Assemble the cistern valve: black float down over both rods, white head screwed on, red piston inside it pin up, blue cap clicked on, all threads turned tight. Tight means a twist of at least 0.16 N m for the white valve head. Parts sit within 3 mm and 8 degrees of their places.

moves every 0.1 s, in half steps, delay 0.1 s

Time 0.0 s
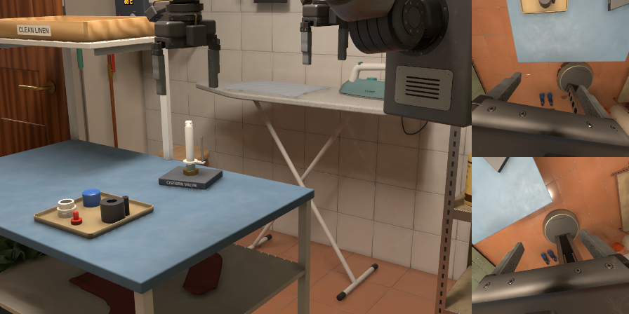C516 R552538590500600500578500563110e606446619 L477542524500600500578500562110e501447471

hold
B502500496
B506500485
B512500468
R499502506 L498500508 B519499453
B524499440
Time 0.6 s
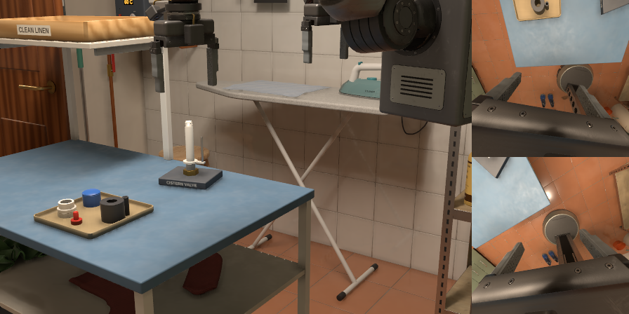C516 R554537595500600501581500558110e608446621 L475542534500600501582500558110e497447477

R502502510 B528498431
L502500505 B530498426
B531498424
B529498428
B527498432
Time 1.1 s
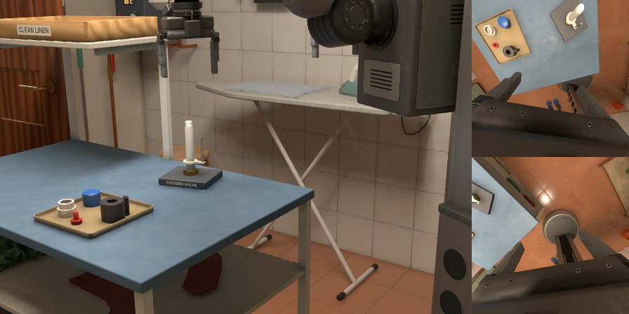C516 R566538625500600500593500536110e624446635 L474542585500600500593500536110e481447522

B523499443
B518499456
B512499469
B506499485
R497498492 L498498490
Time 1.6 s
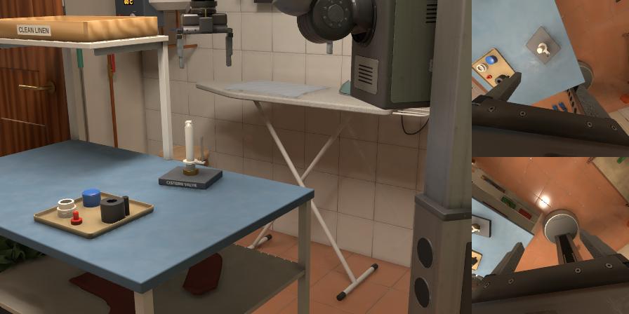C516 R578538642500600500598500520110e639446642 L481542619500600499598500519110e477446559

R496498494
hold
hold
hold
hold
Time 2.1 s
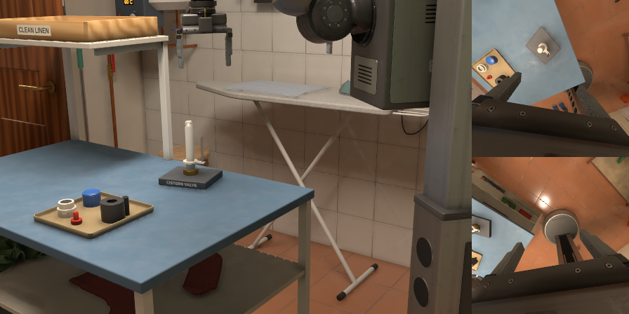C516 R577538641500600500598500520110e639446642 L480542618500600500598500519110e477447560

hold
hold
hold
hold
L487512490500502500466
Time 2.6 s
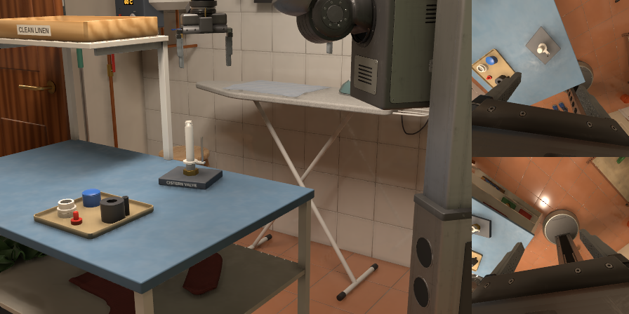C516 R577538641500600500598500520110e639446642 L480542618500600500598500519110e477447560

L473528474500506500500
L455546454500510500500
L442556440500514500500
L435562432500514500500
L432564428499514502500
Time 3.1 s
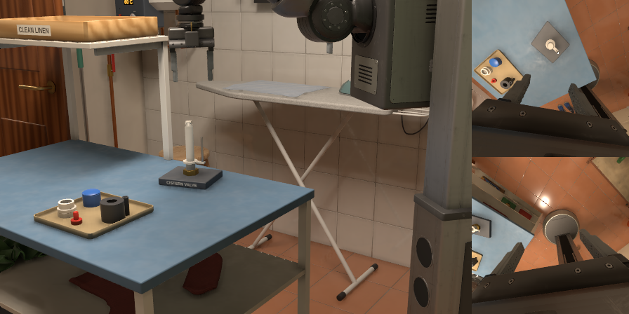C516 R578538641500600500598500520110e639446642 L471552608501600500599499512076e471453553

L437562428499516502500
L436562425499518502500e485538448
L438560424499520502500
L437560422499520502500
L439560423500522500500
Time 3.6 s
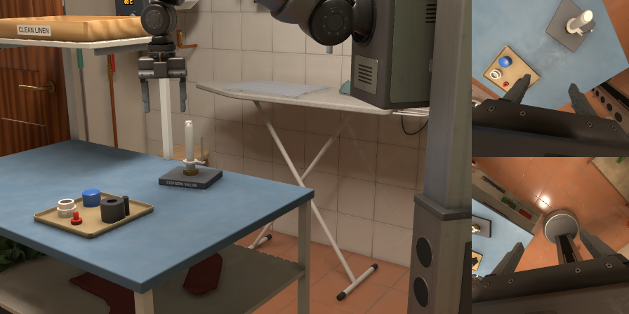C516 R578538641500600500598500520110e639446642 L455567590500600500600500497076e466465539

L438562420500522500500
L440562421500522500500
L442562422499522502500
L441562423501520503500
L443564424499520502500
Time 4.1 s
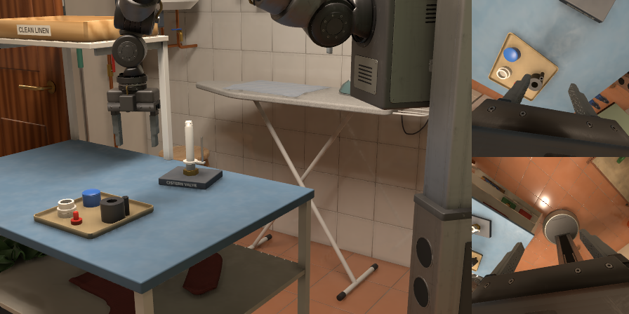C516 R578538641500600500598500520110e639446642 L439585569501600500597500476076e464472531

L447570430499518502500
L453576440499516502500
L466574455500512500500
L480564473500510500500
L492544489
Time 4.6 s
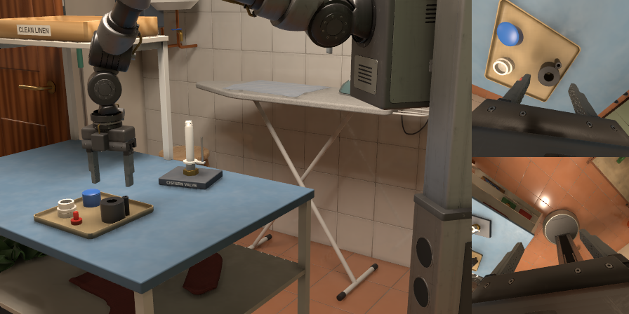C516 R577538641500600500598500520110e639446642 L429601556501600500594499465076e461481531

L497526496499504502500
hold
hold
hold
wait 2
L503516504
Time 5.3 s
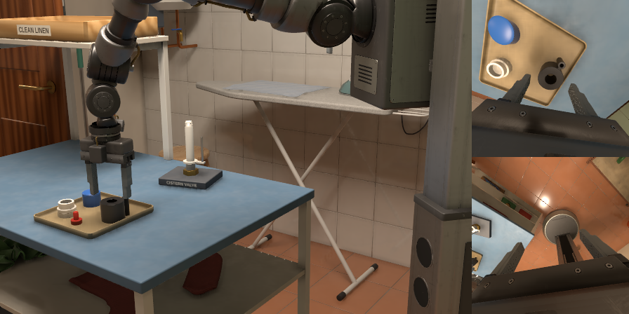C516 R578538641500600500598500520110e639446642 L428606555500600500593500463076e459486532

L504532506
L505538504
L499530502
L500518500
hold
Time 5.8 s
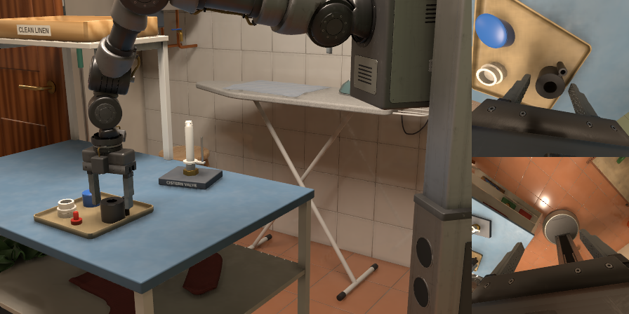C516 R577538641500600500598500520110e639446642 L428613555500600500593500463076e457491533

hold
L503498499500500500473
hold
L500500500
hold
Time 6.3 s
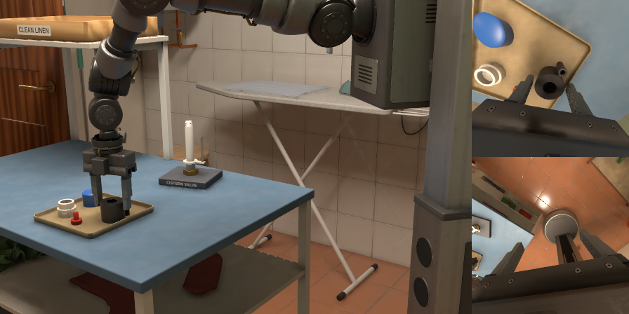C516 R578538641500600500598500520110e639446642 L429613555500600500593500463058e457491533

hold
hold
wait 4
L500482500500502500500
L503462504500506500500
L511442519502518501500
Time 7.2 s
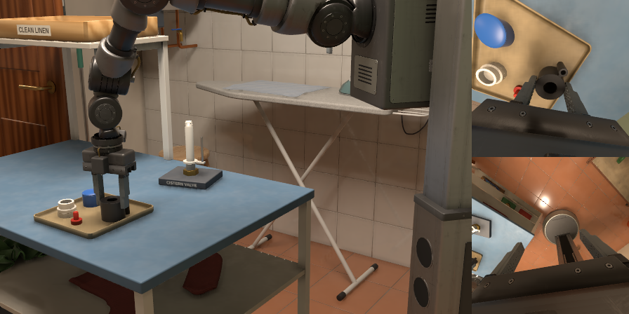C516 R577538641500600500598500520110e639446642 L428611555500600500592500462053e457491533

L523436540502530501500
L534432560500538500500
L540436574501540498500
L545438583501542498500
L547440587501542498500
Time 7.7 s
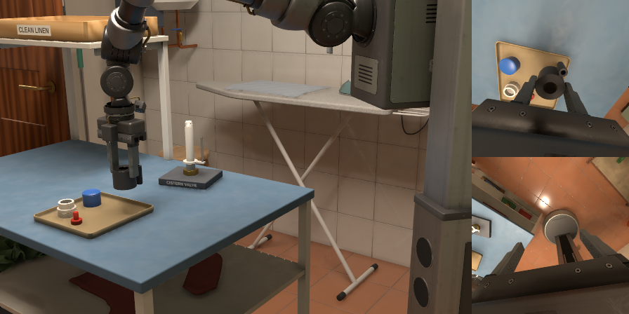C516 R578538641500600500598500520110e639446642 L435596568500600501578500438053e460480533

L547442587500544500500
L548444585500544500500
L550446586500542500500e497490539
L551446588500540500500
L551448588500536500500
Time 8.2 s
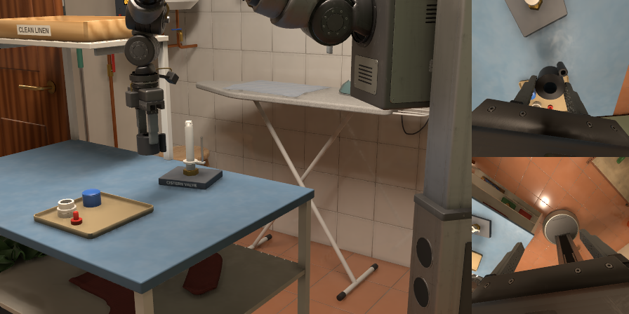C516 R578538641500600500598500520110e639446642 L447581589500600500550500414053e460476539

L551450588500534500500
L553454589500532500500
L553456589500530500500e512462581
L555460590500528500500
L553468585501528498500
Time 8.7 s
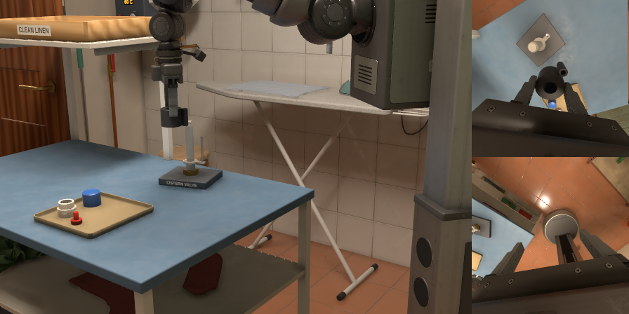C516 R577538641500600500598500520110e639446642 L460570611499600499524499403053e461472555

L544484570503528499500
L532498550503526499500
L516508527503518499500
L504508511501510498500
hold
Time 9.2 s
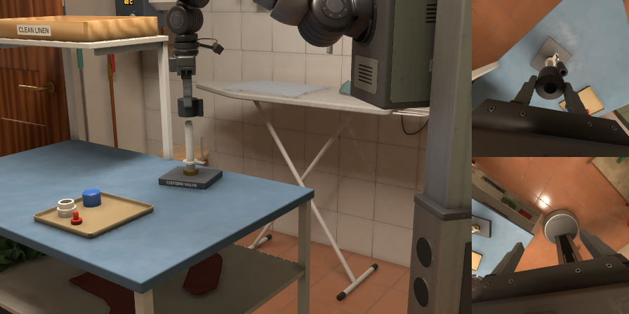C516 R578538641500600500598500520110e639446642 L468568624500600500504500400053e465465571

hold
hold
hold
hold
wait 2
L501508498
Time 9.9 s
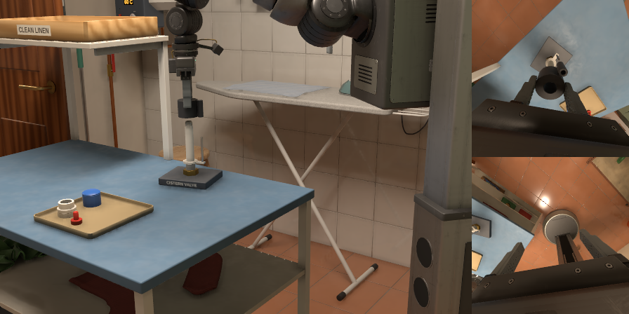C516 R578538641500600500598500520110e639446642 L468568625500600500503500400053e465466572

L502518496
L502522496
L501522498
L500528500
L502536501
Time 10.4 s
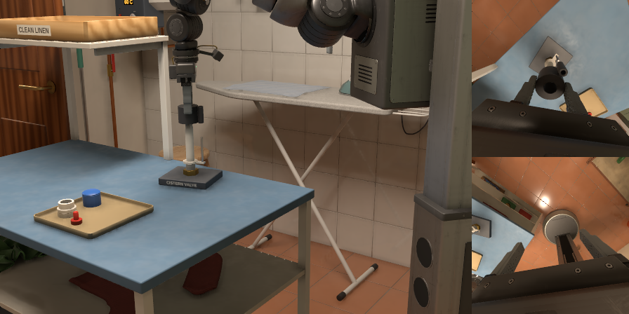C516 R578538641500600500598500520110e639446642 L468573624500600500503500400053e464468572

L502542501
L500542500
L500538500
L501538498
L501550498
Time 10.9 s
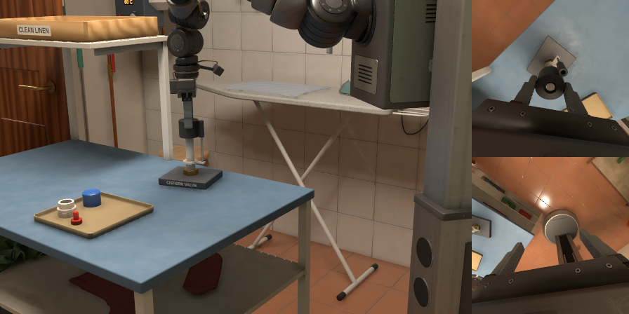C516 R578538641500600500598500520110e639446642 L468583624500600500503500400053e462473576

L500562500
L500566500
L500556500
L501540498
L500522500
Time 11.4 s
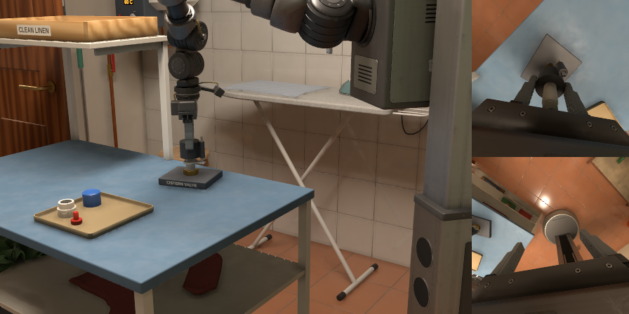C516 R577538641500600500598500520110e639446642 L468597624500600500503500400053e461481582

L502508501
hold
hold
hold
L500500500499500502517
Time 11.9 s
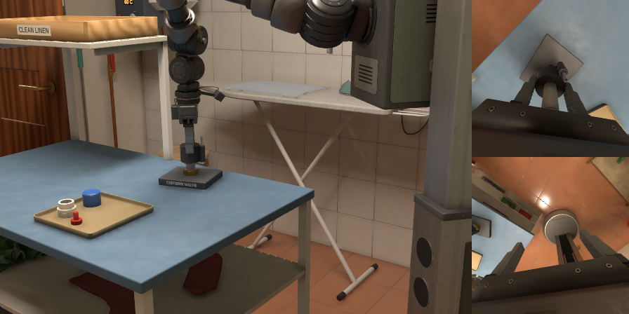C516 R578538641500600500598500520110e639446642 L468599624500600500503500400053e460483583

hold
hold
hold
hold
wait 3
L500488500
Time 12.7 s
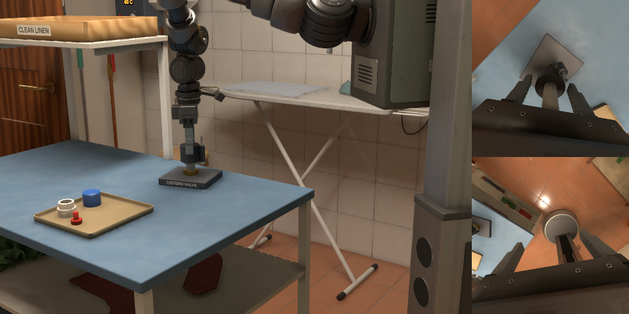C516 R578538641500600500598500520110e639446642 L468599624499600500503500400070e461483584

L500464500
L500440500
L503422499
L501426498500498500488
L497440496500490500500
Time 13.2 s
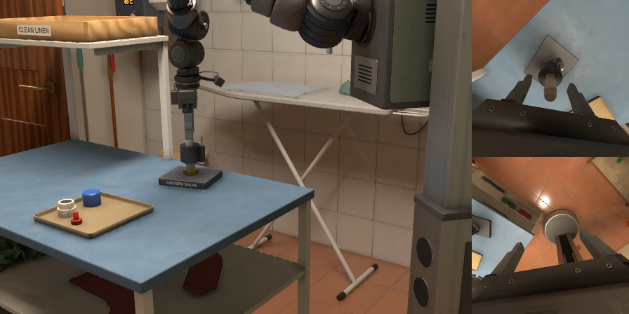C516 R578538641500600500598500520110e639446642 L468587624499600500503500400070e461477579

L485466489500476500500
L463488476500460500500
L437506459500446500500
L417518445500440500500
L408524437499438502500
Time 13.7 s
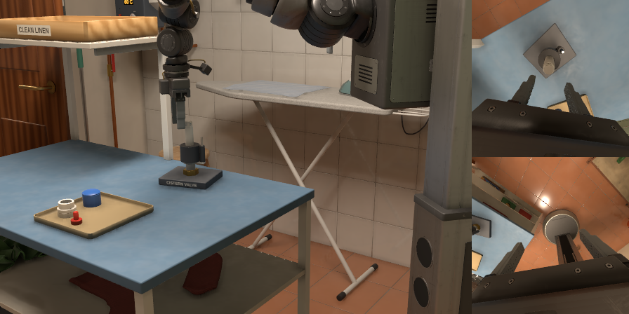C516 R578538641500600500598500520110e639446642 L459582618500600500533500406058e460475569

L406526433499438502500
L407524434499436502500
L406524431497432501500
L408524428496426503500
L412524425496422503500
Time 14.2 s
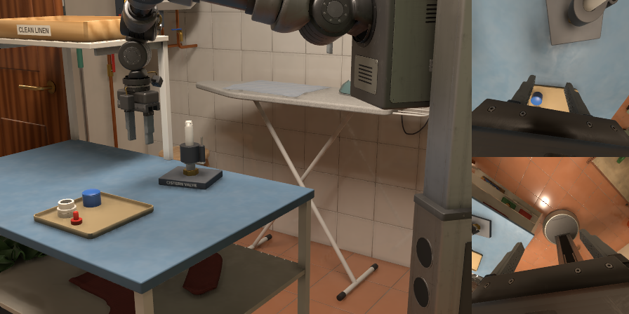C516 R578538641500600500598500520110e639446642 L436588602500600499578499438058e455486553

L415524422499418502500
L418522417499418502500
L420520416499422502500
L421520414501424503500
L423526415502428501500
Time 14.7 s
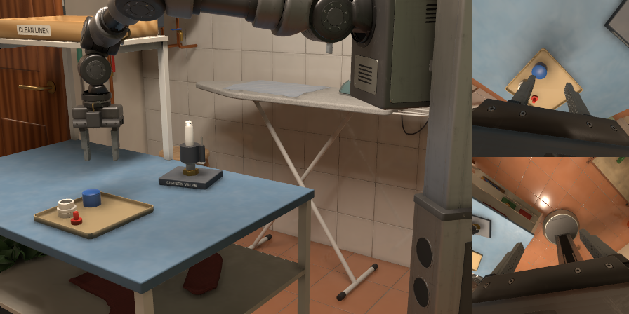C516 R578538641500600500598500520110e639446642 L415594581501600498600499502058e454494545

L428530419502430501500
L439538429501436503500
L455542450501444503500
L472538469499456502500
L487528485499472502500
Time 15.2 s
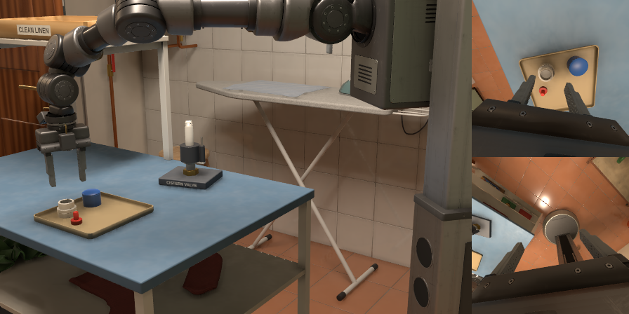C516 R577538641500600500598500520110e639446642 L401603565501600500584499555058e453505543

L496516494499486502500
hold
hold
hold
L499500502500500500500
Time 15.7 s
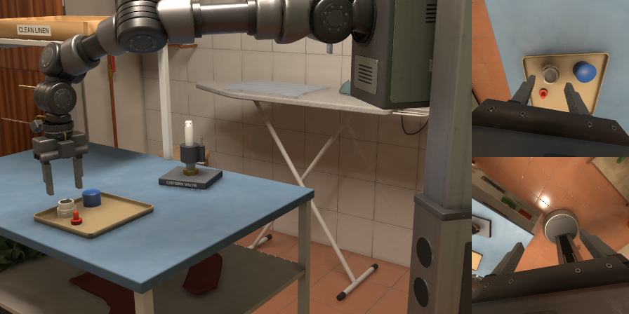C516 R578538641500600500598500520110e639446642 L400606563500600500578500563058e453511544

hold
hold
hold
L503498499
hold
L501506498
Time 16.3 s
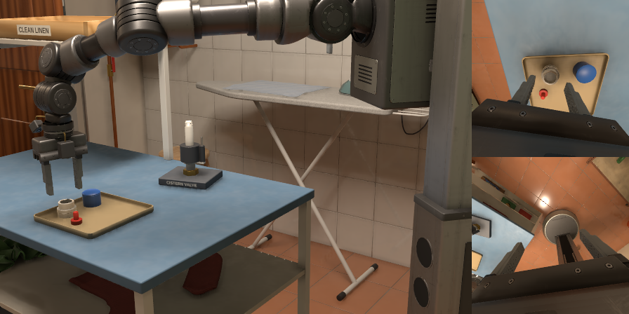C516 R578538641500600500598500520110e639446642 L400606563500600500578500563058e453511544

L501520498
L501530498
L500536500
L500534500
L502528501
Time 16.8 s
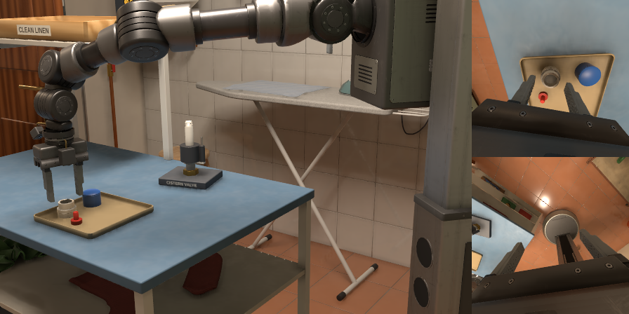C516 R578538641500600500598500520110e639446642 L400611563500600500578500563058e453517544

L500516500
hold
hold
hold
L500498500500500500473
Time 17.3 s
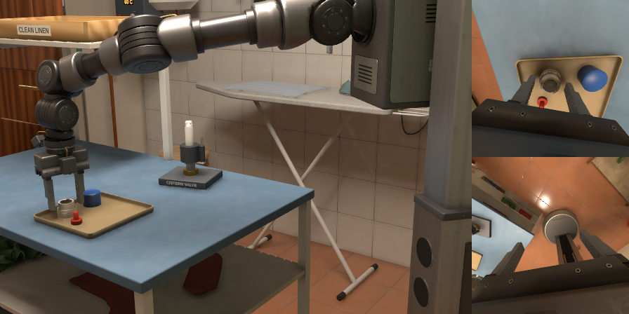C516 R578538641500600500598500520110e639446642 L400615563500600500578500563058e454522546

hold
L502500501
hold
hold
hold
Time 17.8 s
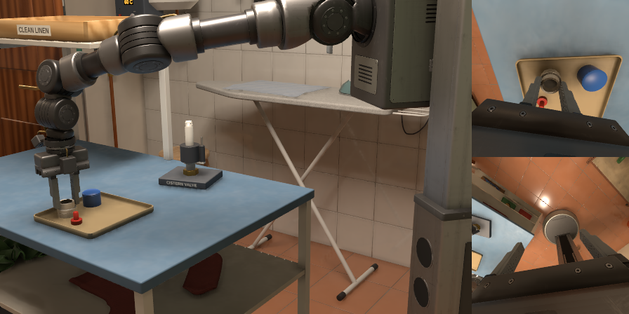C516 R578538641500600500598500520110e639446642 L400615563500600500578500563035e454522546

L500500500500500500496
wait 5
L500480500
L500458504499502502500
L513442519500506500500e495402491
L533440538500510500500e500390496
L553438556499512497500e504404502
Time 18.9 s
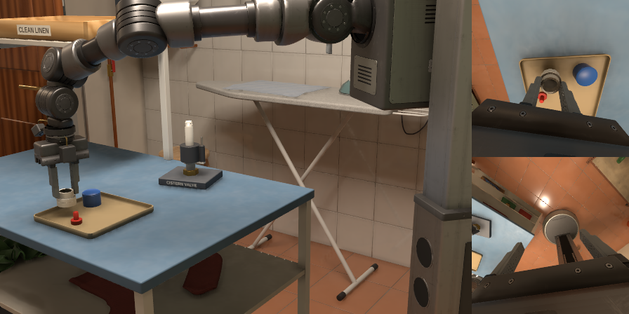C516 R577538641500600500598500520110e639447642 L402606566500600499580501560035e453506544

L557434571501512498500
L563440576501510498500
L565442582501508498500
L570442577499502497500
L572440576499496497500
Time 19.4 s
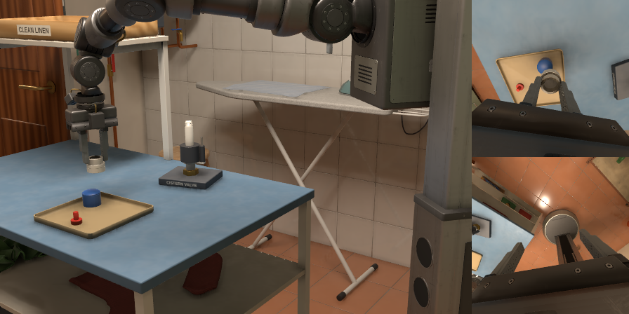C516 R578538641500600500598500520110e639446642 L416592583500600499584500554035e454495545

L580442573498492499500e504474515
L585446569500490500500e506466516
L586450565e510452527
L593454566e511452534
L593460566501504498500
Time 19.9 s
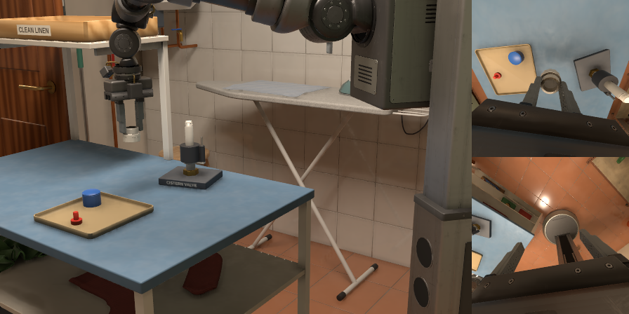C516 R578538641500600500598500520110e639446642 L438577603500600498581501559035e456484550

L595460570501508498500
L592464568503510499500
L592468568503510499500
L584478560503510499500
L573488552501512498500e514478555
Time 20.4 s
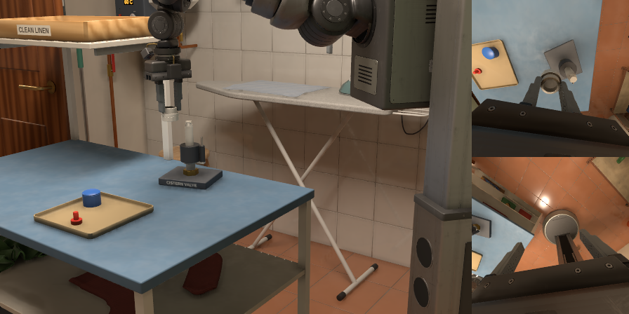C516 R578538641500600500598500520110e639446642 L459570618500600499585501553035e459476560

L550498535
L526506521501506498500
L509508509
hold
hold
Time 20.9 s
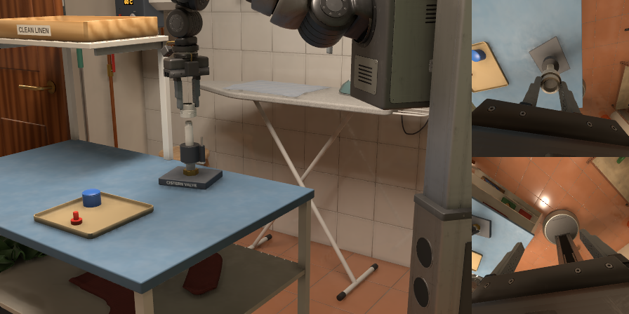C516 R578538641500600500598500520110e639446642 L468570624500600499588500548035e461473570

hold
hold
hold
hold
L501508498
L501516498
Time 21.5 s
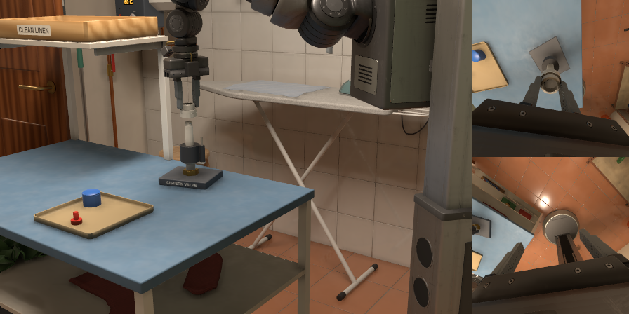C516 R578538641500600500598500520110e639446642 L468570624500600499588500548035e461473570

L501520498
L500516500
L502512501
L502510501
hold
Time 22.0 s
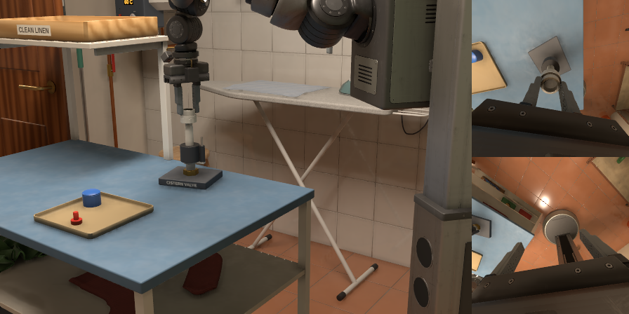C516 R578538641500600500598500520110e639446642 L468574624500600499588500548035e461475571

L500502500
hold
hold
L500502500500526500500
L500502500500558500500
L500502500502588501500
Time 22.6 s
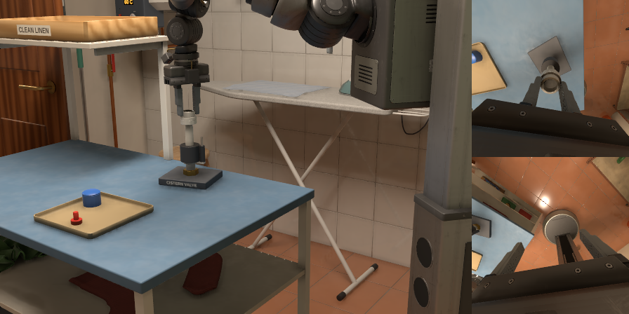C516 R578538641500600500598500520110e639446642 L468575624500600499590500543035e460475571

L500502500500608500500
L500502500500618500500
L500502500500620500500
L502502501500620500500
L502502501500620500500
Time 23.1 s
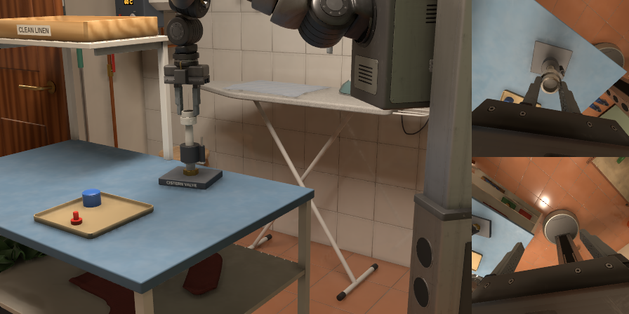C516 R578538641500600500598500520110e639446642 L468575624500600500590500457035e462472572

L500502500500618500500
L502502501500618500500
L502502501500620500500
L502502501500620500500
L502502501500618500500
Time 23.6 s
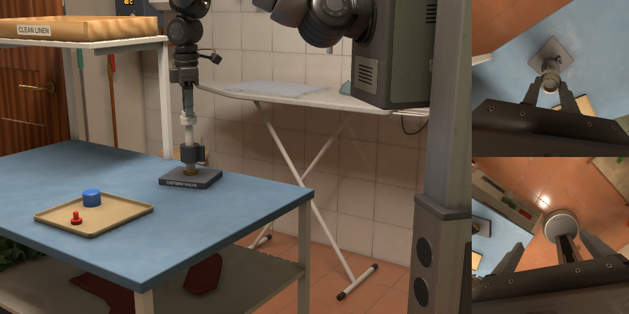C516 R578538641500600500598500520110e639446642 L468575624500600500510500401035e464468574

L500502500500620500500
L500502500500620500500
L500502500500620500500
L502502501500620500500
L502502501500618500500
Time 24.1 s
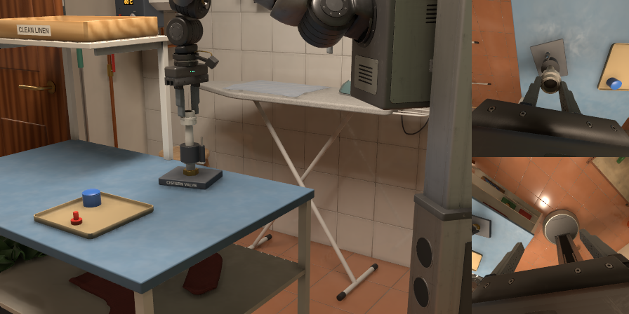C516 R578538641500600500598500520110e639446642 L468575624500600500420500440035e466465576

L502502501500618500500
L500502500500620500500
L500502500500620500500
L500502500500618500500
L500502500500620500500
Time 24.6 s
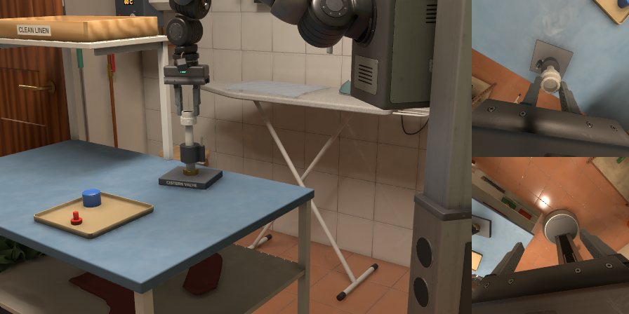C516 R578538641500600500598500520110e639446642 L468575624500600500407500536035e469462578

L500502500500620500500
L500502500500620500500
L500502500500616500500
L500502500500602500500
L500502500500580500500
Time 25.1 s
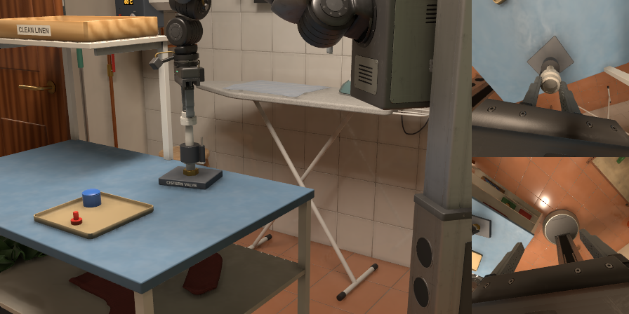C516 R578538641500600500598500520110e639446642 L468575624501600500482500598035e472458581

L500500500500546500500
hold
hold
hold
L500502500500498500512
L500502500500492500500
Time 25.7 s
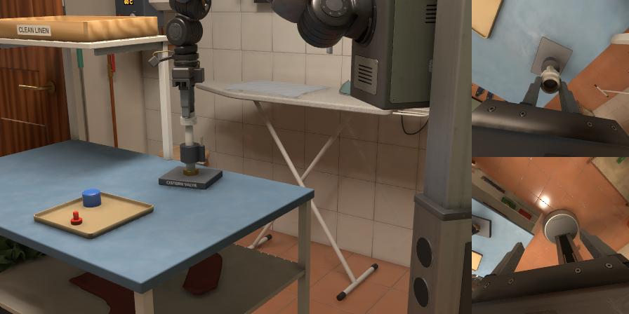C516 R578538641500600500598500520110e639446642 L468575624501600500519500598035e473457583

L500502500500470500500
L500500500501444503500
L500498500501412503500
L502498501500390500500
L502498501501378498500
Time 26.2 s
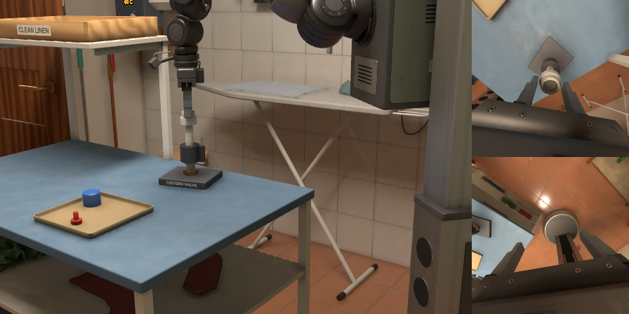C516 R578538641500600500598500520110e639446642 L468575624500600500484500599047e472458582

L502500501500374500500
L500500500500376500500
L500500500500378500500
L500500500500376500500
L501500498500376500500
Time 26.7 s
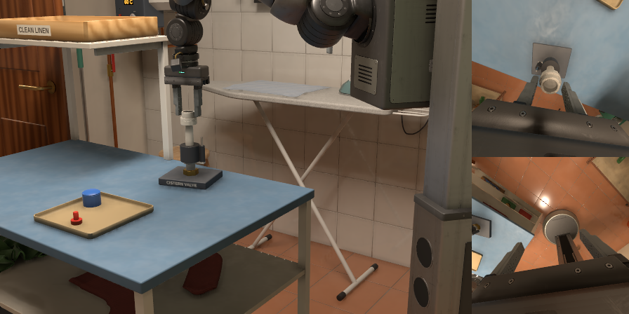C516 R578538641500600500598500520110e639446642 L468575624500600500406500534047e468462578

L501500498500376500500
L500498500500376500500
L500498500500374500500
L500500500500374500500
L502500501500376500500
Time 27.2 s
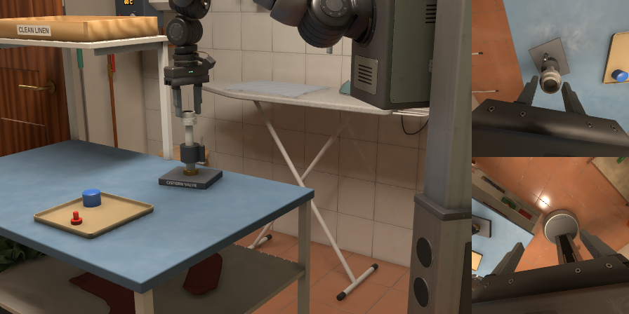C516 R578538641500600500598500520110e639446642 L468575624500600500425500433047e465466575

L500500500500376500500
L500500500500374500500
L500500500500376500500
L502500501500374500500
L502498501500374500500
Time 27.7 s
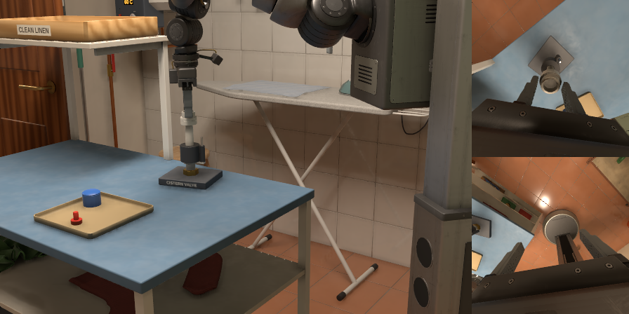C516 R578538641500600500598500520110e639446642 L468575624500600500522500403047e463470573

L500498500500374500500
L500500500500376500500
L501500498500376500500
L501500498500374500500
L502500501500376500500
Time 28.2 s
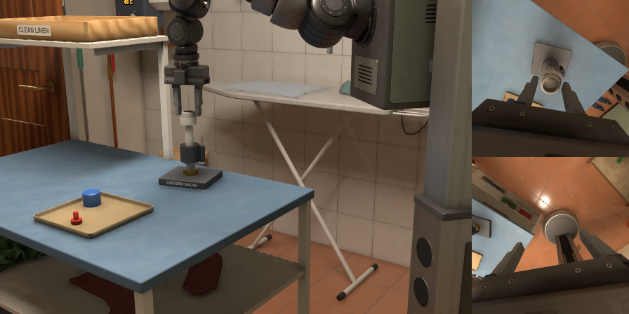C516 R578538641500600500598500520110e639446642 L468575624500600500599501485047e461474571

L502500501501380498500
L500498500501396498500
L500498500500416500484
L501500498500450500500
L503500499500480500500
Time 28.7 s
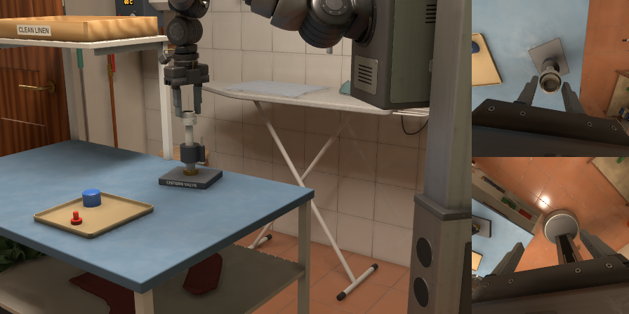C516 R578538641500600500598500520110e639446642 L468575624500600500578500562047e460476570

L502500501500522500500
L500500500500558500500
L500500500500592500500
L500500500500614500496
L500500500500626500500
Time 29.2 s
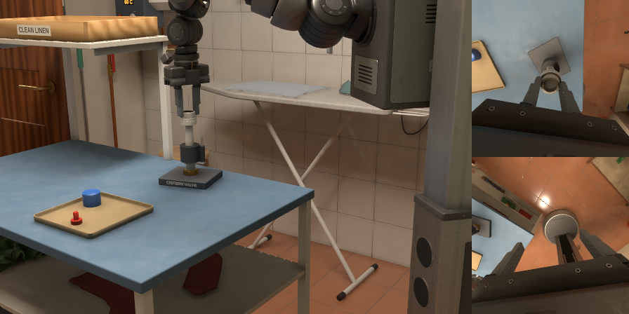C516 R578538641500600500598500520110e639446642 L468575624500600500591500542035e460476571

L500500500500626500500
L500500500499628502500
L500500500499626502500
L500500500500626500500
L500500500500628500500
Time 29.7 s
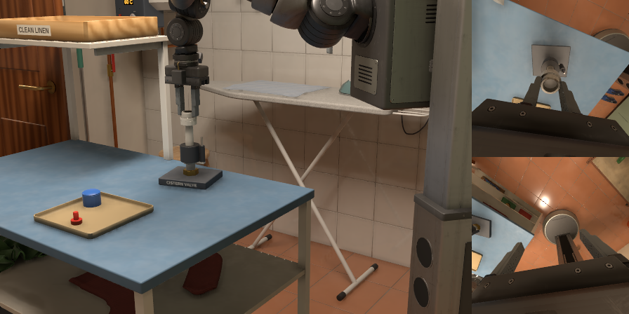C516 R578538641500600500598500520110e639446642 L468575624500600500579500439035e462472572

L500500500500628500500
L500500500500626500500
L500498500500626500500
L500498500499628502500
L500498500499628502500
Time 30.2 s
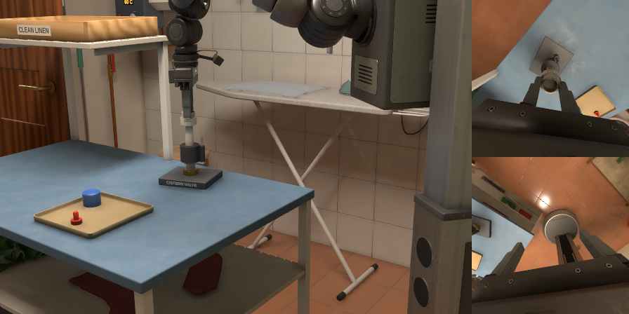C516 R578538641500600500598500520110e639446642 L468575624501600500483500401035e464468574

L500498500500628500500
L500498500500626500500
L502498501500626500500
L500498500500626500500
L500498500500626500500
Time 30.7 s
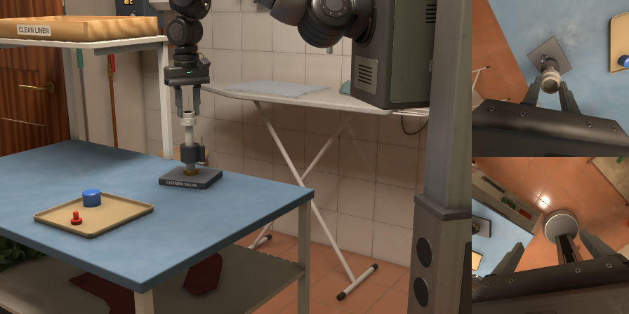C516 R578538641500600500598500520110e639446642 L468575624500600500404500471035e467464577

L500498500500628500500
L500498500500628500500
L500498500500626500500
L500498500500626500500
L500498500500628500500
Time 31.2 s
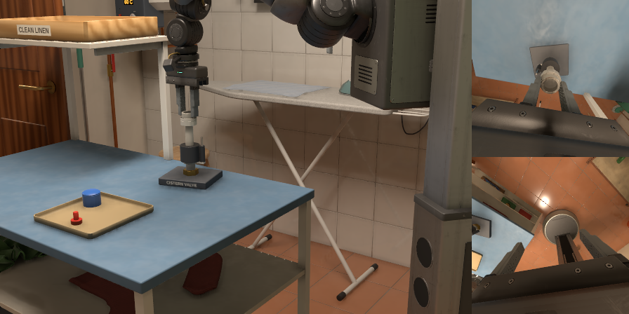C516 R578538641500600500598500520110e639446642 L468575624500600500429500571035e470461580

L500498500500624500500
L500498500500606500500
L500498500500584500500
L500498500500550500500
hold
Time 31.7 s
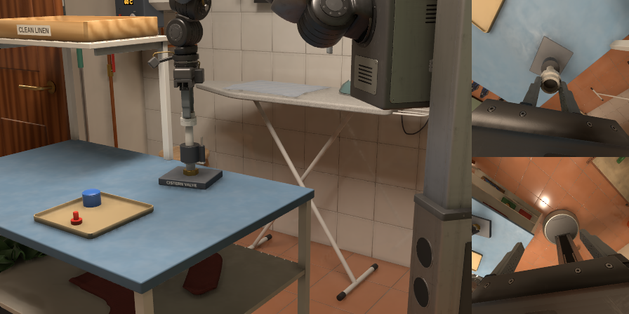C516 R578538641500600500598500520110e639446642 L468575624500600500518500598035e473458582

hold
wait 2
L500498500499498502512
L500498500499492502500
L500498500500470500500
L502498501500442500500
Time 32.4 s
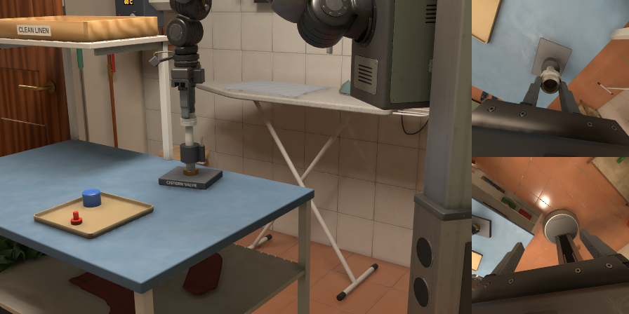C516 R578538641500600500598500520110e639446642 L468575624500600500525500597037e473457583

L502500501500410500500
L500500500500390500500
L501500498500378500500
L501500498500374500500e488510488
L501500498500372500500
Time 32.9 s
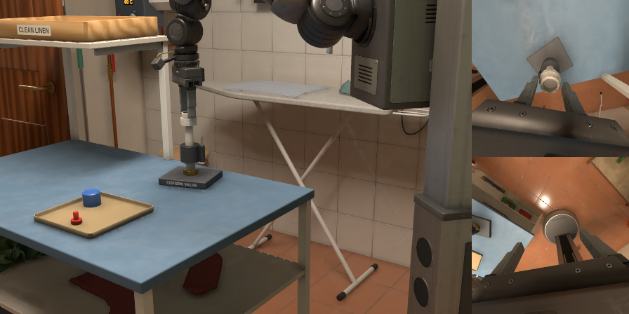C516 R578538641500600500598500520110e639446642 L468575624500600500451500587047e470460580

L500500500500374500500
L502500501500374500500
L502500501500372500500
L500500500500372500500
L500500500500374500500
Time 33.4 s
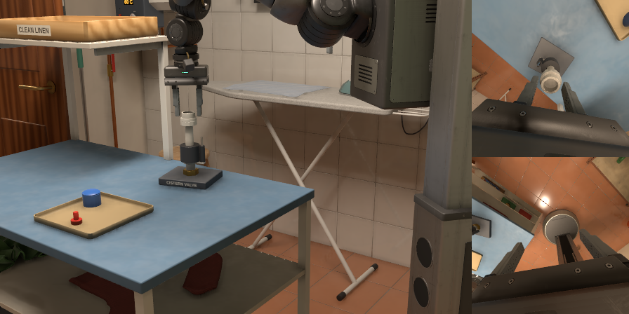C516 R578538641500600500598500520110e639446642 L468575624501600500400501496047e467464577

L500500500499374502500
L500498500499372502500
L500500500500372500500
L500500500500374500500
L501500498500374500500
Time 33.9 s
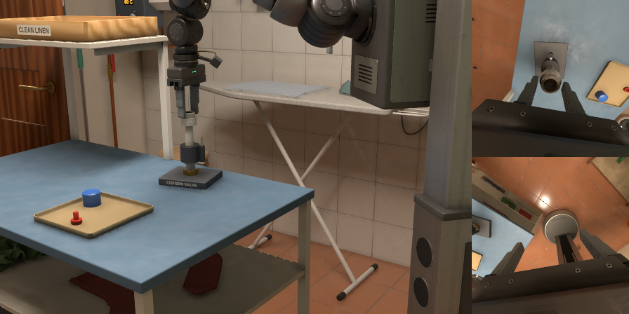C516 R578538641500600500598500520110e639446642 L468575624500600500457500410047e464468575

L501498498500374500500
L502498501500374500500
L502500501500374500500
L500500500500372500500
L500500500500374500500
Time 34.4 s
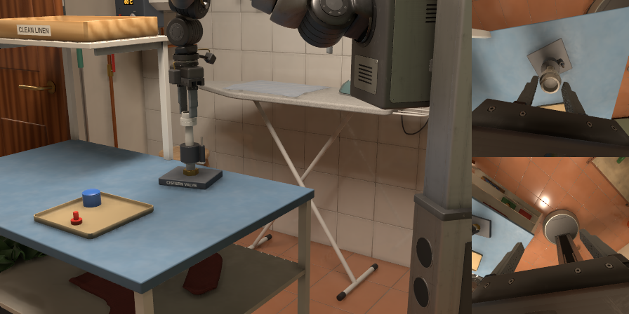C516 R578538641500600500598500520110e639446642 L468575624500600500561500420047e462471573

L500500500500374500500
L500500500500372500500
L503500499500372500500
L503500499500376500500
L503500499500394500500
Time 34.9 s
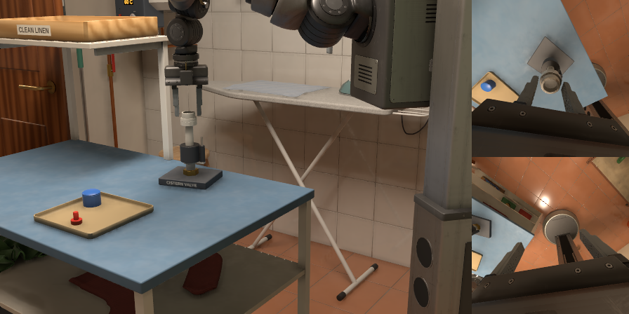C516 R578538641500600500598500520110e639446642 L468575624500600500598500517047e460475571

L500500500500416500484
L500498500500450500500
hold
L500500500500520500500
L500500500500556500500
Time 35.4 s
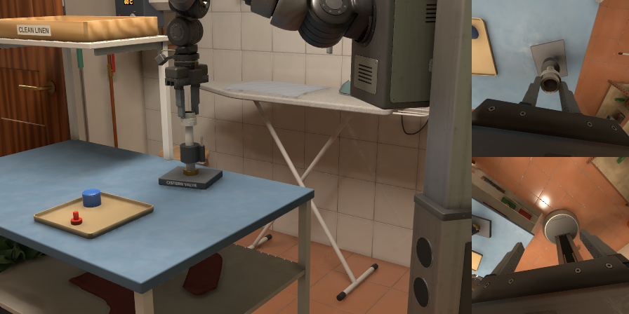C516 R578538641500600500598500520110e639446642 L468575624500600500571500571035e460476571

L500500500500588500500
L500500500500606500500
L500500500500616500500
L500500500500620500500
L500500500500620500500
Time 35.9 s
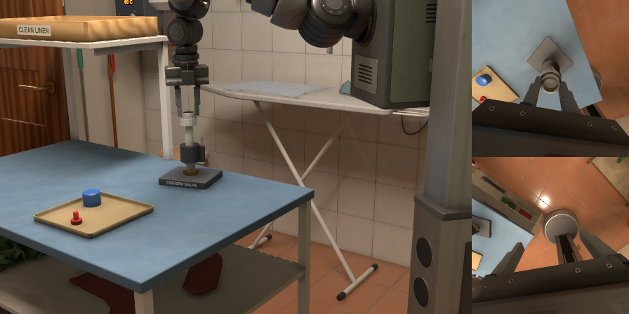C516 R578538641500600500598500520110e639446642 L468575624500600500600500506035e461474571

L500500500500620500500
L500500500500620500500
L500500500500622500500
L500500500499620502500
L500500500499620502500
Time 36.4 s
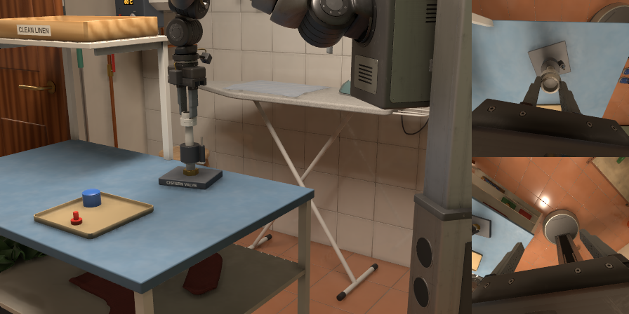C516 R578538641500600500598500520110e639446642 L468575624500600500548500412035e463470573

L500500500500620500500
L500500500500618500500
L500500500500620500500
L500500500500618500500
L500500500500618500500
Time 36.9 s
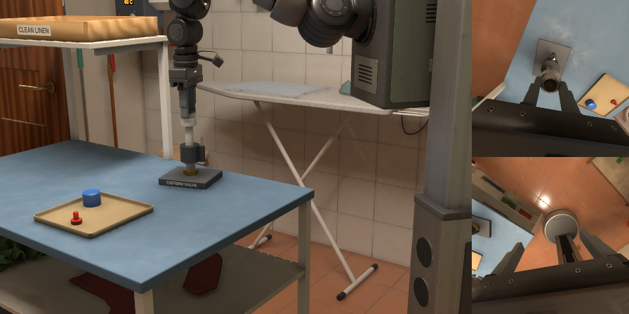C516 R578538641500600500598500520110e639446642 L468575624500600500458500409035e465467575

L500500500500620500500
L500500500500620500500
L500500500500620500500
L500500500500618500500
L500500500500620500500
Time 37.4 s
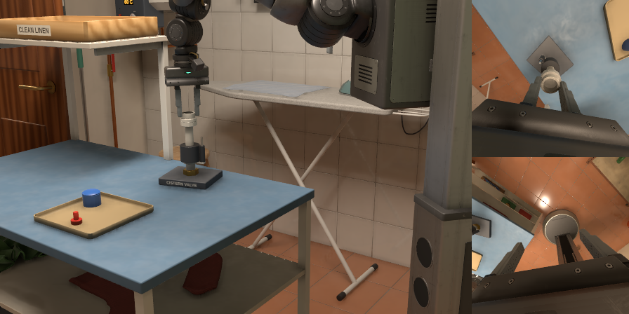C516 R578538641500600500598500520110e639446642 L468575624500600500401500489035e467464577

L500500500500622500500
L500500500500618500500
L500500500500618500500
L500500500500620500500
L500500500500620500500
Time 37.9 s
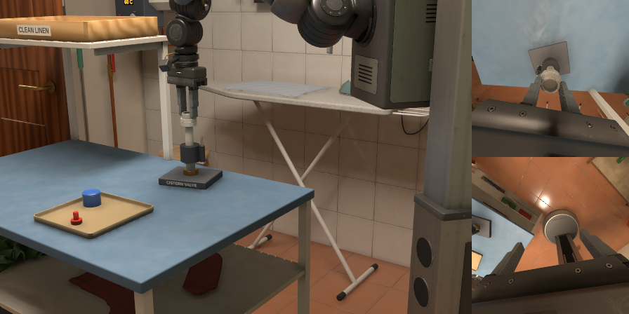C516 R578538641500600500598500520110e639446642 L468575624500600500439500579035e470460580

L500500500500616500500
L500500500500602500500
L500500500500580500500
L500500500500548500500
hold
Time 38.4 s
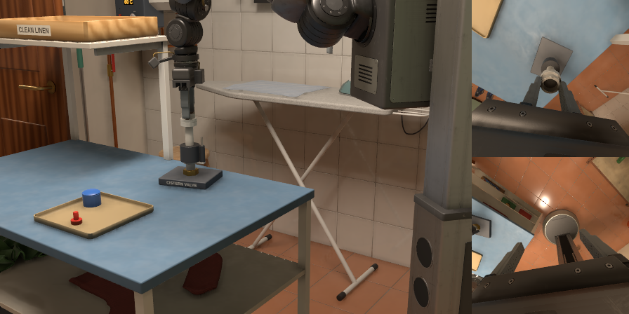C516 R578538641500600500598500520110e639446642 L468576624500600500525500597035e473457583

hold
hold
L500500500500498500512
L500500500500492500500
L500500500502470501500
L502500501502442501500
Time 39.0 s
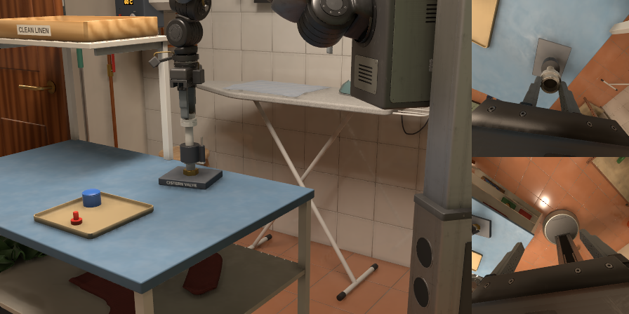C516 R578538641500600500598500520110e639446642 L468576624500600500531500595039e473457584

L502500501500410500500
L500498500498388499500
L500498500500376500500
L502500501500374500500
L501500498500372500500
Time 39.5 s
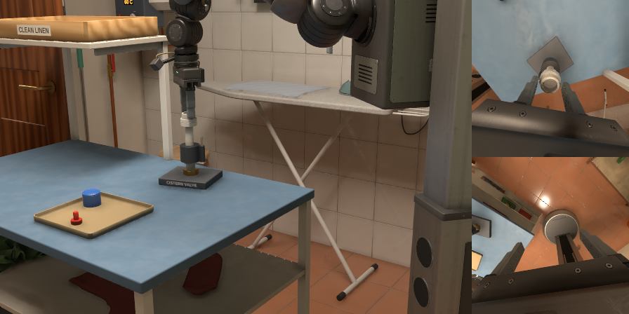C516 R578538641500600500598500520110e639446642 L468575624500600500457500590047e471460581

L501500498500372500500
L500500500500374500500
L502500501500372500500
L500500500500374500500
L500500500500374500500
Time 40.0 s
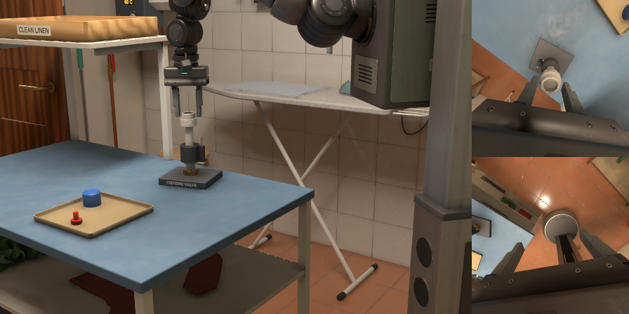C516 R578538641500600500598500520110e639446642 L468576624500600500400500503047e467464577

L500500500500372500500
L500500500500376500500
L500498500500394500500
L500498500500416500484
L502500501500448500500
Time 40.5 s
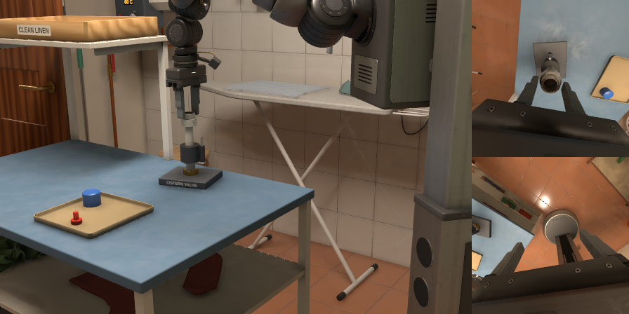C516 R578538641500600500598500520110e639446642 L468576624500600500447500415047e464468574

L503500499499482502500
L502500501500522500500
L502500501498554499500
L500500500500586500500
L500500500500608500500e514480513
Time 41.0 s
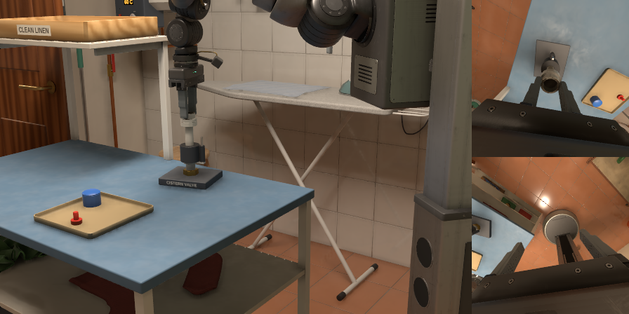C516 R578538641500600500598500520110e639446642 L468576624500600500453500412035e464468574

L500500500500616500500
L500500500500618500500
L500500500500620500500
L500500500500620500500
L500500500500620500500
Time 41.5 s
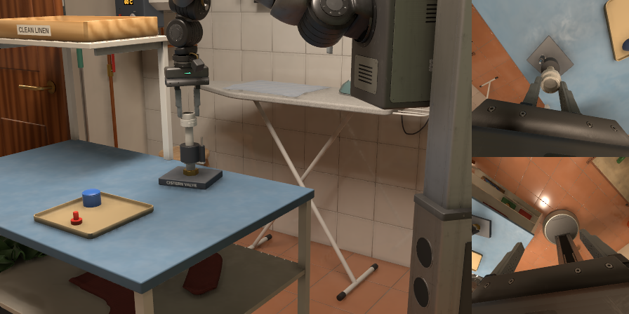C516 R578538641500600500598500520110e639446642 L468576624500600500401500489034e467464577

L500500500500618500500
L500500500500600500500
L500500500500582500500
L500500500500566500500
L500500500500558500500
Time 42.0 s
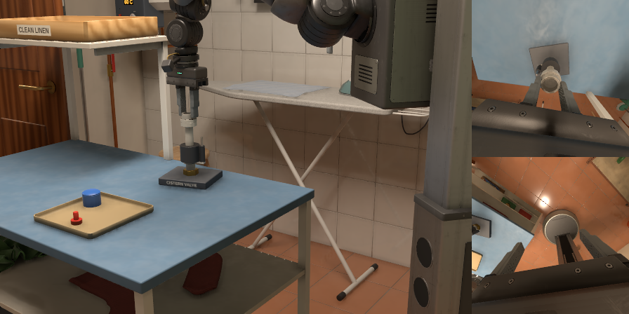C516 R578538641500600500598500520110e639446642 L468576624500600500429500571035e470461580

L500500500500554500500
L500500500500554500500
L500498500500552500500
L500498500500548500500
L502498501500532500500
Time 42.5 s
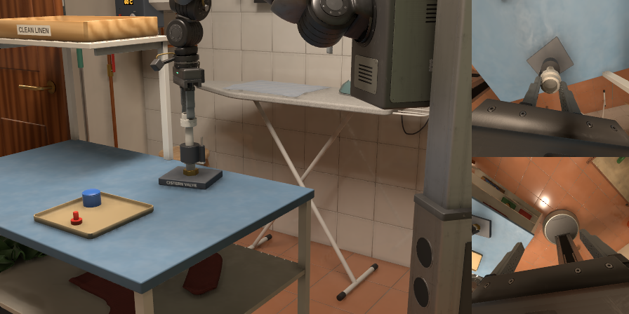C516 R578538641500600500598500520110e639446642 L468576624500600500474500596035e471459582

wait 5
L502498501
hold
hold
L502498501500518500504
L502498501500534500500
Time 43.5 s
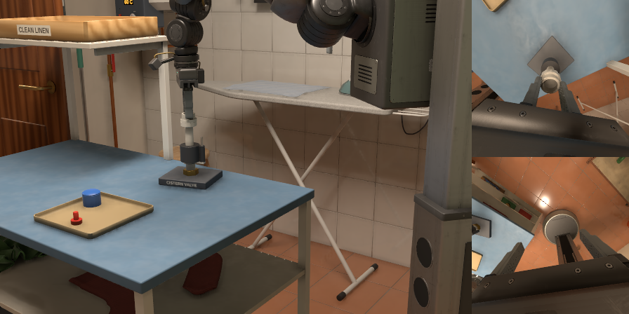C516 R577538641500600500598500520110e639446642 L468576624500600500483500598035e472459582

L502498501500544500500
L502498501500544500500
L500498500500544500500
L499498502500540500500
L499498502500526500500
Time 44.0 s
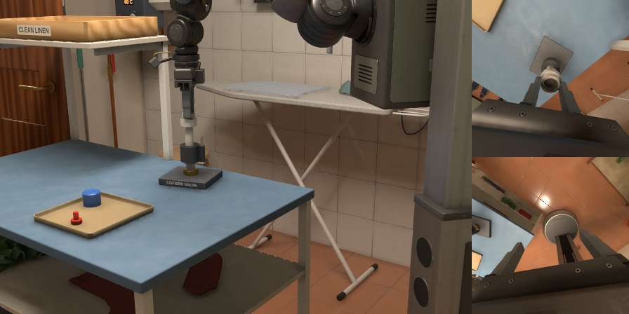C516 R578538641500600500598500520110e639446642 L468576624500600500515500599035e473458583

hold
hold
L502498501502502501518
hold
L502498501500502500500
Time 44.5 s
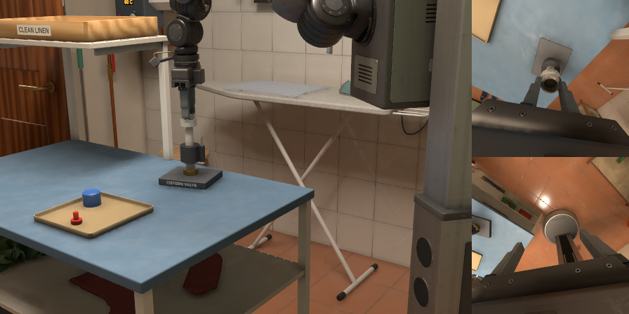C516 R578538641500600500598500520110e639446642 L468576624500600500525500597038e473457583

hold
hold
hold
L500498500500500500482
L501480498500498500500
L497462496500494500500
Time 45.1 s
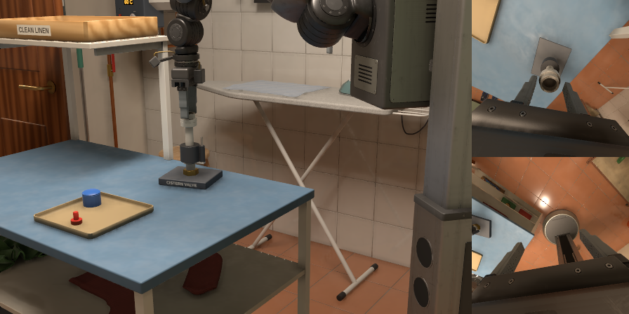C516 R578538641500600500598500520110e639446642 L468575624500600500526500596052e473457583

L484458482500486500500
L468468465500476500500
L446488446500468500500
L431504432499466502500
L422520421499464502500
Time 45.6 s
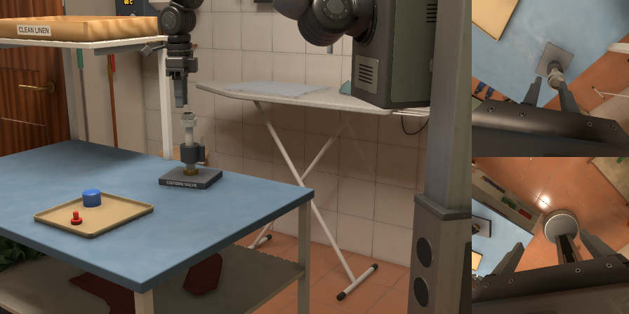C516 R578538641500600500598500520110e639446642 L462568618500600500512500599034e473453574

L423526419499466502500
L424530418499466502500
L426534418499464502500
L428538419499462502500
L429540422499462502500
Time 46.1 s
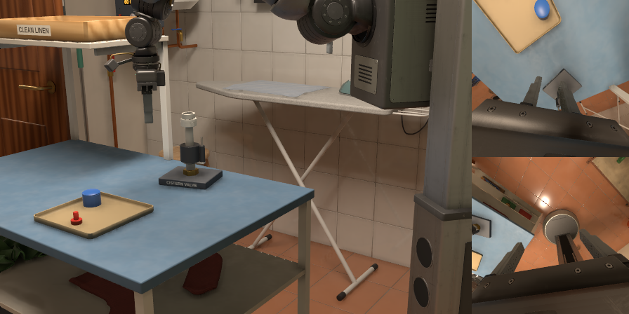C516 R578538641500600500598500520110e639446642 L443574598499600500481500598034e466460558

L429542420499462502500
L431544416500462500500
L435544414500464500500
L439542414500468500500
L441540410499472502500
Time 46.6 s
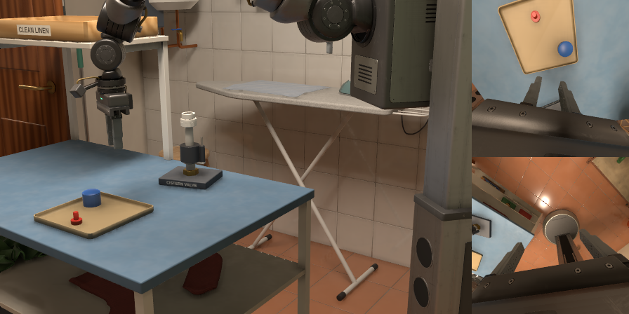C516 R578538641500600500598500520110e639446642 L426585578500600500451500587034e461471548

L442540408500474500500
L445542410500474500500
L451548417500476500500
L464552436500478500500
L478554458500482500500
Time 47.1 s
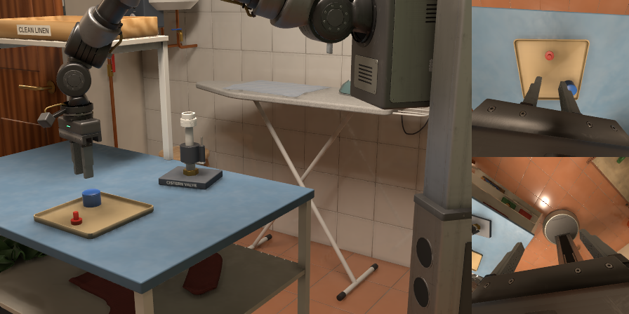C516 R578538641500600500598500520110e639446642 L411597554501600500431501572034e457485541

L490540480499488502500
L496524494499492502500
L500508500
hold
hold
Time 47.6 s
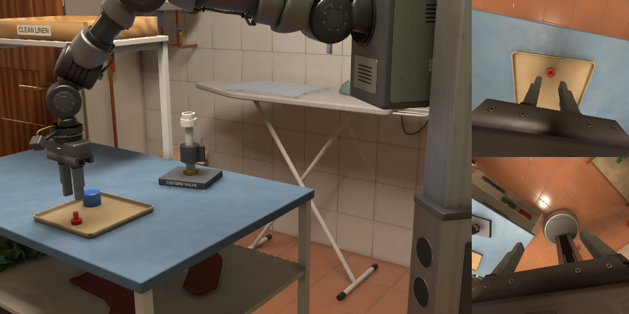C516 R578538641500600500598500520110e639446642 L409605550501600500425501566034e456491540

hold
hold
L500516500
L500530500502502501500
L501542498
L498542499
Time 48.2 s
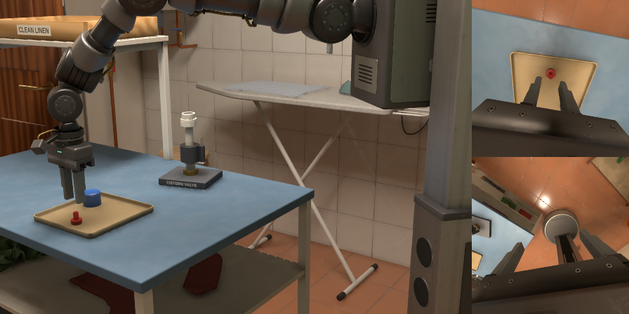C516 R578538641500600500598500520110e639446642 L409608550500600500425500566034e455493540

L501538498
L500528500
L502514501
hold
hold
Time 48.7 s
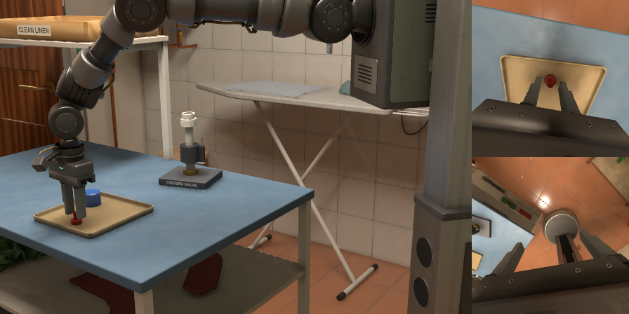C516 R578538641500600500598500520110e639446642 L409616550500600500425500566034e454500540

L500498500499500502475
hold
L500500500
hold
hold
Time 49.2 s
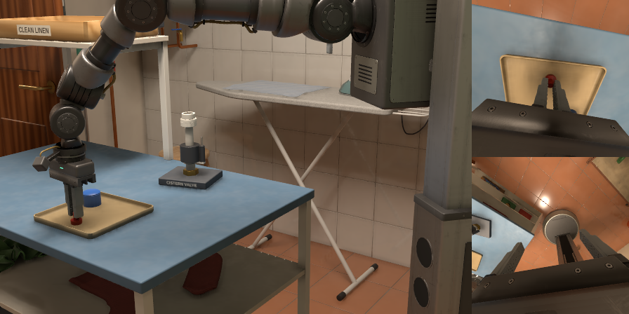C516 R578538641500600500598500520110e639446642 L409616550499600500425499566011e454500540

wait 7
L501502498
hold
hold
L500482500
L502464505501504498500
L513446524500510500500
L529440547500516500500
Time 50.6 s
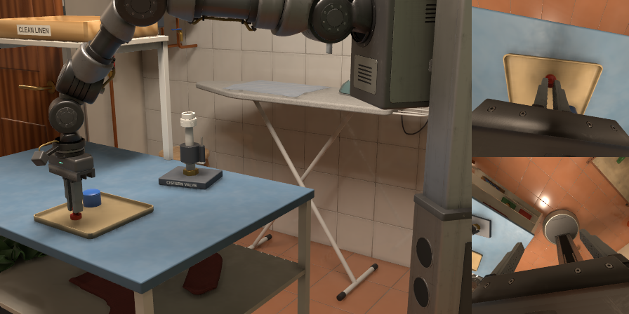C516 R577538641500600500598500520110e639446642 L409612550500600500426500568011e455497540

L542438566500520500500
L546438580500520500500
L551442584500518500500
L552442587500518500500
L555442584500520500500
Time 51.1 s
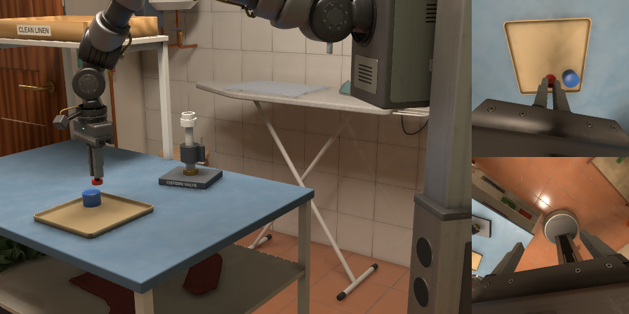C516 R578538641500600500598500520110e639446642 L419597568499600500438499578011e458482543

L558440583501524498500e514460518
L562440580501526498500
L564442579501528498500
L566444576501530498500
L569448575501530498500
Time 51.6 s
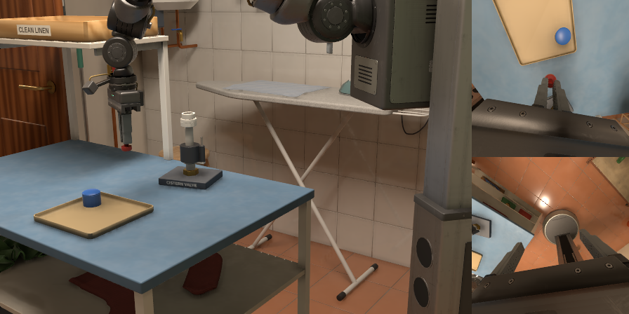C516 R578538641500600500598500520110e639446642 L434582589499600501456499590011e461471549

L572450576501528498500
L574452577500526500500
L574456577500526500500
L574458577500526500500
L574462577501526498500
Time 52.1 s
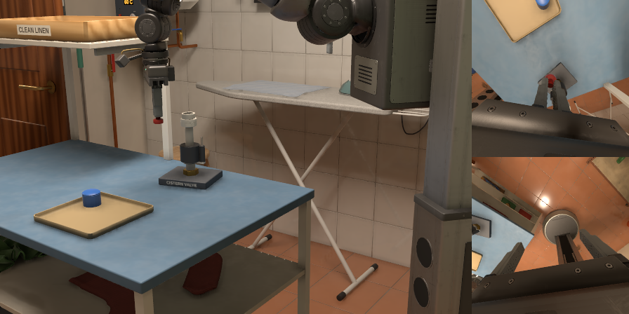C516 R578538641500600500598500520110e639446642 L452570608499600501479499598011e466461559

L571468574501524498500
L561482562500524500500
L548492549502522501500
L528502529503516499500
L512506512501510498500
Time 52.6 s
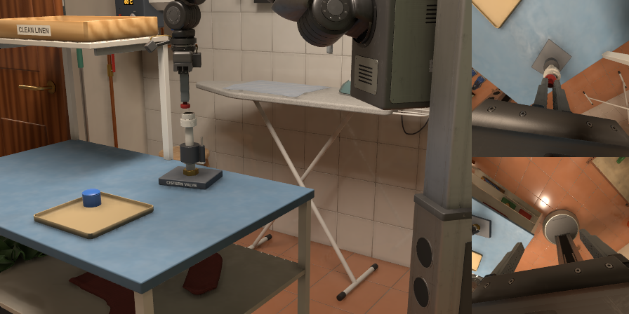C516 R578538641500600500598500520110e639446642 L467565623499600501499499600011e472455573

L502506501
L500502500
hold
hold
hold
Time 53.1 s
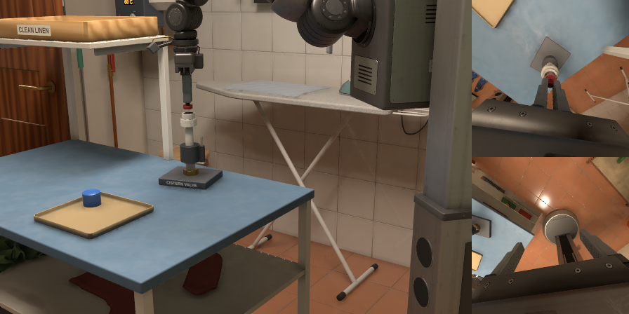C516 R578538641500600500598500520110e639446642 L468566624500600501503499600011e472455575

hold
hold
L500510500
L501516498
L501518498
L500514500
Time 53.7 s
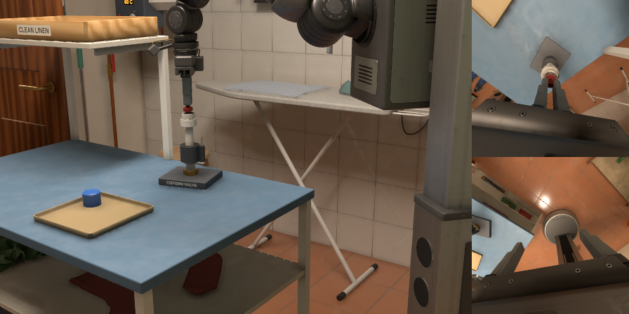C516 R578538641500600500598500520110e639446642 L468568624500600501502499600011e472456575

L500514500
L500516500
L503516499
L502514501
L502508501
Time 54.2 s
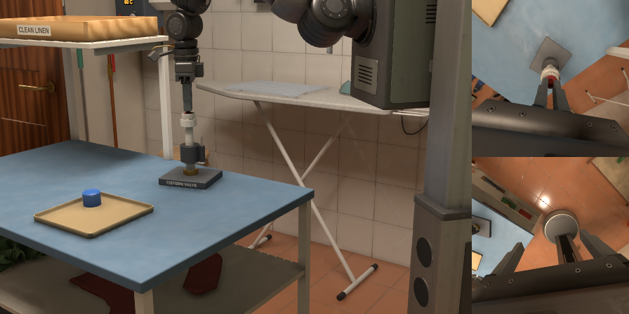C516 R578538641500600500598500520110e639446642 L468572624500600501502499600011e470459577

L500504500
hold
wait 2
L500502500500500500515
hold
hold
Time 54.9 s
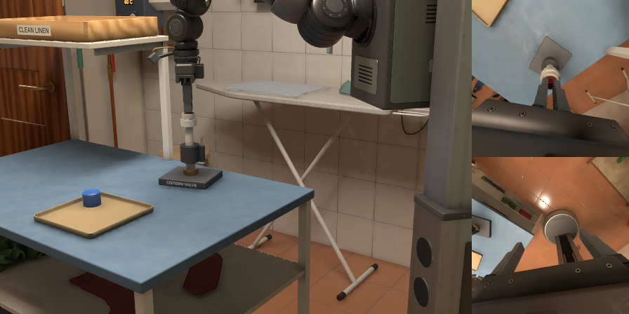C516 R578538641500600500598500520110e639446642 L468572624500600501502499600016e470459577

hold
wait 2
L501490498500500500540
L500474500500498500500
L489472495500492500500
L474486485500484500500
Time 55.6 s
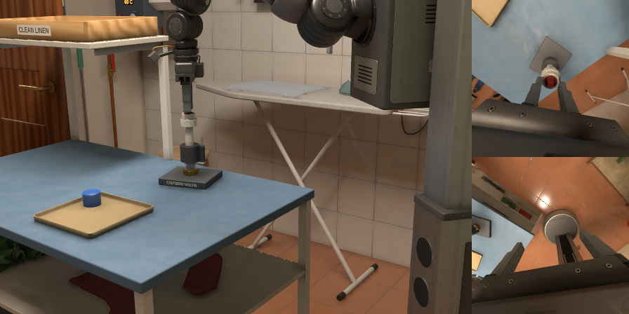C516 R577538641500600500598500520110e639446642 L468571624500600501502499600039e470458576

L450508470500476500500
L428526459499470502500
L413538450499466502500
L408544446499466502500
L408544441499464502500
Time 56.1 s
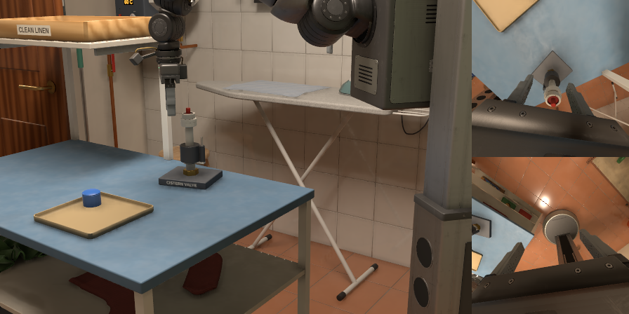C516 R578538641500600500598500520110e639446642 L455573617499600501481499598066e466462569

L412544438499460502500
L415544436499458502500
L417546432499456502500
L419546428499458502500
L421548427499464502500
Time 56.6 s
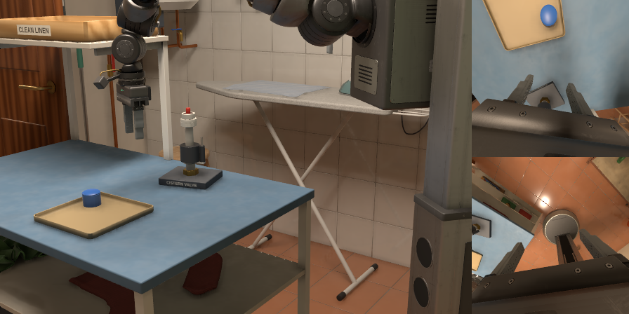C516 R578538641500600500598500520110e639446642 L433584601499600500449500586066e460474560

L425550429500472500500
L429554431500478500500
L440558440500482500500
L452560453502484501500
L469550472502488501500
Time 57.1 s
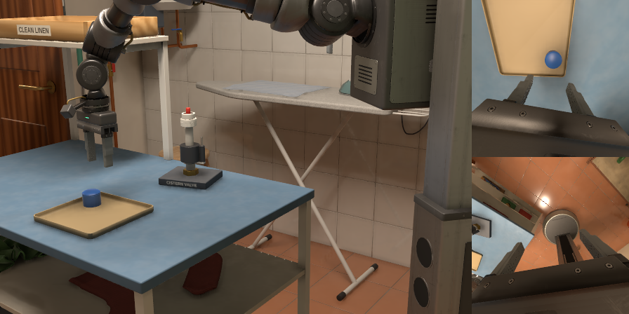C516 R578538641500600500598500520110e639446642 L415597584500600500430500571066e455488554

L485534489500492500500
L497520496500494500500
hold
hold
L499498502
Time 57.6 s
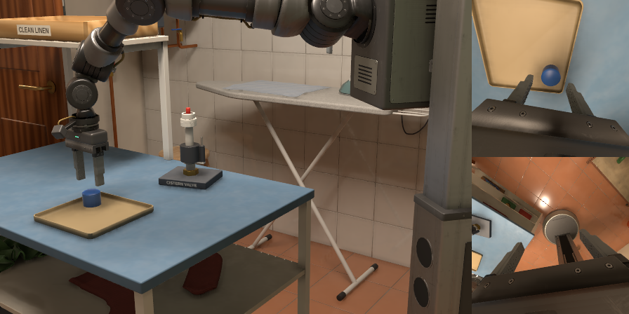C516 R578538641500600500598500520110e639446642 L410606580500600500425500566066e454496553

hold
hold
hold
L500514500
L499530502
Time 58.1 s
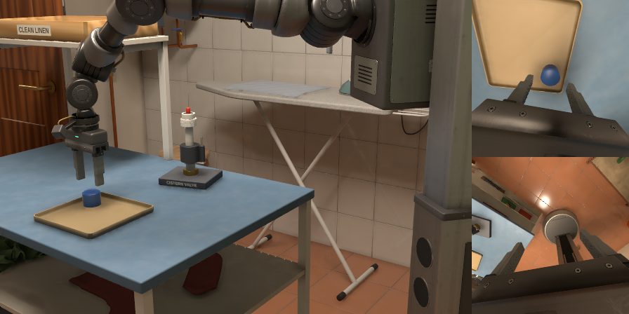C516 R578538641500600500598500520110e639446642 L410606580500600500425500566066e454496553

L500542500
L499542502
L498536499
L500528500
hold
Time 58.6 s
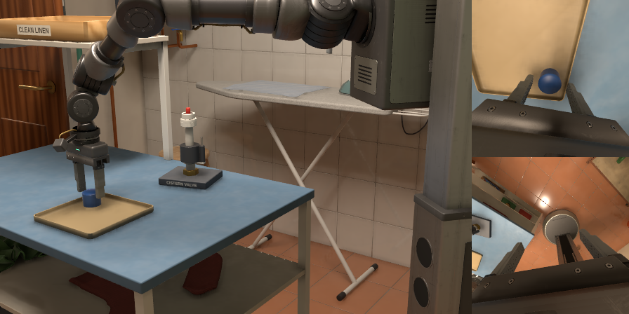C516 R577538641500600500598500520110e639446642 L410615580500600500425500566066e453503555

L502504501
hold
L500500500500500500464
L500500500
hold
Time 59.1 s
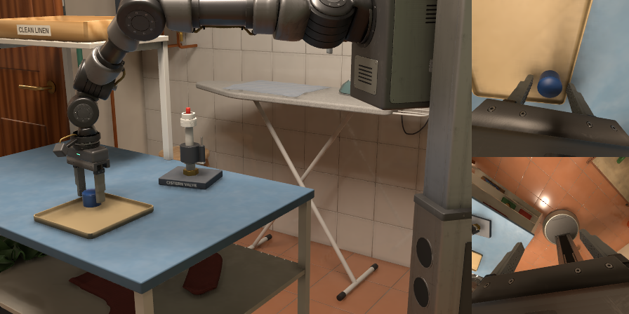C516 R578538641500600500598500520110e639446642 L410617580500600500425500566062e453505556

hold
hold
hold
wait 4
L502478501500502500500
L506456505500506500500
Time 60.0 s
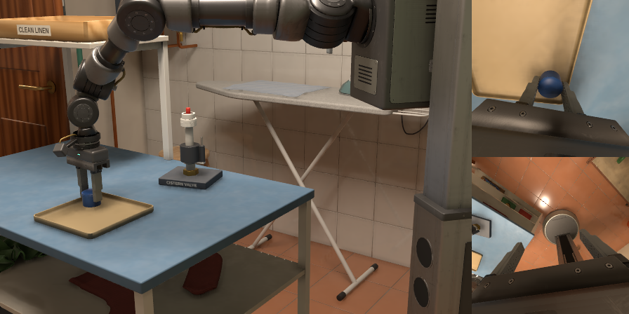C516 R578538641500600500598500520110e639446642 L410617580500600500425500566043e453505556

L521432521500512500500
L539422534500520500500
L556416551500526500500
L567422558498526499500
L573424566498528499500
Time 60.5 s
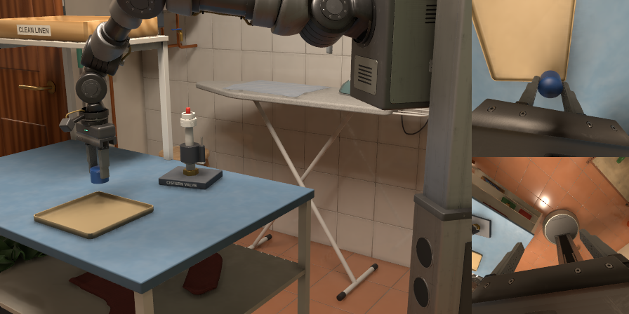C516 R578538641500600500598500520110e639446642 L416601586500600501434499575043e454491554

L575426566500528500500e518438517
L574424564501530498500e522436515
L576424560501530498500
L579426557501528498500
L585428558501526498500
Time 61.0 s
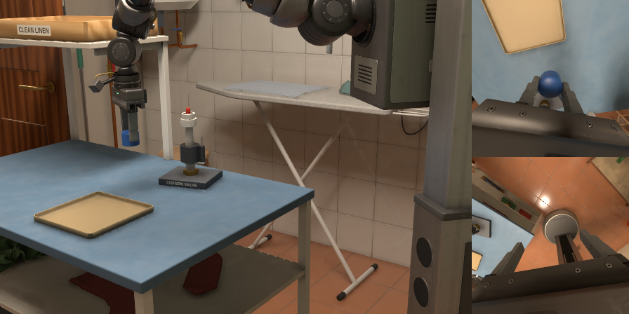C516 R577538641500600500598500520110e639446642 L436581603499600500456499590043e461470560

L588432557501522498500
L588436557501520498500
L586444556500518500500
L582452552498518499500
L572468545498518499500
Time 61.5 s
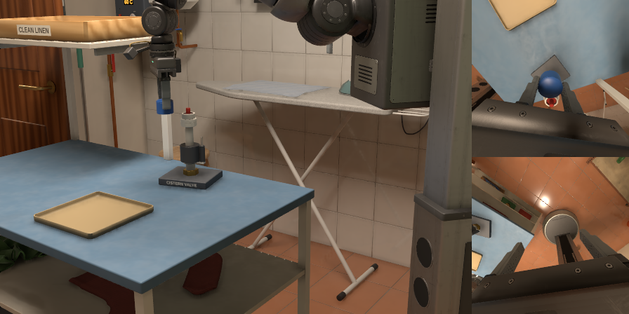C516 R578538641500600500598500520110e639446642 L455566616500600501472499596043e467460565

L558484536501518498500
L535500523501514498500
L515508510501508498500
hold
hold
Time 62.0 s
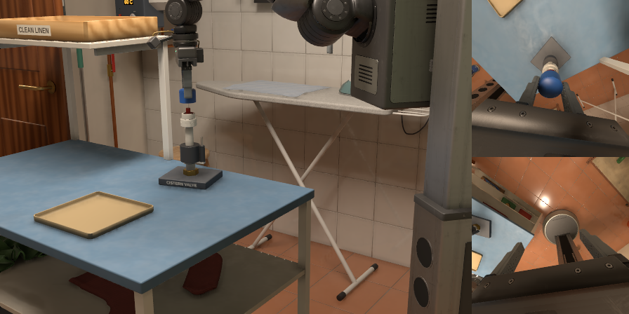C516 R578538641500600500598500520110e639446642 L468563624500600500485500599043e472455573

L500500500
hold
hold
hold
hold
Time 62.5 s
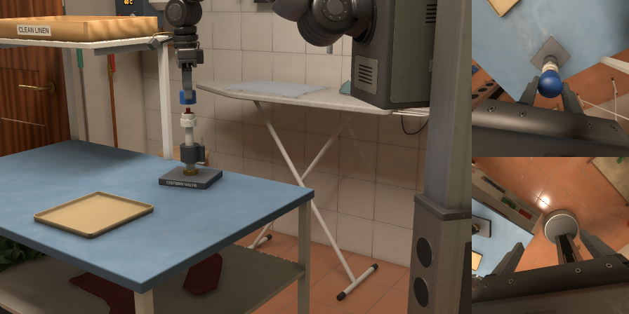C516 R578538641500600500598500520110e639446642 L468563624500600500485500599043e471456573

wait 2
L500512500
L500524500
L498530499
L498522499
L500516500
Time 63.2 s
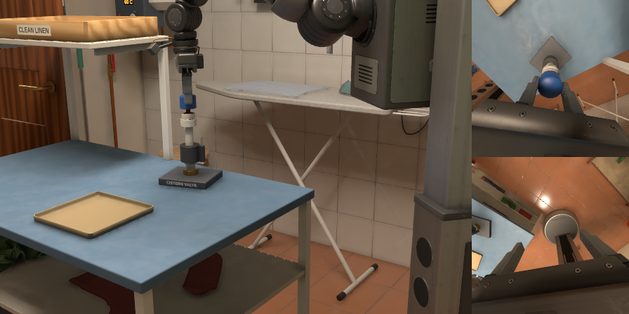C516 R578538641500600500598500520110e639446642 L467567624500600500485500599043e470459575

L503510499
L502508501
L500508500
L500506500
hold
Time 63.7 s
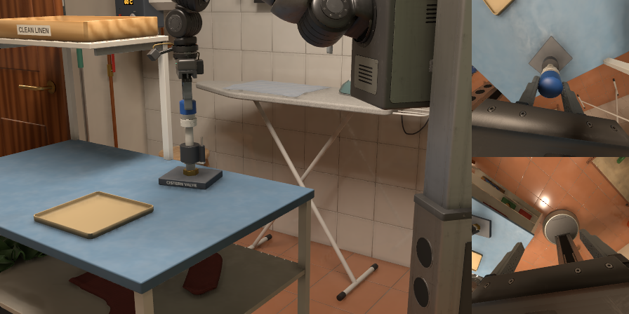C516 R578538641500600500598500520110e639446642 L467570624500600500485500599043e469460575

hold
hold
L500508500
L500516500
L500518500
L500514500
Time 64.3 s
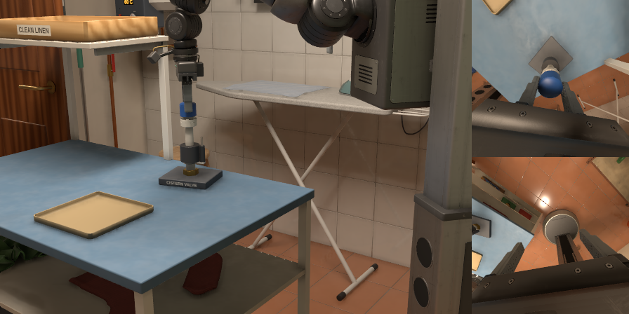C516 R578538641500600500598500520110e639446642 L467572624500600500485500599043e469461576

L500512500499500502500
L500516500
L500520500
L498522499
L498522499
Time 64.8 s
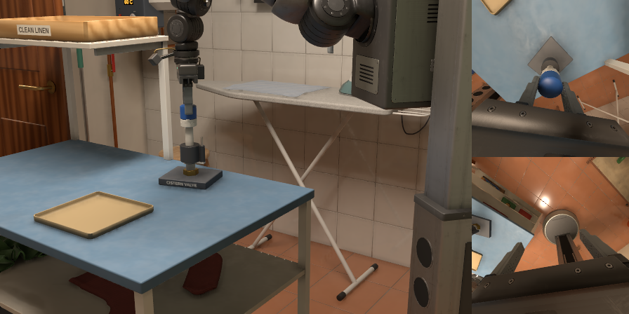C516 R578538641500600500598500520110e639446642 L468573624499600500485500599043e468462577

hold
hold
hold
L498512499
L498506499
L498502499
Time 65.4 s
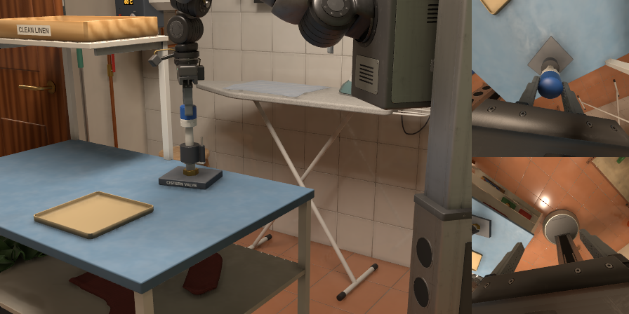C516 R578538641500600500598500520110e639446642 L468574624499600500485500599043e468462577

L498498499
hold
hold
L500498500500500500500
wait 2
L498498499500500500527
hold
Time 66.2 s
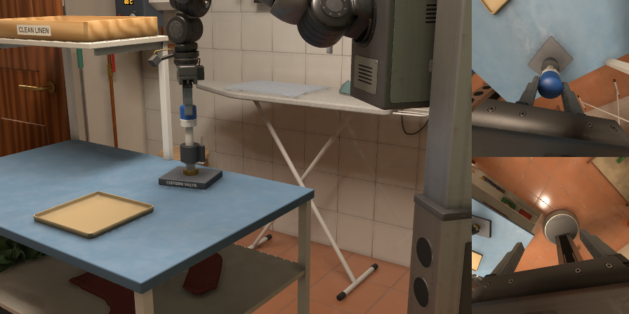C516 R578538641500600500598500520110e639446642 L468574624500600500485500599043e468462577

hold
L501498498
hold
hold
hold
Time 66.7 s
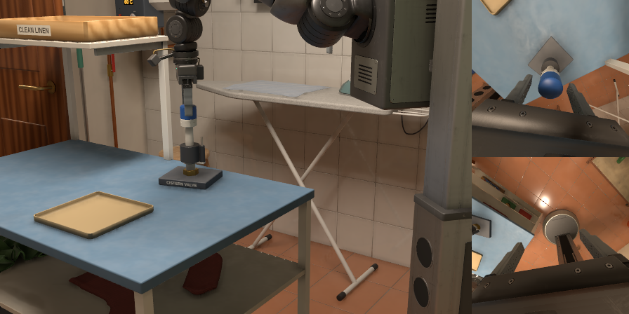C516 R578538641500600500598500520110e639446642 L467573624500600500485500599070e468461577

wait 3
L500488500
L502470501
L507456503500498500540
L519452507
L538450513500494500500
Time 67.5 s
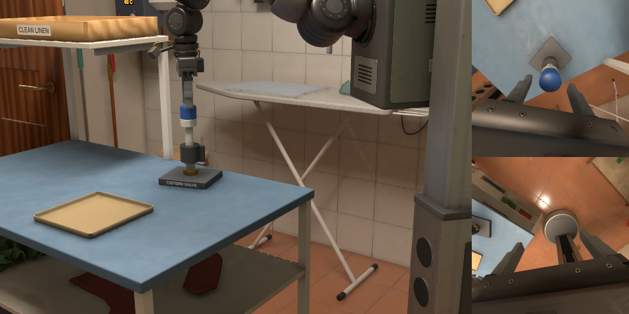C516 R578538641500600500598500520110e639446642 L468567624500600500484500599070e470459575

L558446523500486500500
L573444528500486500500e526470510
L582446528500494500500e519480511
L577452525500506500500e508494511
L566462520500512500500e507496512
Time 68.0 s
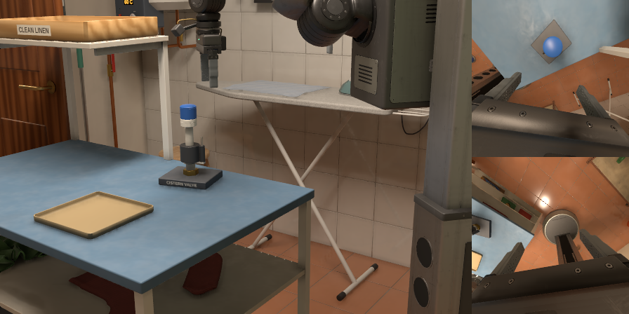C516 R578538641500600500598500520110e639446642 L484554630499600500478499597110e476451576

L548472516501514498500e504500511
L532482511e501502507
L517490506e498504504
L508496502e498504504
Le499502502
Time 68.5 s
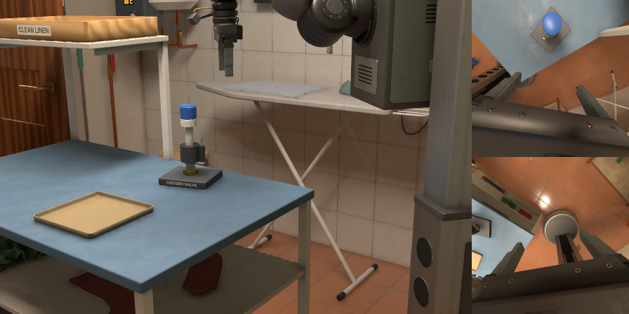C516 R578538641500600500598500520110e639446642 L493549633500600501485499599110e477451578

hold
hold
hold
hold
hold
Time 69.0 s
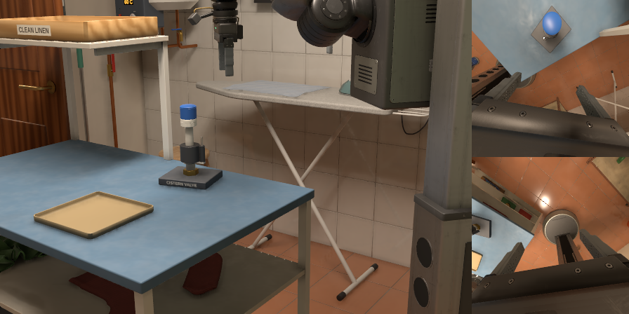C516 R578538641500600500598500520110e639446642 L493549633500600501485499599110e477451579

hold
hold
hold
hold
hold
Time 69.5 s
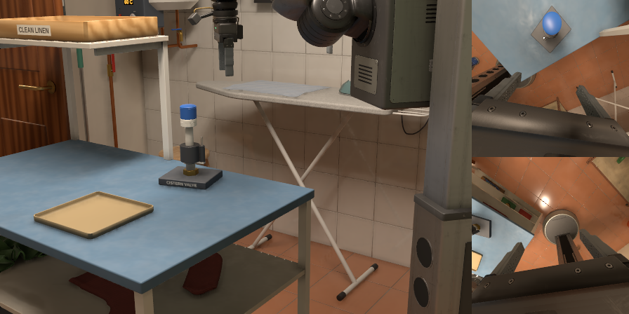C516 R578538641500600500598500520110e639446642 L493548633500600501485499599110e477451579

done
